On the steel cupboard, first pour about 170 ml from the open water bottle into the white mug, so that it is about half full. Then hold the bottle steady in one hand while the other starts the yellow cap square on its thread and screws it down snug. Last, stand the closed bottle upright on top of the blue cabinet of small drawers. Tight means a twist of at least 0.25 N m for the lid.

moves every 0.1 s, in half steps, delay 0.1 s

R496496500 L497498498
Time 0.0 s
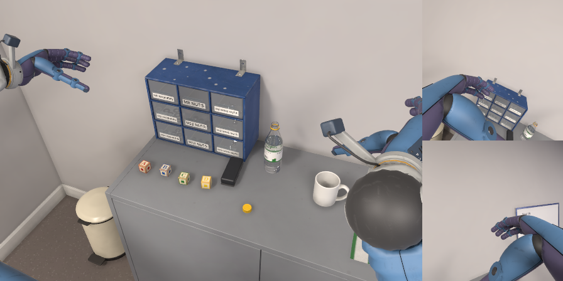C539 R560594371496552585589463527116t515473639i523611642m506611642r489611637e585679268 L419607453586547520523499403116t515527639i523389642m506389642r489389637e292662455

R494508510500502500500
R488528528500504500500
R483550548500508500500
R479566562500510500500
R477574573499510502500 L496496500
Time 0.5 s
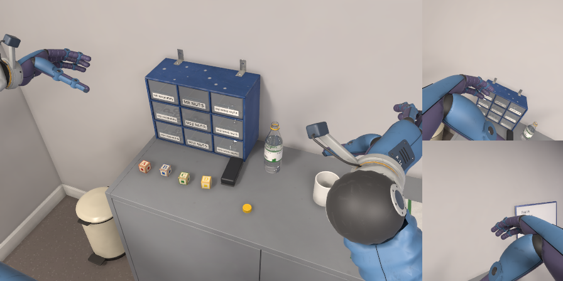C539 R558604380501552585590463522116t515473639i523611642m506611642r489612637e585681270 L419607453586547520523499403116t515527639i523389642m506389642r489389637e292662455

R477574573499510502500
R477574573502512501500
R478576571502512501500
R477576573499512502500
R477576573499510502500
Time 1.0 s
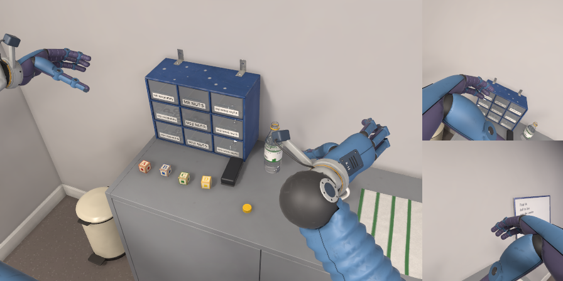C539 R553626400509552585593465512116t515473639i523611642m506611642r489612637e587686280 L419607453586547520523499403116t515527639i523389642m506389642r489389637e292662455

R477576573500510500500
R477576573500512500500e502516559
R477574573499512502500
R478574571499512502500
R478576571499512502500
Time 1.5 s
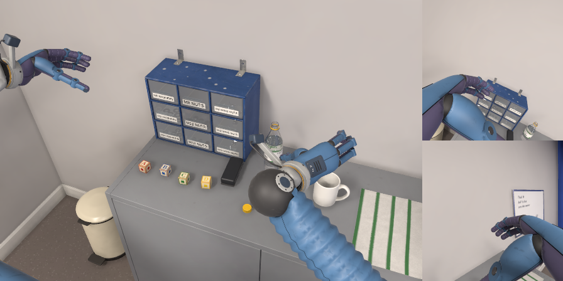C539 R549647420517553583594466503116t515473639i523611642m506611642r489612637e587691296 L419607453586547520523499403116t515527639i523389642m506389642r489389637e292662455

R477576573500512500500
R479576574500510500500
R480576572501510503500e487526572
R480576572501512503500e488500563
R478576571500512500500e488474556
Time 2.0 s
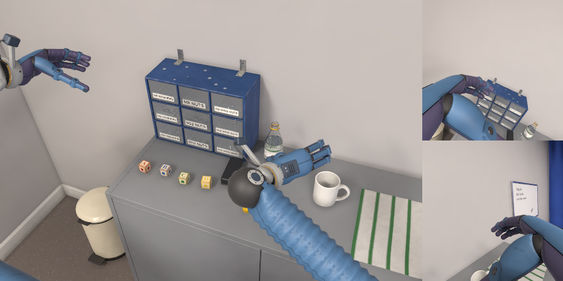C539 R545666438523553581594467494116t515473639i523611642m506611642r489612637e585696311 L419607453586547520523499403116t515527639i523389642m506389642r489389637e292662455

R478574571500512500500e486458555
R478574571499510502500e480452560
R480574572499510502500e479450562
R480578572499512502500e472448570 Le499506502
R480576572499512502500e466448575 Le496502500
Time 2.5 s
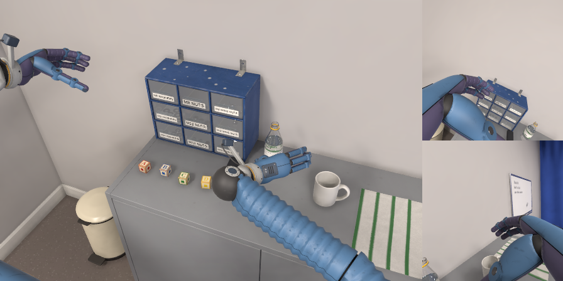C539 R540688458532553578593468484116t515473639i523611642m506611642r489612637e581685326 L418608453586547520523499403116t515527639i523389642m506389642r489389637e292662455

R480568572501510503500e460440579 Le498496499
R479580569499510502500e451446585
R481576570499512502500e443446592 L499498497
R483574571499512502500e437450593
R481566570499510502500e430450593
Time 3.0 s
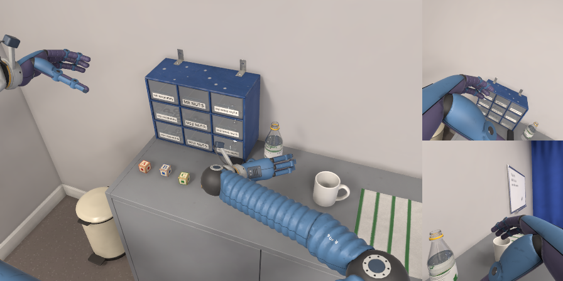C539 R535709478539554575592469474116t515473639i523611642m506611642r489612637e570671348 L418608454586547520523499403116t515527639i523389642m506389642r489389637e292663455

R483566560499510502500e429460588
R486554547499508502500e431464576
R492530528e453474547
R499506509500502500500e478488522
hold
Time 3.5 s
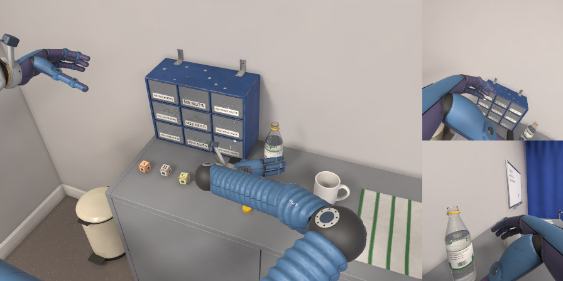C539 R532723491544554572590470468116t515473639i523611642m506611642r489612637e553659367 L418608454586547520523499403116t515527639i523389642m506389642r489389637e292662455

hold
R499498497
hold
hold
R499494497
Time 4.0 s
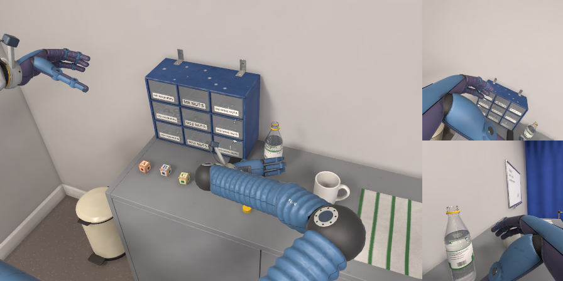C539 R532723491544554572590470468116t515473639i523611642m506611642r489612637e553658367 L418607454586547520523499403116t515527639i523389642m506389642r489389637e292662454

R500494496
hold
hold
hold
R515508518t500502501i500498500m500498500r500498500
R529520541t500505502i500494500m500494500r500494500
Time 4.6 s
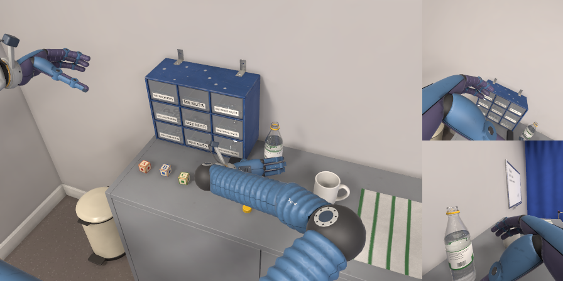C539 R532723491544554572590470468116t515473639i523611642m506611642r489611637e552659368 L418607453586547520523499403116t515527639i523389642m506389642r489389637e292662454

R539528563t500508502i500492500m500491500r500491500
R545526573t500510502i500490500m500490500r500490500
R538516565502500501500t500506501i500495500m500495500r500495500
R530508548t500503500i500499500m500499500r500496500
R522500537t500507501i500497500m500498500
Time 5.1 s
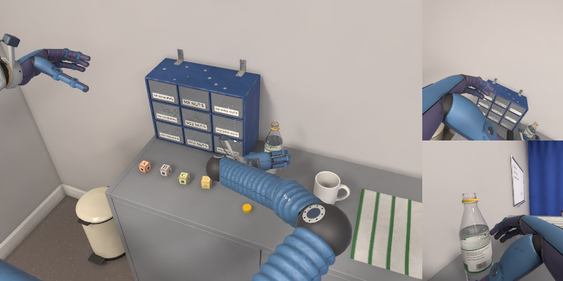C539 R542730508544554572590470468100t515484642i523599642m506600642r490600637e548666375 L418608454586547520523499403116t515527639i523389642m506389642r489389637e292662454

R518500529t500499500i500499500m500498500r500499500
R510500515t500502500i500498500
Rt500509501i500494500m500497500
Rt500499500i500499500m500499500
R502494497t500496499
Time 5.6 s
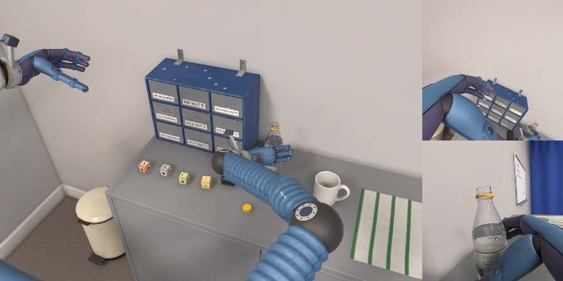C539 R545730514544554572590470468088t515492643i523594642m506596642r490598637e546668378 L418607454586547520523499403116t515527639i523389642m506389642r489389637e292662454

Ri500503500m500501500
Rt500498499
R502496497
R503494495
hold
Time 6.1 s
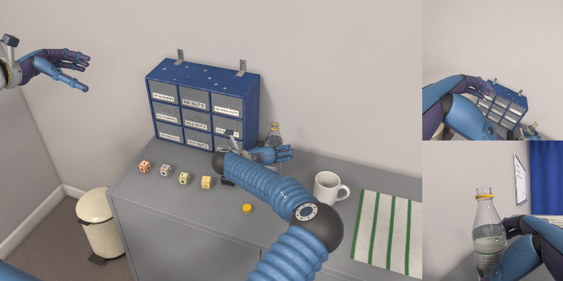C539 R545730514544554572590470468096t515486641i523597642m506597642r490598637e546668378 L418607454586547520523499403116t515527639i523389642m506389642r489389637e292662454

R502496497
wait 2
Rt500502502i500497500m500496500r500496500
Rt500505501i500493500m500493500r500493500
Rt500510500i500490500m500490500r500490500
Rt500512500i500490500m500490500r500490500
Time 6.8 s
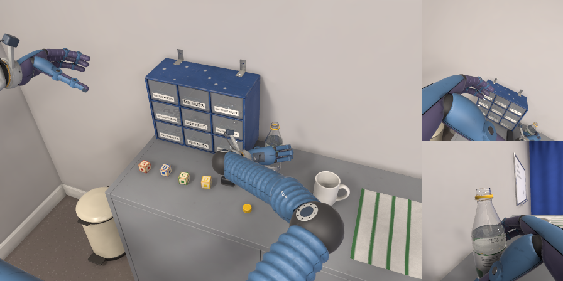C539 R545730514544554572590470468091t515488643i523593642m506593642r490594637e547668377 L418607454586547520523499403116t515527639i523389642m506389642r489389637e292662454

Rt500506500i500490500m500490500r500490500
Rt500504501i500490500m500490500r500490500
Ri500489500m500490500r500490500
Rt500497498i500494500r500489500
Rt500508503i499494499m500498499r500497500
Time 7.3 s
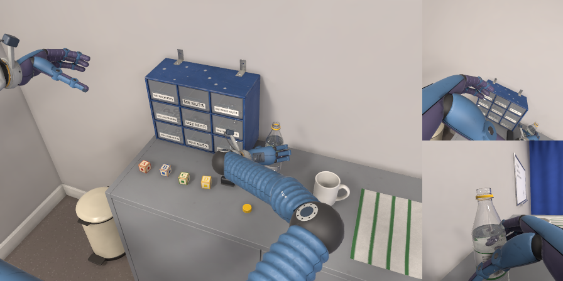C539 R545730513544554572590470468071t515493642i523579643m506579643r490576638e547668377 L418607454586547520523499403116t515527639i523389642m506389642r489389637e292662454

Rt501523506i499490498m500496498r500498499
Rt502534506i499486497m500494498
Rt501529504i499484496m500492498r500496499
R503480495499498502500t501525502i498482496m500490497r500495499
R504452489497498501500t501522501i498482495m500489497r500494499
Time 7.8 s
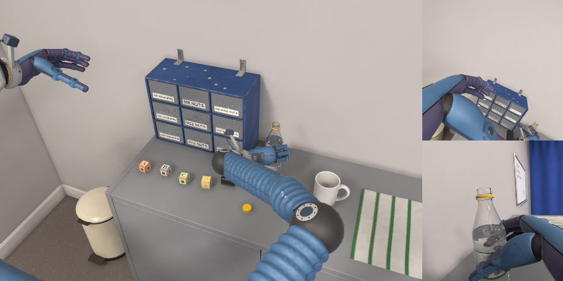C539 R545730514544554572590470468060t515503646i523577642m506578642r490576637e547668377 L418607454586547520523499403116t515527639i523389642m506389642r489389637e292662454

R513426470494494499500
R520416444488488497500i499483496m500490497
R531422421483484497500e548440417
R539436407480480495500e554448402
R543452400477478496500e558460392
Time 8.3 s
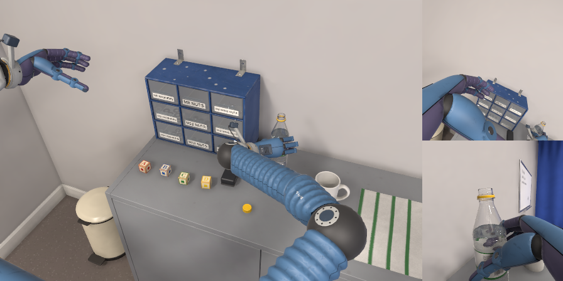C539 R550713501538561570592465480063t514500645i523577642m506577642r489575637e558652358 L418607453586547520523499403116t515527639i523389642m506389642r489389637e292662454

R543462400476478497500e553466387
R543464400475478495500e548470384
R543468397475476495500e545480382
R547472398473476495500e541488380
R551476403471478494500e538500385
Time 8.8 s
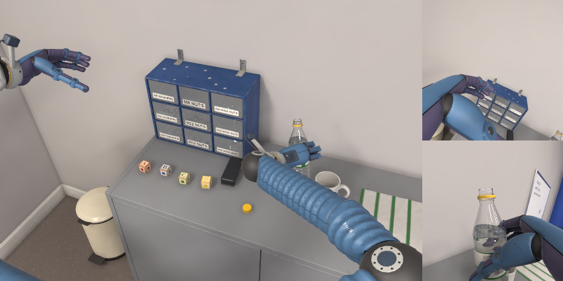C539 R561705474527574562591460508063t514499645i523577642m506577642r489575637e571645325 L419607454586547520523499403116t515527639i523389642m506389642r489389637e292662454

R553488411469480493500e540530398
R556498422467480492500e535540414
R560512435466482491500e531550432
R561518448467484489500
R562532458466486487500
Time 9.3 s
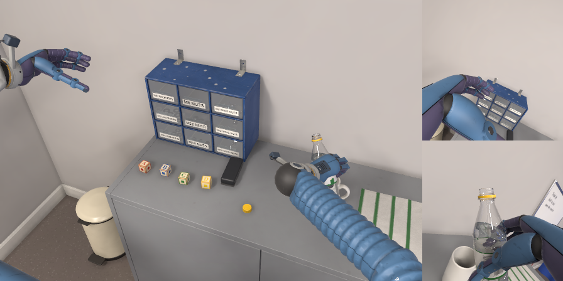C539 R575706454524586545585459533063t515499645i523577642m506577642r489575637e579652304 L419607453586547520523499403116t515527639i523389642m506389642r489389637e292662454

R562538470466488487500e511530490
R561544480464490486500e509532508
R561554488465492484500e504524524
R556548492469494486500e504524524
R546538493475496487500e504526524
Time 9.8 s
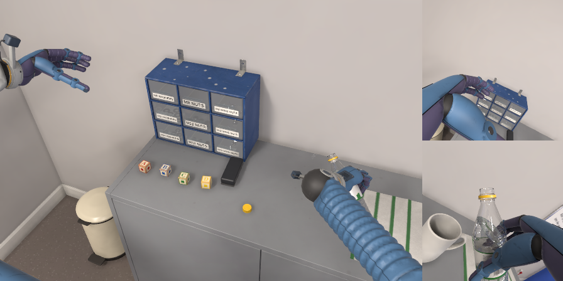C539 R593719445531593519575464555063t515499645i523577642m506577642r489574637e581660301 L419607453586547520523499403116t515527639i523389642m506389642r489389637e292662454

R529522494484496492500
hold
hold
R494492499
hold
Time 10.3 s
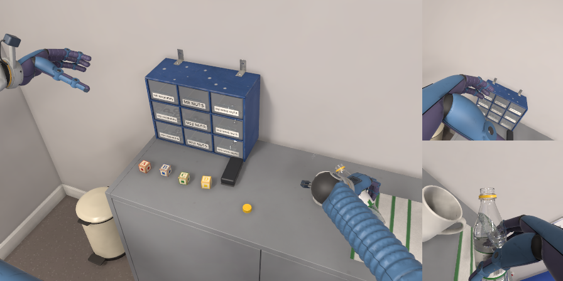C539 R600726444536593508572467561063t515499645i523577642m506577642r489574637e582663303 L419607453586547520523499403116t515527639i523389642m506389642r489389637e292662454

hold
hold
R495492501
hold
hold
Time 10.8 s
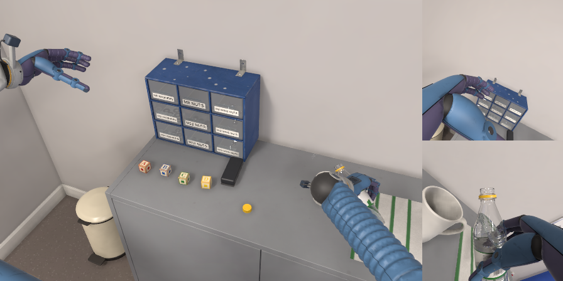C539 R600726444536593508572467561063t515499645i523577642m506577642r489574637e582663304 L419607453586547520523499403116t515527639i523389642m506389642r489389637e292662454

hold
R497488498498496499500t500524502m500491497
R497482498498494499500
R497484498500494500500
R497494498498494499500
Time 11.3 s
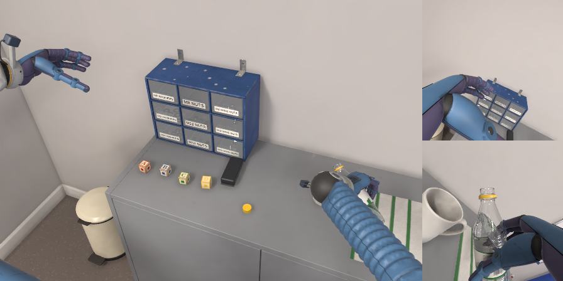C539 R600725444536593508571467563063t515499644i523577642m506577642r489574638e582663303 L419607453586547520523499403116t515527639i523389642m506389642r489389637e292662454

R499506495486496492500
R501514491474498485500
R500514493469500482500
R500512493469500482500e490494548
R498500496474500485500t501527503e493504543
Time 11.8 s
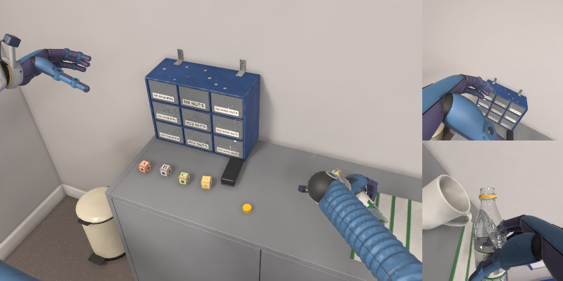C539 R601728442545589493566473570064t515498644i523577642m506577642r489575638e580661309 L419607453586547520523499403116t515527639i523389642m506389642r489389637e292662454

R498490496479500488500
R497480498483500490500
R497478498485500491500
R497482498491500492500
R496488500494500494500
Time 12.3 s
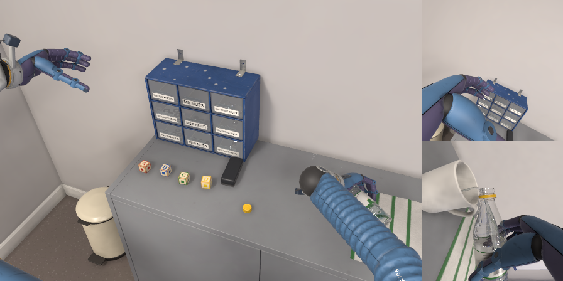C539 R601726441554581478563479575063t516500645i523577642m506577642r489575638e579658315 L419607453586547520523499403116t515527639i523389642m506389642r489389637e292662454

R498490499
R498490499498500499500
hold
R497492498498500499500
hold
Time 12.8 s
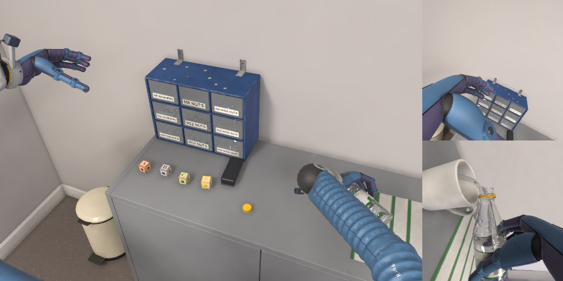C539 R601725441555580476563479575063t516500645i523577642m506577642r489575638e578658316 L419607453586547520523499403116t515527639i523389642m506389642r489389637e292662454

R498492499498500499500
R498492499
R498492499498500499500
R498492499
R497492498498500499500
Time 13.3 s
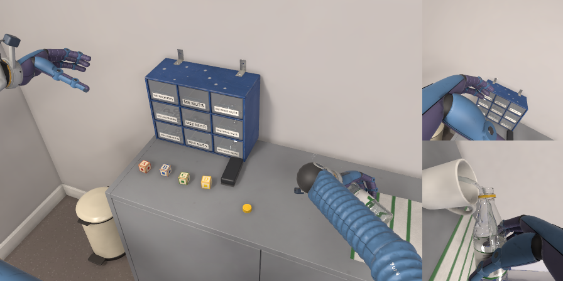C539 R602725441556579475562480576063t516500645i523577642m506577642r489575638e578657316 L419607453586547520523499403116t515527639i523389642m506389642r489389637e292662454

R497492498
R498492499498500499500
R498492499
R497492498499500497500
R497492498
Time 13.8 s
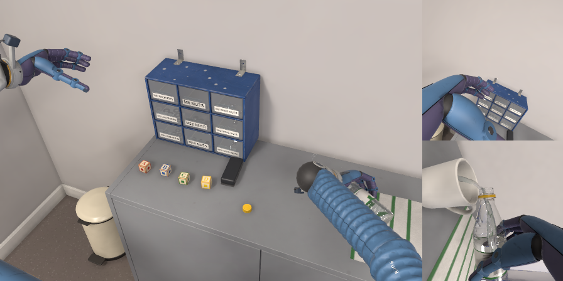C539 R602724441556578474562481576063t516500645i523577642m506577642r489575638e578657317 L419607453586547520523499403116t515527639i523389642m506389642r489389637e292662454

R498492499498500499500
R497492501
R497492501498500499500
hold
R497492498498500499500
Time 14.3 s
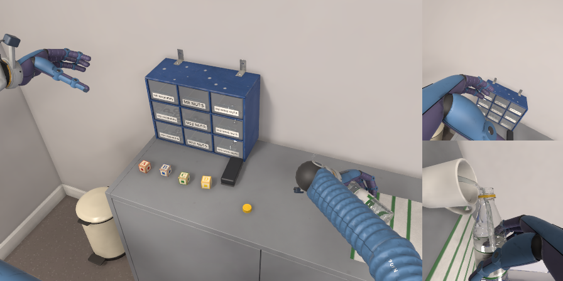C539 R602724441557577473562481576063t516500645i523577642m506577642r489575638e577657317 L419607453586547520523499403116t515527639i523389642m506389642r489389637e292662454

hold
R497492498498500499500
hold
R498492499498500499500
hold
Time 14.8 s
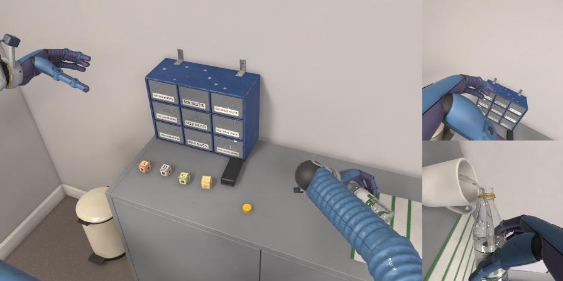C539 R601723441558577472562482576063t516500645i523577642m506577642r489575638e577656318 L419607453586547520523499403116t515527639i523389642m506389642r489389637e292662454

R498492499499500497500
hold
R496492500498500499500
hold
R498492499498500499500
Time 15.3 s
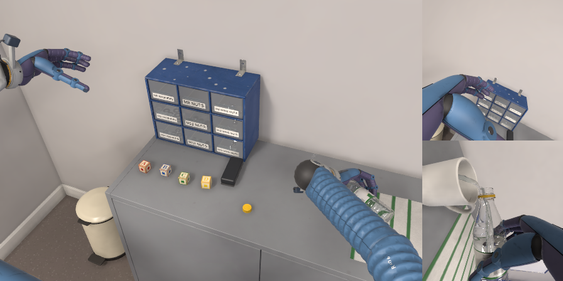C539 R601722441558576471562482577063t516500645i523577642m506577642r489575638e577655319 L419607453586547520523499403116t515527639i523389642m506389642r489389637e292662454

hold
R498494499498500499500
R497494498
hold
R498492499498500499500
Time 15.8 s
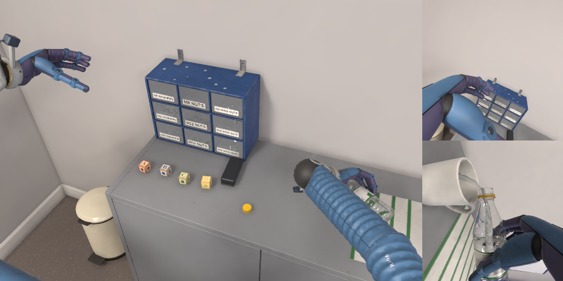C539 R601722441559575470562483577063t516500645i523577642m506577642r489575638e577655319 L419607453586547520523499403116t515527639i523389642m506389642r489389637e292662454

R498494499500500500500
R499502497507500504500
R499514495515500509500
R500524496524500514500
R499524497532500517500
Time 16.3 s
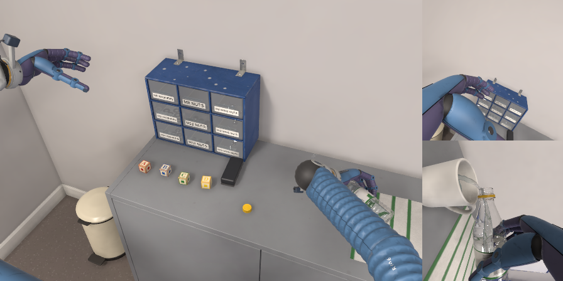C539 R601725441556579475562480575063t516500645i523577642m506577642r489575638e579659315 L419607453586547520523499403116t515527639i523389642m506389642r489389637e292662454

R498510499534500518500
R496494502533500520500
R495480504533500520500
R492474505531500518500
R493480503519500511500
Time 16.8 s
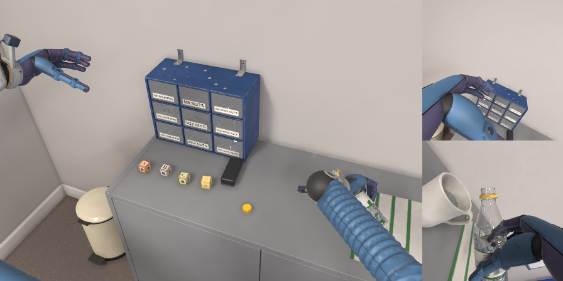C539 R600727443542591498567471569063t515500645i523577642m506577642r489575638e582665306 L419607453586547520523499403116t515527639i523389642m506389642r489389637e292662454

R497490501507500504500
L496498500
R498494499
hold
hold
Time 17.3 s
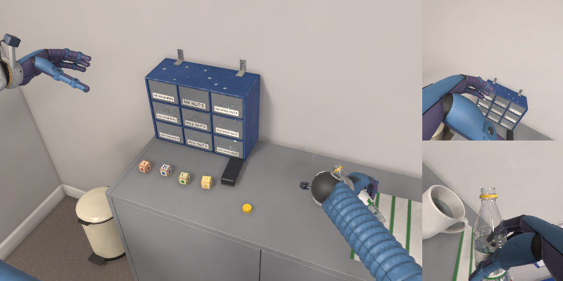C539 R600725444537593506568468566063t515500645i523577642m506577642r489575638e583666302 L419607453586547520523499403116t515527639i523389642m506389642r489389637e292662454

hold
hold
hold
hold
hold
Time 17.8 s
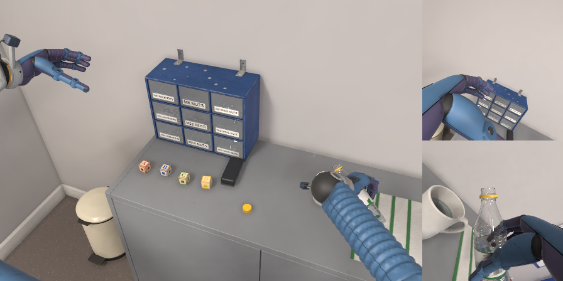C539 R600725444537593506568468566063t515500645i523577642m506577642r489575638e583666302 L419607453586547520523499403116t515527639i523389642m506389642r489389637e292662454

hold
hold
hold
hold
hold
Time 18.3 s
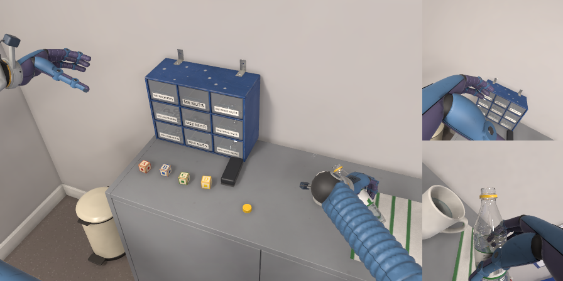C539 R600725444537593506568468566063t515500645i523577642m506577642r489575638e583666302 L419607453586547520523499403116t515527639i523389642m506389642r489389637e292662454

hold
hold
hold
hold
hold
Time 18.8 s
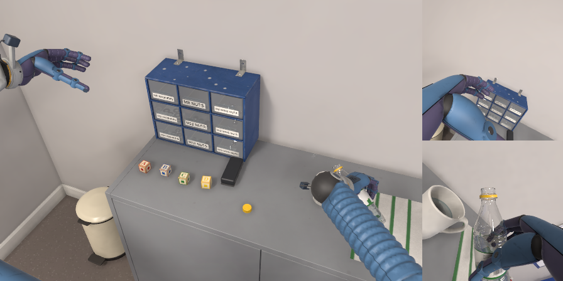C539 R600725444537593506568468566063t515500645i523577642m506577642r489575638e583666302 L419607453586547520523499403116t515527639i523389642m506389642r489389637e292662454

hold
R479492497507498504500 L516518500502506504500t500498501i500503500m500502500r500502500
R460490492513494510500 L537540504504514509500t500495502i500506500m500506500r500506500
R446488489520490517500 L557562506505520515500t500492502i500509500m500509500r500509500
R437486488524490522500 L568572508506524517500t500490502i500510500m500510500r500510500
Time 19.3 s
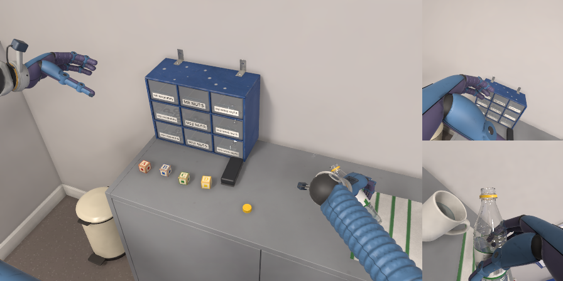C539 R596725443534593511568468566063t515500645i523577642m506577642r489575638e584668300 L423612454585550516518501402116t515525640i523393642m506392642r489391637e294664456

R431484487525490524500 L573578506507524520500t500491502i500510500m500510500r500510500e535534523
R430484488525488524500 L572578508507524520500t500493502i500510500m500510500r500510500e536532522
R430484488526488523500e505520461 L573578506508526519500t500491500i500510500m500511500r500510500e540534522
R430486488526488523500e504520463 L572580508508526519500i500510500m500511500r500510500e545536522
R429482490526488523500e504524463 L570576507508526519500t500495499i500510500m500511500r500511500e547530523
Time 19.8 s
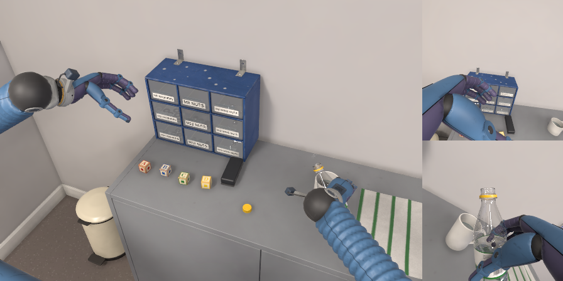C539 R576722442510592537568466565063t515500645i523577642m506577642r489575638e586675285 L444636455576565500492509401082t515508643i523411642m506411642r490410637e306673463

R428488487526488523500e503528467 L572580508505524519500t500495500i500510500m500510500r500511500
R430488488528488524500e502528469 L573578506506524517500t500492498i500505500m500505500r500505500
R430488488527488525500e501528475 L573580506508526519500t500491500i500504500m500503500r500503500
R429490490525488524500e502524478 L573578506508526519500t500493501
R429490490526488523500 L575578507508524519500t500495501
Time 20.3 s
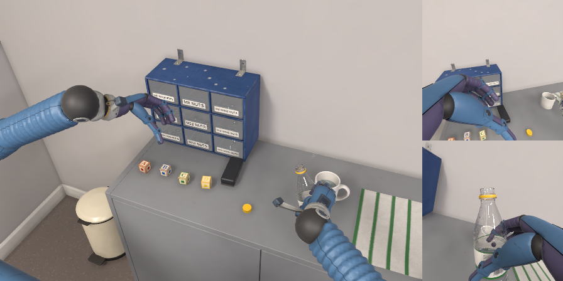C539 R556719440486580559569465564063t515500645i523577642m506577642r489575638e586682276 L464659457561579488467511406062t515500643i523422642m506422642r490421637e320681468

R429490490526488523500 L573578506508524519500t500496500
R433490490526490523500 L573580506508524519500t500496501i500503500m500502500
R444492492521490520500 L574578505506524517500t500499500i501500500m500501500
R456492495515492514500 L576578506506524517500i500499500e578520507
R476492497509496508500 L576578506508526519500m500499500e577514504
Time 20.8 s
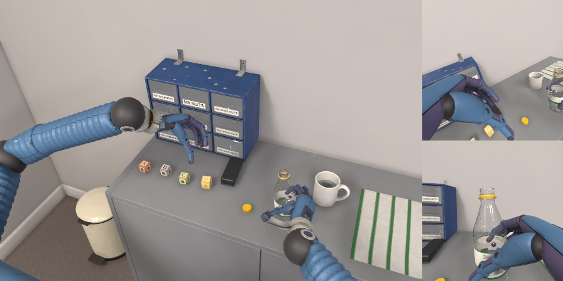C539 R539717439466561572570465563063t515500645i523577642m506577642r489575638e586688273 L484682458542589481444508417055t515494644i523424642m506424642r490422637e339687471

L574578505508526519500
L571580505508522519500
R497496498 L569584506509520520500
L565586504512520519500
L561588504512518519500e580518492
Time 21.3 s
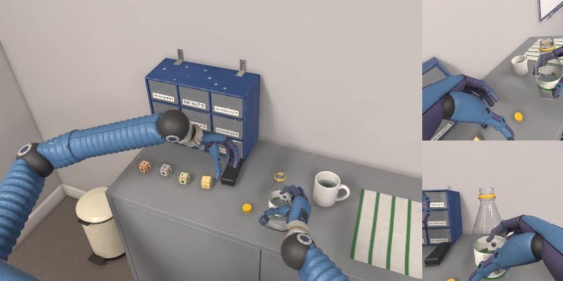C539 R537717439464558573570465562063t515500645i523577642m506577642r489575638e586689273 L503705460520596481427501432057t515495644i523423642m506423642r490422637e359692470

L555592505515516518500e573516490
L548592505516514516500e567518489
L535582504515508514500
L523566504513504513500
L514554504513502510500
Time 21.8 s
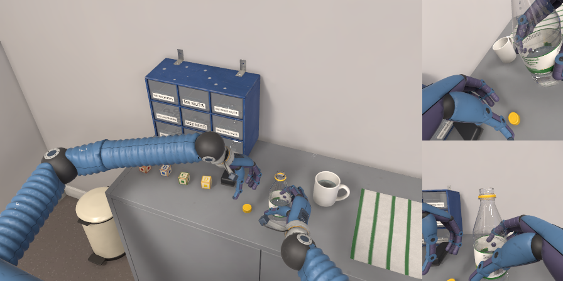C539 R537717439464558573570465562063t515500645i523577642m506577642r489575638e586689273 L515727462503599490419497441057t515495644i523423642m506423642r490422637e372695468

L510542503512502507500
L503524502
hold
hold
hold
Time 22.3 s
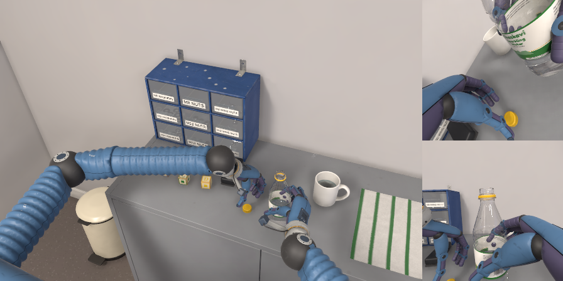C539 R537717439464558573570465562063t515500645i523577642m506577642r489575638e586689273 L518737464497600498418496442057t515495644i523423642m506423642r490422637e376698467

hold
hold
L495494497
L495492497
hold
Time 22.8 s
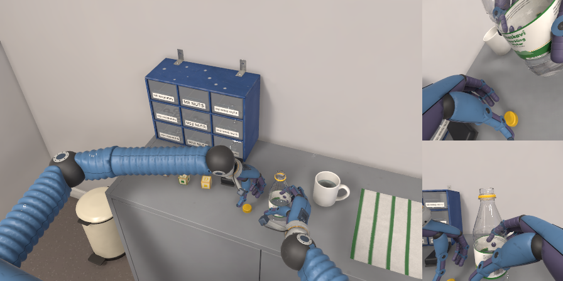C539 R537717439464558573570465562063t515500645i523577642m506577642r489575638e586689273 L517737464497600498418497442057t515495644i523423642m506423642r490422637e376698467

hold
Rt502526502
Lt500499500i500501500m500501500r500501500
L498512499t500495500i500505500m500505500r500505500
L498532499e508516498
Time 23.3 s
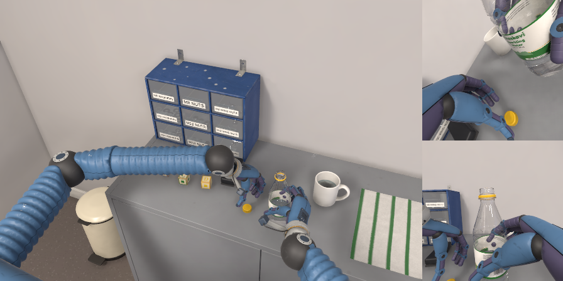C539 R537717439464558573570465562064t516499644i523577642m506578642r489575638e586689273 L517737463498600498419497442055t515494644i523424642m506424642r490423637e376698467

L497540498502500501500t499499500i500501500m500501500r500505500
L496534500t500494501i500504500m500502500
L497524498t500499500i500501500m500501500r500501500
L497516498t500497501i500502500
L497508498t500502500m500501500
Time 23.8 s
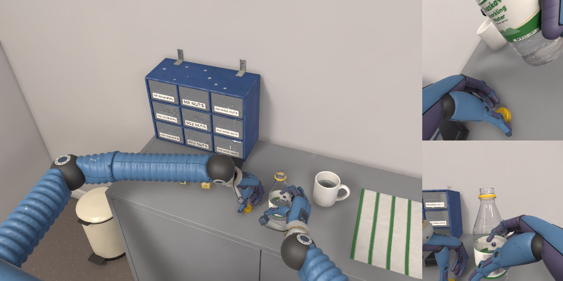C539 R537717439464558573570465562064t516499644i523577642m506578642r489575638e586689273 L517746463497600498418497442043t515487644i523429642m506428642r490428637e376702467

hold
hold
Li500501500m500501500r500501500
Lt500497500i500504500m500504500r500505500
Lt500493500i500505500m500505500
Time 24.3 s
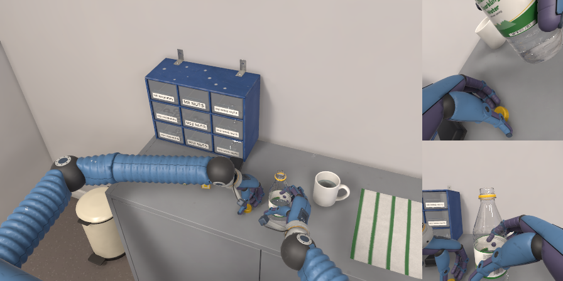C539 R537717439464558573570465562064t516499644i523577642m506578642r489575638e586689273 L517748463497600498419497442043t515488645i523430642m506430642r490429637e376702467

Lt500491500i500505500m500505500r500505500
Lt500496500i500505500m500505500r500505500
Lt500496500i500504500m500504500r500505500
Lt500491500i499505498m500502499r500505500
Lt501478500i499509496m500503498
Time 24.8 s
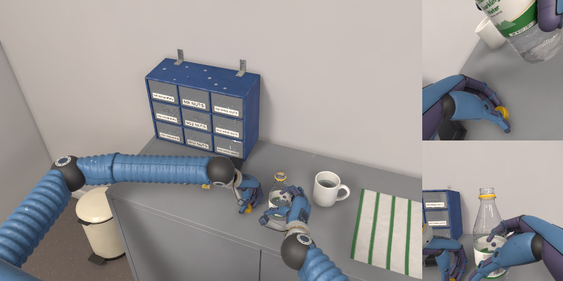C539 R537717439464558573570465562064t516499644i523577642m506578642r489575638e586689273 L517747463497600498419497442030t515482644i523436643m506436642r490437637e376702467

Lt501470499i498514495m500506497
R497494498502500501500 L498474499500498500500t502475499i498513495
R495494497504502505500 L499444497500496500500t502477499i498515496m500510497r500502500
R495494497503502507500 L503412490500492500500t503480499i498514496e519454495
L507392485500486500500t503481499e530440492
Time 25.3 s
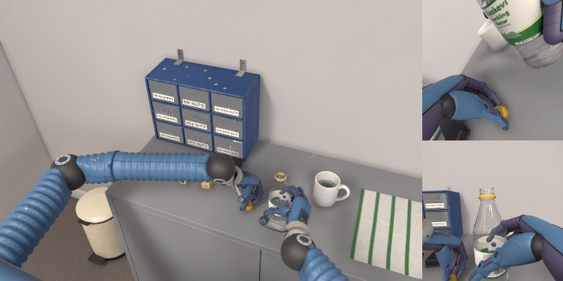C539 R537716439464557574571465562064t516499644i523577642m506578642r489575638e586690272 L517742463497600498419496441026t514477645i523436642m506435642r490441637e377700467

L511384481500480500500t502483500i498512496m500508497e538432488
L514388476497476501500t502484500i499510497m500507498e545434483
L516384473497472501500t501485500i499509497m500506498
L517390468499468502500t501486500
L520390467499468502500
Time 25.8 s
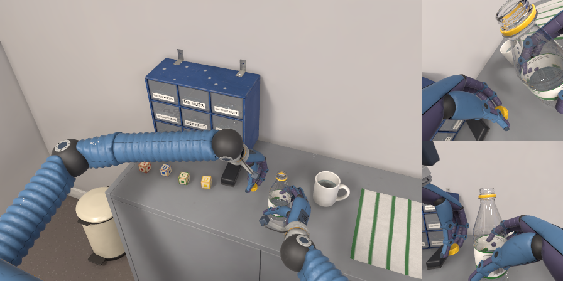C539 R537716439463556574572466561064t516499644i523577642m506578642r489575638e586689272 L521714458497600496432495427026t515478645i523437642m506436642r490442637e385682464

L520388467499468502500t501487500i499508497e562428463
L518388466499466502500m500505498e561422457
L518390466499466502500e564424452
L526404460499470502500e565428446
L537424454499474502500e563420438
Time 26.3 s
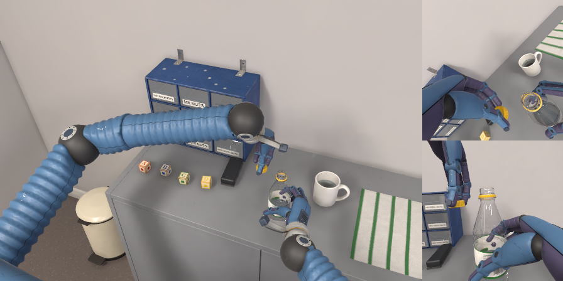C539 R536716439463556574572466561064t516499644i523577642m506578642r489575638e586690272 L528683448497600493461493408027t515478645i524437642m506436642r490442637e402658452

L538458455502482501500e554430441
L533484464502490501500e542452453
L526506472e533468464
L523512477e526472469
L514508485501500498500e518482478
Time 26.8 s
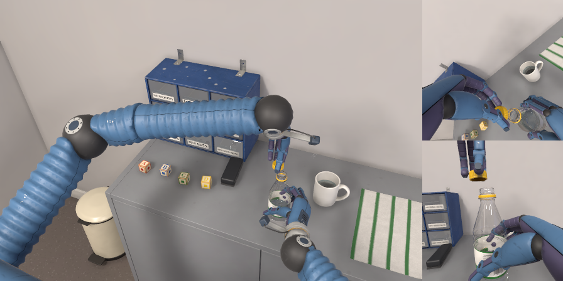C539 R537716439463556574572466561064t516499644i523577642m506578642r489575638e586690273 L537677438497600493472492404027t515478645i524437642m506436642r490442637e411644440

Le514494488
hold
L497496498
Lt502486500i498508498m500506498
L497500498499500502500
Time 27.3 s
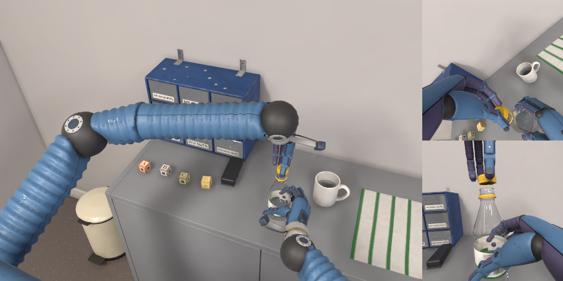C539 R536716439463556574572466561064t516499644i523577642m506578642r489575638e586690273 L539678437497600493472493404027t515478645i524437642m506436642r490442637e411642439

L494504499497500505500
L494504499
Rt501528503 L496504500t501487500m500505498
L496504500t501488500
L497504498
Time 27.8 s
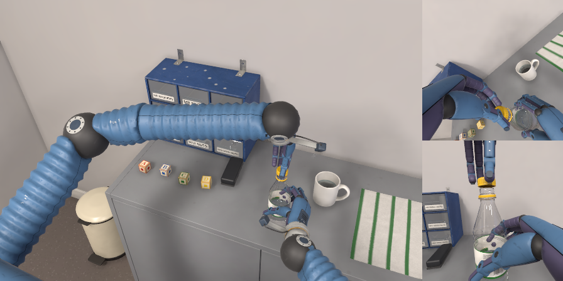C539 R537716439463556574572466561063t516500644i523577642m506578642r489575638e586690273 L539680437495600492472491405027t516479645i523437642m506436642r490442637e412643440

L497504498i499508498
L497504498t501488501i499507498
L496502500
L496502500t501489500
Lt501486500i499509497
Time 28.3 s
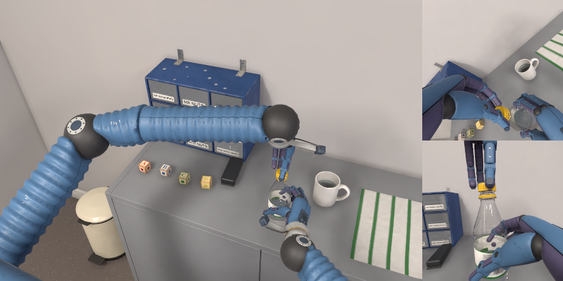C539 R536716439463556574572466561062t516500645i523577642m506578642r489575638e586690273 L539682437495600492472491405027t516479645i523437642m506437642r490442637e412644440

L497498498t501481499i499511496m500506497
Lt501482500i499510497m500506498
hold
Lt501485500i498508497m500505498
L497496498499510502500t500487500
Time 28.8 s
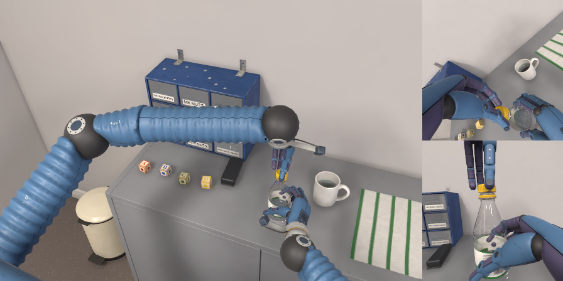C539 R536716439463556574572466561062t515500645i523577642m506578642r489575638e586690273 L539682437495600492472491405026t516478645i523437642m506436642r490442637e411644440

L497496498499522502500
L496498500498538499500i499508498
L496498500499550497500t500486500e482522522
L494498499501562498500t500485500
L495496497500570500500
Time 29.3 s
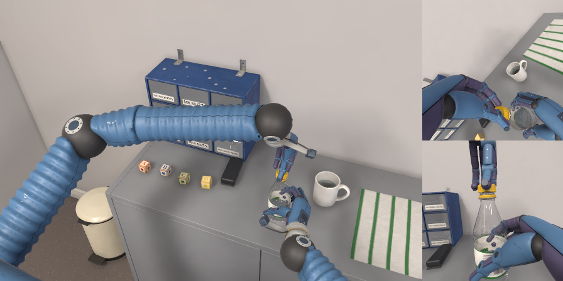C539 R537716439463556574572466561062t515500645i523577642m506578642r489575638e586690273 L538682437493599493448490415027t516479645i523437642m505437642r490442637e408647444

L496496500498572499500e486542527
L496498500498572499500t500487500
L494498499498572499500
L495498497498572499500
L496498500498574499500
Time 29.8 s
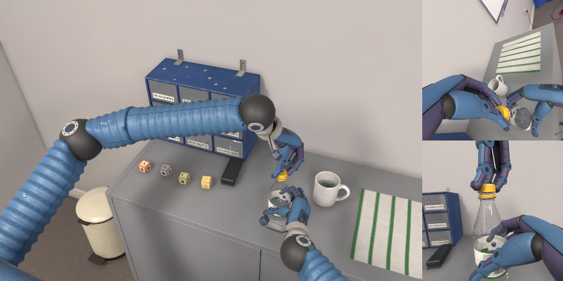C539 R536716439463556574572466561062t515500645i523577642m506578642r489575638e586690273 L538682437490599499407490464027t515478644i523437642m505436642r490442637e402657451

L496498500500574500500e519546504
L496498500500572500500
L496496500500572500500
L496498500497572501500
L496498500499574502500t500488501e546522478
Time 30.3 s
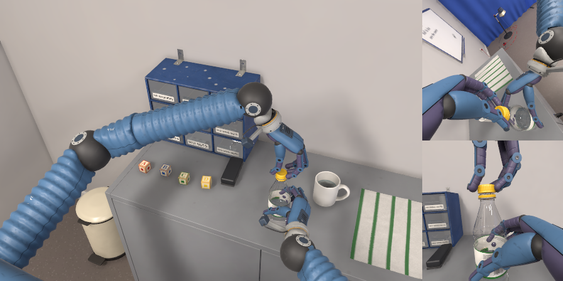C539 R536716439463556574572466561062t515500645i523577642m506578642r489575638e586690272 L538682438492599506405490530027t515478644i523437642m505437642r490442637e406669453

L497498501500574500500e541486474
L496496500500572500500e537462469
L496496500500572500500t500483499i499510497e537452462
L497500501500572500500t501476499i498513496m500507498e546458455
L497494501500568500500e551452449
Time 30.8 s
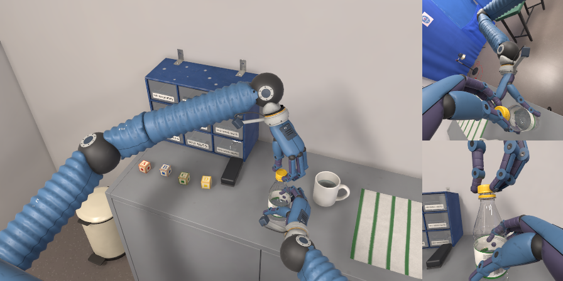C539 R536717439463556574572467561062t516500645i523577642m506578642r489575638e586690272 L538683438497599510451490587026t515478645i523437642m505436642r490442637e415662445

L496496500500560500500t501479499i498512496e550462451
L496496500500540500500t501482499i499512496
Lt501484499i499511496m501507497
Lt501486500i499509497
Lt500488500i499508497m501505498
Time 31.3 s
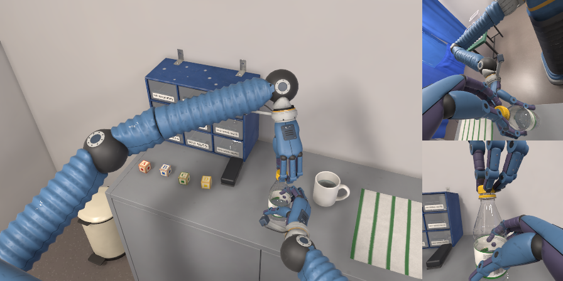C539 R536716439463556574572467561062t515500645i523577642m506578642r489575638e586690273 L538682439501600509486491599026t515478644i523437642m506436642r490442637e420657440

L497496498t500491500i499506498m500504498
L497496498500496500500t500496500i499503499m500502499
L497496498500494500500t500501500i499500500m499500500
R497494498501500498500 L497496498500492500500i500499500r500499500
L497496498500488500500m500499500r500498500
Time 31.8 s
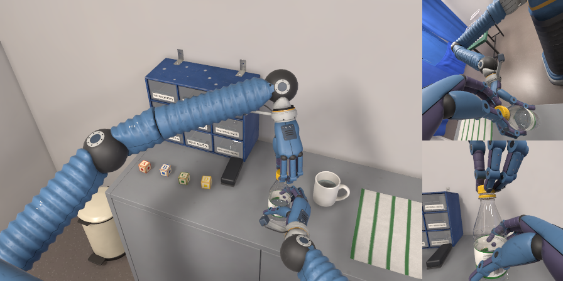C539 R537716439463556574572466561062t515500645i523577642m506578642r489575638e586690273 L538682439500600510482491598029t515479644i523436642m506435642r490442637e420657440

L496498500498466499500t500501500r500498500e484498511
L495498501495440497500t500502500i500498500m501498500r500497500
L493498503493420496500t500508500i500494500m500494500r500493500e439488536
L495498501491408495500t500509500i499492500m500494500r500489500
L494496499491404492500t500506500i500495500r500491500e422458525
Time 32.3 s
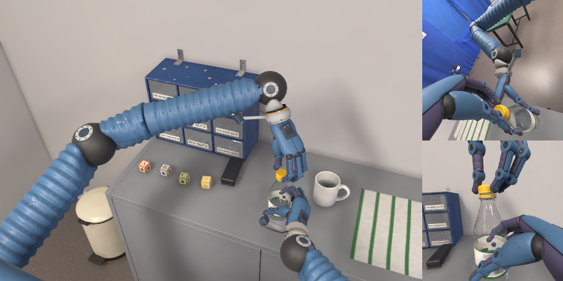C539 R536716439463556574571466561062t515500645i523577642m506578642r489575638e586690273 L538683439498600507446493584036t515483644i523432643m506432642r490437637e410654446

L495496497493402489500i500500499m500500499
L493496496495406490500i500502500m500501500e436416490
R499496497 L494498494497412489500m500501500e454400468
L496498495499416490500e471386443
L496498495499418490500
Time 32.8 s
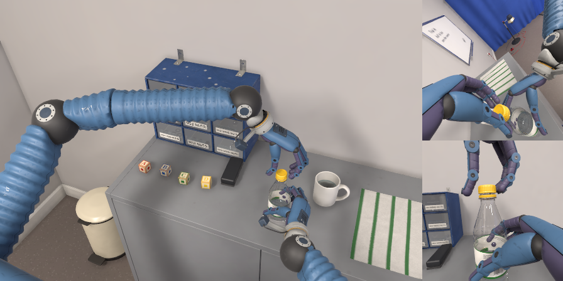C539 R537716439463556574571466561062t515500645i523577642m506578642r489575638e586690272 L538683438503600501400503505045t515489644i523429642m506429642r490428637e389628442

L494498494502418489500e512374391
L494498494503418490500e535376364
L493494496505420491500e549408375
L497494498506442494500e541456427
L497496501504474498500
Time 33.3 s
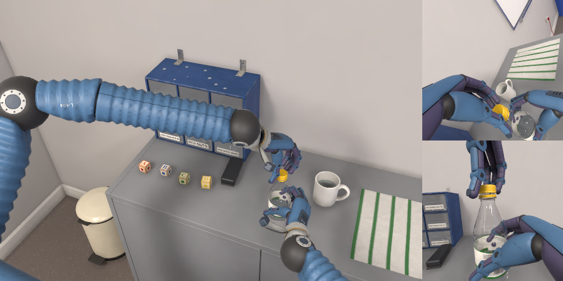C539 R537716439463556574571466561062t515500645i523577642m506578642r489575638e586690272 L537684437508600505419509442045t515489644i523429643m506429642r490428637e392603418

hold
R495496501 L495498501
R496494500 L495496497
hold
hold
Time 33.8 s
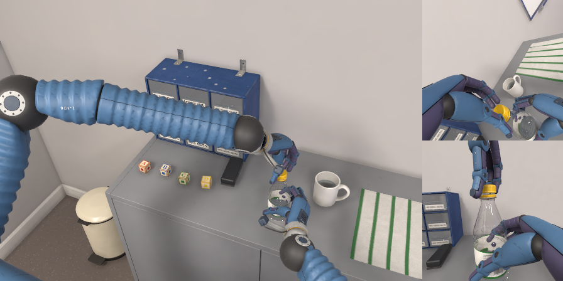C539 R536716439463556574571466561062t515500645i523577642m506578642r489575638e586690273 L537684438509599507426511434045t515489644i523429643m506429642r490428637e394601415

L499496495
L499496495
hold
R497494498
hold
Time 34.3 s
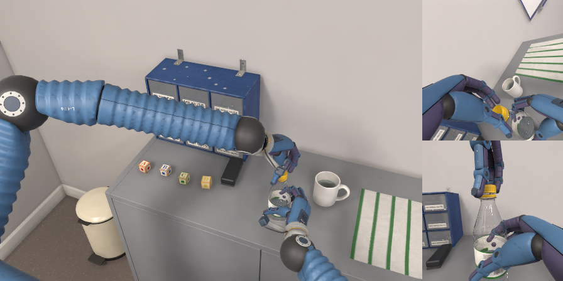C539 R536716439463556574571466561062t515500645i523577642m506578642r489575638e586690273 L538684437508599507426511434045t515489644i523429643m506429642r490428637e394601414

Li500502500m500501500r500501500
L495496501t500497500i500505500m500505500r500505500
L493496503t500493500i500508500m500508500r500508500e506520517
Lt500490500i500510500m500510500r500510500e507522520
L496498502500502500500t500489500i500506500m500505500r500505500
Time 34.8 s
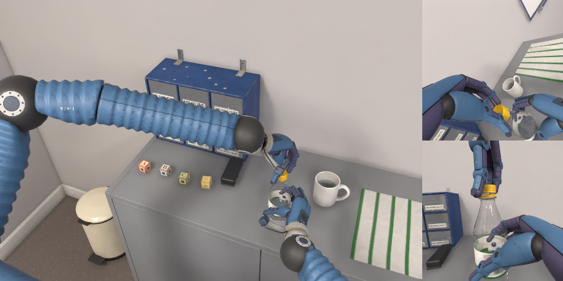C539 R536716439463556574571466561062t515500645i523577642m506578642r489575638e586690273 L537684437508599507426511434034t515484644i523435643m506436642r490435638e393602417

L497494501500512500500t500498500i500503498m500501499r500505500e500524531
L496496500500524500500t501487501i499510496m500504498r500504500
L495498501500544500500t501475500i498516494m500508497
L496500500498564499500t501470499i497517494m500508497
L495500504498572499500t502469498i497519493m500509496
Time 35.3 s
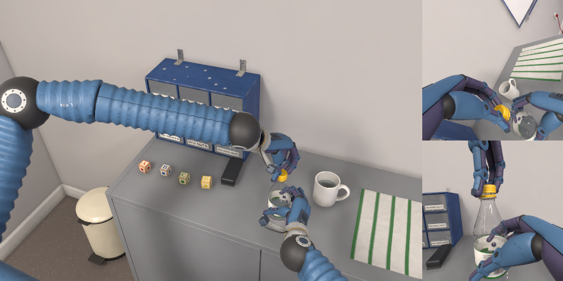C539 R536716439463556574572466561062t515500645i523577642m506578642r489575638e586690273 L537683437509599506415511448028t515480645i524436642m506438642r490442637e389608426

L497498505498574499500e492630603
L498498503498574499500m500510496
R500494496 L499496502498576499500t503472498i497520492
L499498502498576499500e541636552
L500498500498576499500
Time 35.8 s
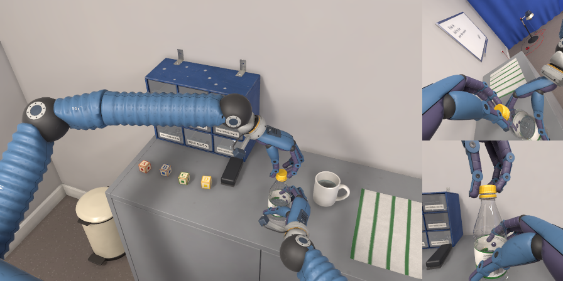C539 R537716439463556574572466561062t515500645i523577642m506578642r489575638e586690272 L537684438511599498403511519027t514478645i524436643m506437642r490443637e388647453

L500498500498576499500e571600510
L500498500497576501500
L501498498499576502500
L501498498499574502500e601542460
R496494500 L501498498499564502500e589514453
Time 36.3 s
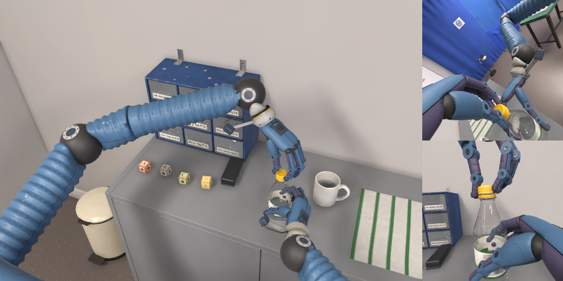C539 R537716439463556574572466561062t515500645i523577642m506578642r489575638e586690272 L538684439508599492432511572027t514478645i524436643m506437642r490443637e402664453

L499496497500552500500
L498496496500542500500
Rt500526502 L498498496501536503500e564502455
R497496501500498500500 L498498496501532503500
R498494499 L499496495502528501500t497472498e551494458
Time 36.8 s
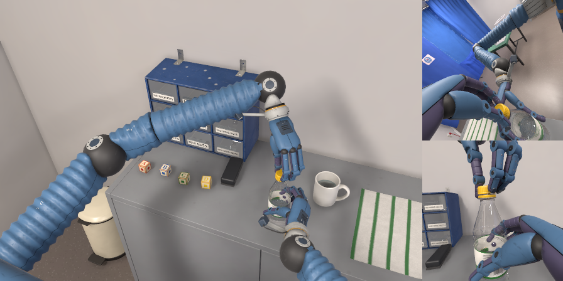C539 R536716439464556575572466561063t516500644i523577642m506578642r489575637e586690273 L538684439503599489474511596026t518478645i523435643m506439642r490443637e420665443

L498498496500522500500
L498496496500518500500
L495496497500512500500t495472498m500507497
hold
L495498497
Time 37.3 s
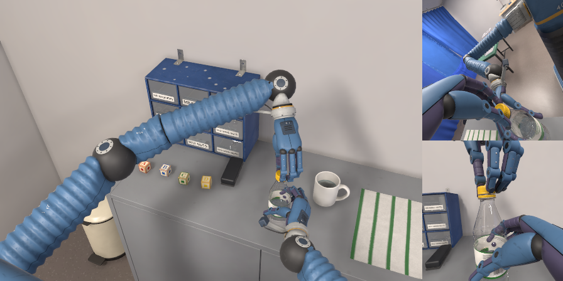C539 R537716439464555575572465560063t515499644i523577642m506578642r489575637e586690272 L539684439502599489488512599026t519478646i523435643m505439642r490443637e424665439

Lt494472497
hold
L497498498500508500500
L497498498500514500500
L498498496499512502500t494472497
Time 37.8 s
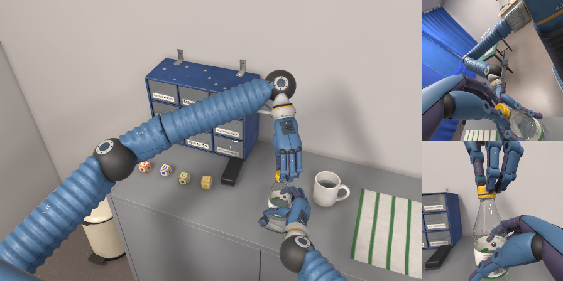C539 R537716439464555575572465560063t516499644i523577642m506578642r489575637e586690272 L539684439501599489491511599026t517478646i523435643m505439642r490443637e426665438

hold
hold
L494496499
Lt498477499i498518494m501506498
L495498497500494500500t499491500i499508498m500502499
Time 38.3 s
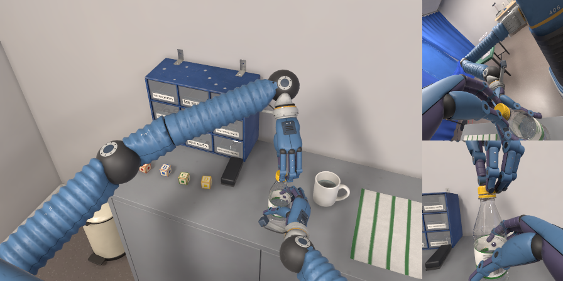C539 R537716439464555575572465560063t515499644i523577642m506578642r489575637e586690273 L539684439500599488493512599026t513477645i523435643m505439642r490443637e427665437

L495498497500486500500t500501500i500500499m499500500e492500505
L494498499501480498500i500499500m500499500r500499500
L494494499501478498500t500501500r500498500
L494474499500484500500i500499500m500499500r500498500
L493446496t500501500i500498499m500498499r500497500
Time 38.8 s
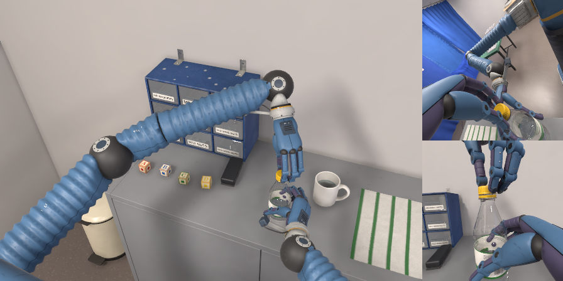C539 R537716439463556575571466561063t514500644i523577642m506578642r489575638e586690272 L539683439502599489478511597031t514481645i523433643m505437643r490441637e421663442

L473432479497490505500t500505500i500495500m500493500r500493500e491470495
L445438463494480510500t501510499i500493500m501490500r500489500e455470524
L423454454492472514500t501510499i500494500m501491500r500488500e419480545
R493492500 L412472448488468516500i500497499r500491500e411492552
R487482513t502528503 L410484444487466518500r500495500e406498548
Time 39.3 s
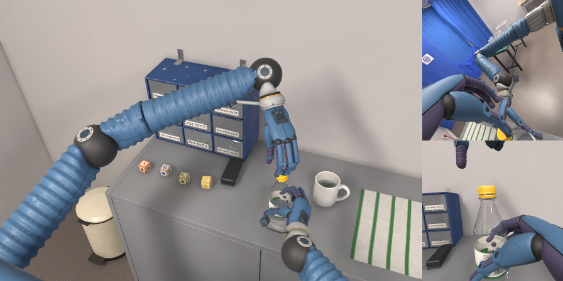C539 R537716439463556574571466561063t514500644i523577642m506578642r489575638e586690272 L527670431496599485461512591050t515490644i523425643m506426642r490428638e404656450

R480466533500498500500 L411486442487466518500e405494541
R471450552500496500500e503470565 L410486439487468518500e410502537
R461436565500494500500e500460582 L409488441487468518500e417520537
R457430572498494499500e496456588 L411488442487466518500e426542537
R456430574498494499500e493458589 L410488444487466518500e423532531
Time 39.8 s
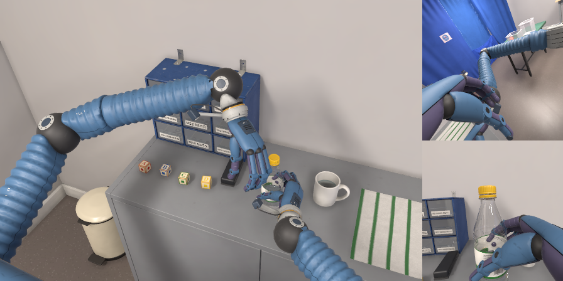C539 R530705451460556573569466564061t515502645i523577642m506578642r489575638e587681289 L504667415487595472434512574052t515492644i523425642m506425642r490425638e379657460

R456430574500494500500t502525502i498482495e488456586 L409488441487466518500e415504521
R457426572e485454584 L408484440487466518500e409480511
R456428569501496498500e481456582 L410486439487468518500e408476506
R456430569501494498500e477456582 L409486441487468518500e408474501
R457430572501494498500e473454580 L410488444489466519500e407472496
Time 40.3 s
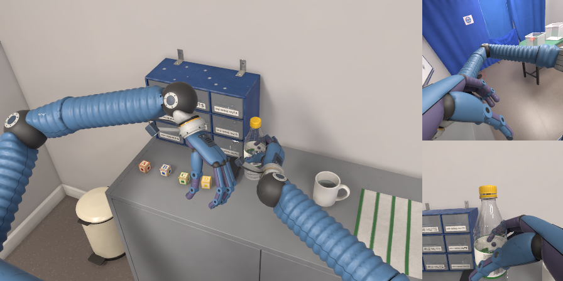C539 R518688471457556570566466568061t516501645i522577642m506578642r489575638e582668311 L480664398482589457413506549052t515492644i523425642m506425642r490425638e353652463

R458428575500494500500e469454579 L412486445490466517500e406468490
R457430572500494500500e466454580 L422490451489472514500e419474487
R457428572502494501500e462454575 L439490461491480511500e439480489
R457430572503496499500e458456578 L465494477496488507500
R459432573501496498500t500525502m500490498e455456575 L487496490
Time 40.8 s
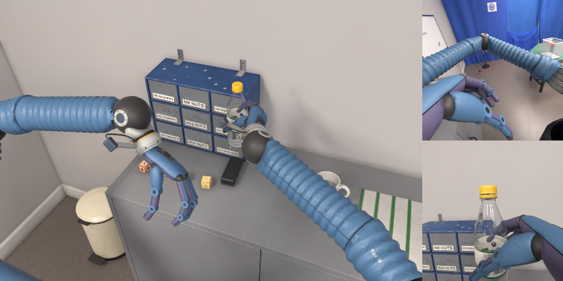C539 R507670491452556567561467572061t516501645i522577642m506578642r489575638e573655331 L461661386483582445403497525052t515492644i523425642m506425642r490425638e334644460

R459430573500496500500e449452574
R457430572500494500500e445452572
R456434574500494500500e441458574
R456436577501494498500e438464577
R459448585501494498500e435476582
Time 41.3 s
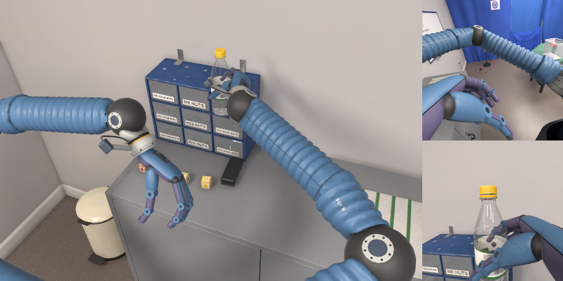C539 R496654512448557564557467575061t515501645i522577642m506578642r489575638e558642349 L461661385483582445403496524052t515492644i523425642m506425642r490425638e334644459

R460456590502494501500e430482586
R464468595502494501500
R467478597501494498500 L498498499
R471488599501494498500
R473496600502494501500
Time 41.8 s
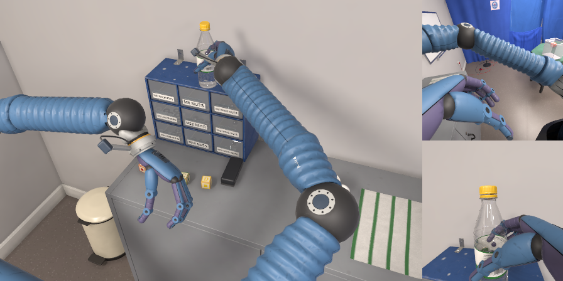C539 R487646534445557561552467579061t515501645i522577642m506578642r489575638e543639367 L460661385483582445403496524052t515492644i523425642m506425642r490425638e334644459

R477502589502496501500
R482506573502496501500
R488510547
R494518526
R498522511
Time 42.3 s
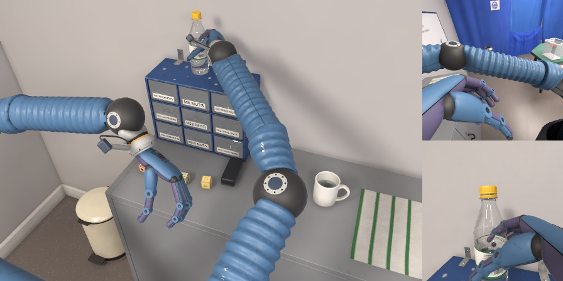C539 R481648557441557558548467581061t515501645i522577642m506578642r489575638e525651389 L460661386483582445403497524052t515492644i523425642m506425642r490425638e334644459

R501526503
R503518499
hold
R500496496
hold
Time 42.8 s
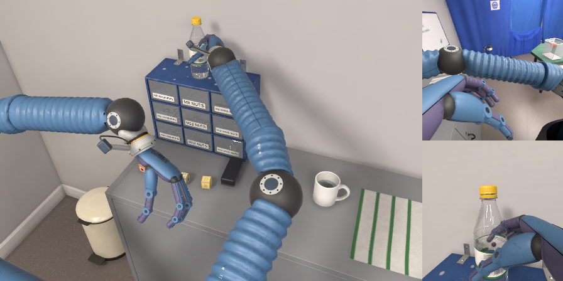C539 R480653559441556558549467581061t515501645i522577642m506578642r489575638e525653390 L460661386483582445403497524052t515492644i523425642m506425642r490425638e333644459

hold
R501496494500498500500
hold
L504500498
hold
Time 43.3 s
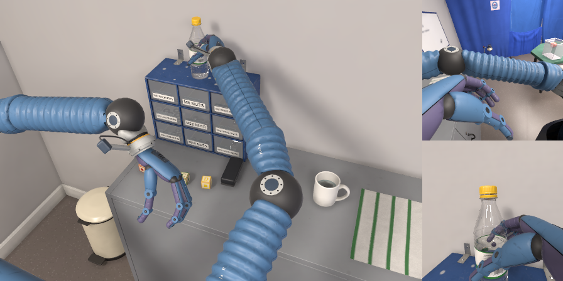C539 R480653559441556558548467581061t515501645i522577642m506578642r489575638e526654390 L460661386483582445403497524052t515492644i523425642m506425642r490425638e334644460

hold
hold
R498496496499500497500
R497500498499500495500
R495504497499500495500
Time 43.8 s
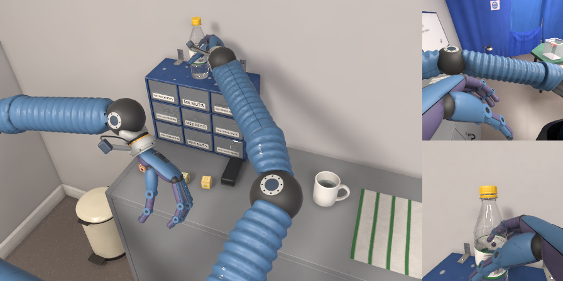C539 R480653559441557558548467581061t515501645i522577642m506578642r489575638e525654390 L460662386483582445403497524052t515492644i523425642m506425642r490425638e334644460

R498506496
R499506495
R500506496
R500496496
hold
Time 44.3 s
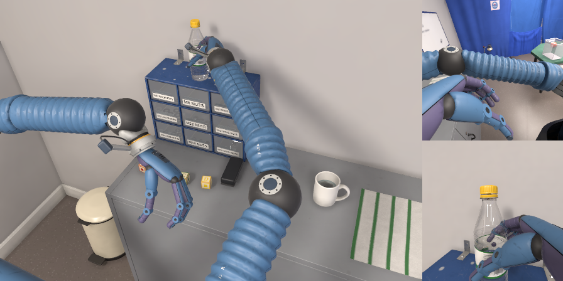C539 R480655559443559557547466582061t515502645i522578642m506578642r489575638e525654390 L460662386483582445403497524052t515492644i523425642m506425642r490425638e334644460

hold
hold
hold
hold
R500496496500498500500t500519502i499485497m500492498r500496499
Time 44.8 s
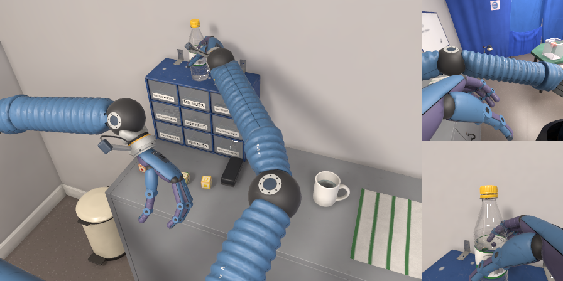C539 R480655559443559557547466582061t515501645i522578642m506578642r489575638e525654390 L460662386483582445403497524052t515492644i523425642m506425642r490425638e334644460

R500496496500496500500t500507501i500494499m500497499r500498500
R500496496500494500500t500500501i500501500m500501500r500501500
R500496496500492500500t500499502
R500496496500492500500t501506500r500501500
R503496495500494500500t500502499i500501500m500501500r500501500
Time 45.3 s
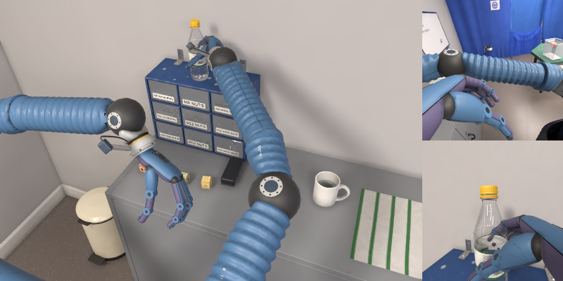C539 R480655559440559554543467584065t515499646i523579642m506580642r489577638e525657391 L460662386483582445403497524052t515492644i523425642m506425642r490425638e334644460

R513494482t500500498i500502500m500502500r500503500
R527492470t499490498i500507500m500507500r500508499
R545490457t500486498i500515499m500515499r501515499
R555488447t500480496i500519499m500519499r501518500
R564488440t500482495i500520498m500515499r500518500
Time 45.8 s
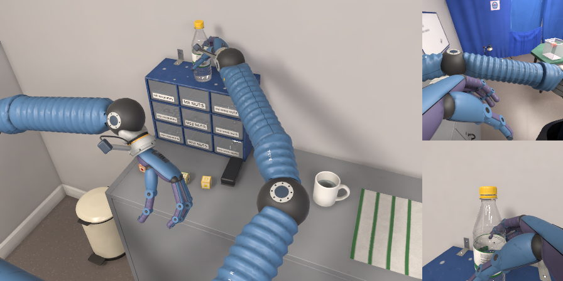C539 R487654553439559553541467585092t515487643i523594642m506593642r489590637e535658385 L460662386483582445403497524052t515492644i523425642m506425642r490425638e334644460

R566488437t500490497i500515499m500509500r500513500
R561488441t500496499i500504501
R551488449i500497501e541512466
R537492462e529510475
R525494473e518512485
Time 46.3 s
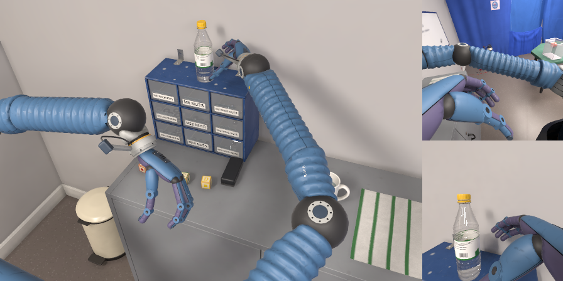C539 R502652539439559553541466585116t515473639i523607642m506606642r490607638e549659372 L461662385483582445403497524052t515492644i523425642m506425642r490425638e334644460

R512494484t500501500e508510495
Rt500502501
Rt500503501
Rt500503501
hold
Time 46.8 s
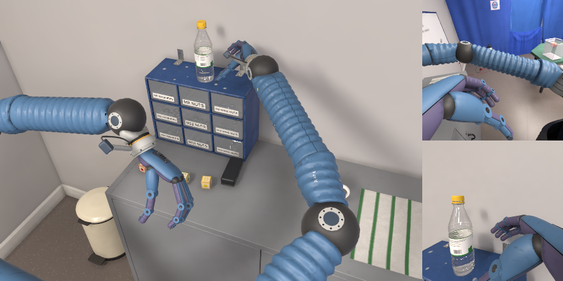C539 R505652536439559553541467585115t515476640i523606642m506606642r490607638e550659370 L461662385483582445403497524052t515492644i523425642m506425642r490425638e334644460

hold
R498496496
hold
hold
hold
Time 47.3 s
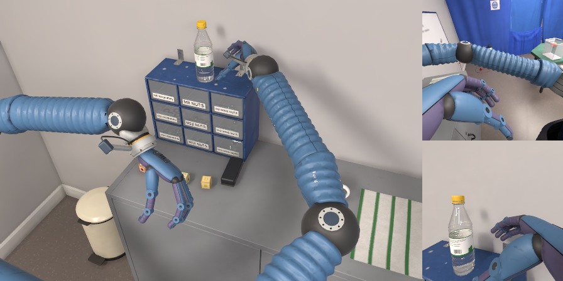C539 R505652536439559553541467585114t515477640i523606642m506606642r490607638e550659370 L461662385483582445403497524052t515492644i523425642m506425642r490425638e334644460

R498496496
hold
hold
hold
hold
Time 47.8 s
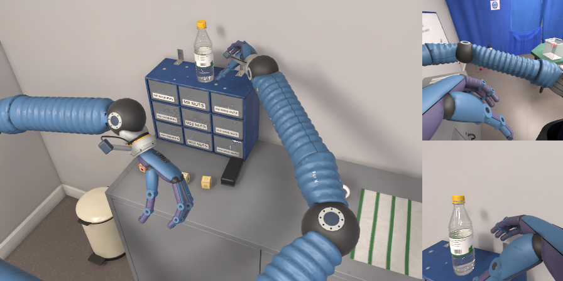C539 R505652536439559553541467585114t515477640i523606642m506606642r490607638e550659370 L461662385483582445403497524052t515492644i523425642m506425642r490425638e334644460

hold
hold
hold
hold
hold
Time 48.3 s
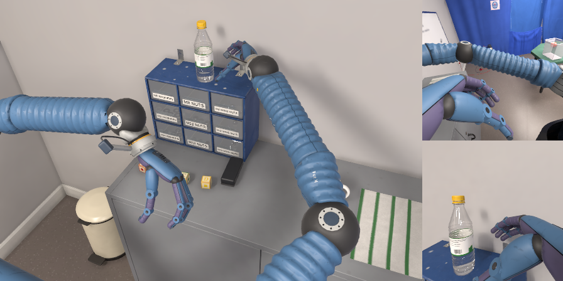C539 R505652536439559553541467585114t515477640i523606642m506606642r490607638e550659370 L461662385483582445403497524052t515492644i523425642m506425642r490425638e334644460

hold
hold
hold
hold
hold
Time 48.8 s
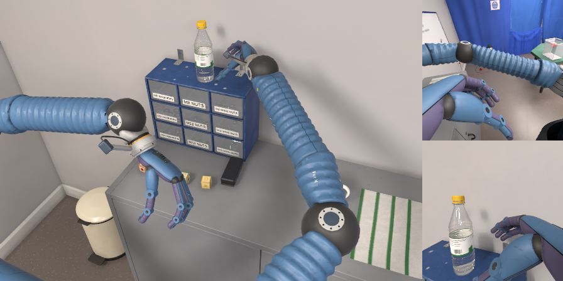C539 R505652536439559553541467585114t515477640i523606642m506606642r490607638e550659370 L461662385483582445403497524052t515492644i523425642m506425642r490425638e334644460

hold
hold
hold
hold
hold
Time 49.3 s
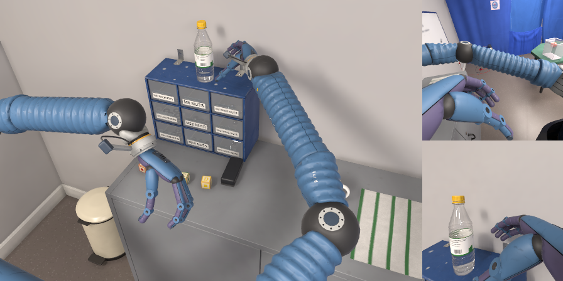C539 R505652536439559553541467585114t515477640i523606642m506606642r490607638e550659370 L461662385483582445403497524052t515492644i523425642m506425642r490425638e334644460

done
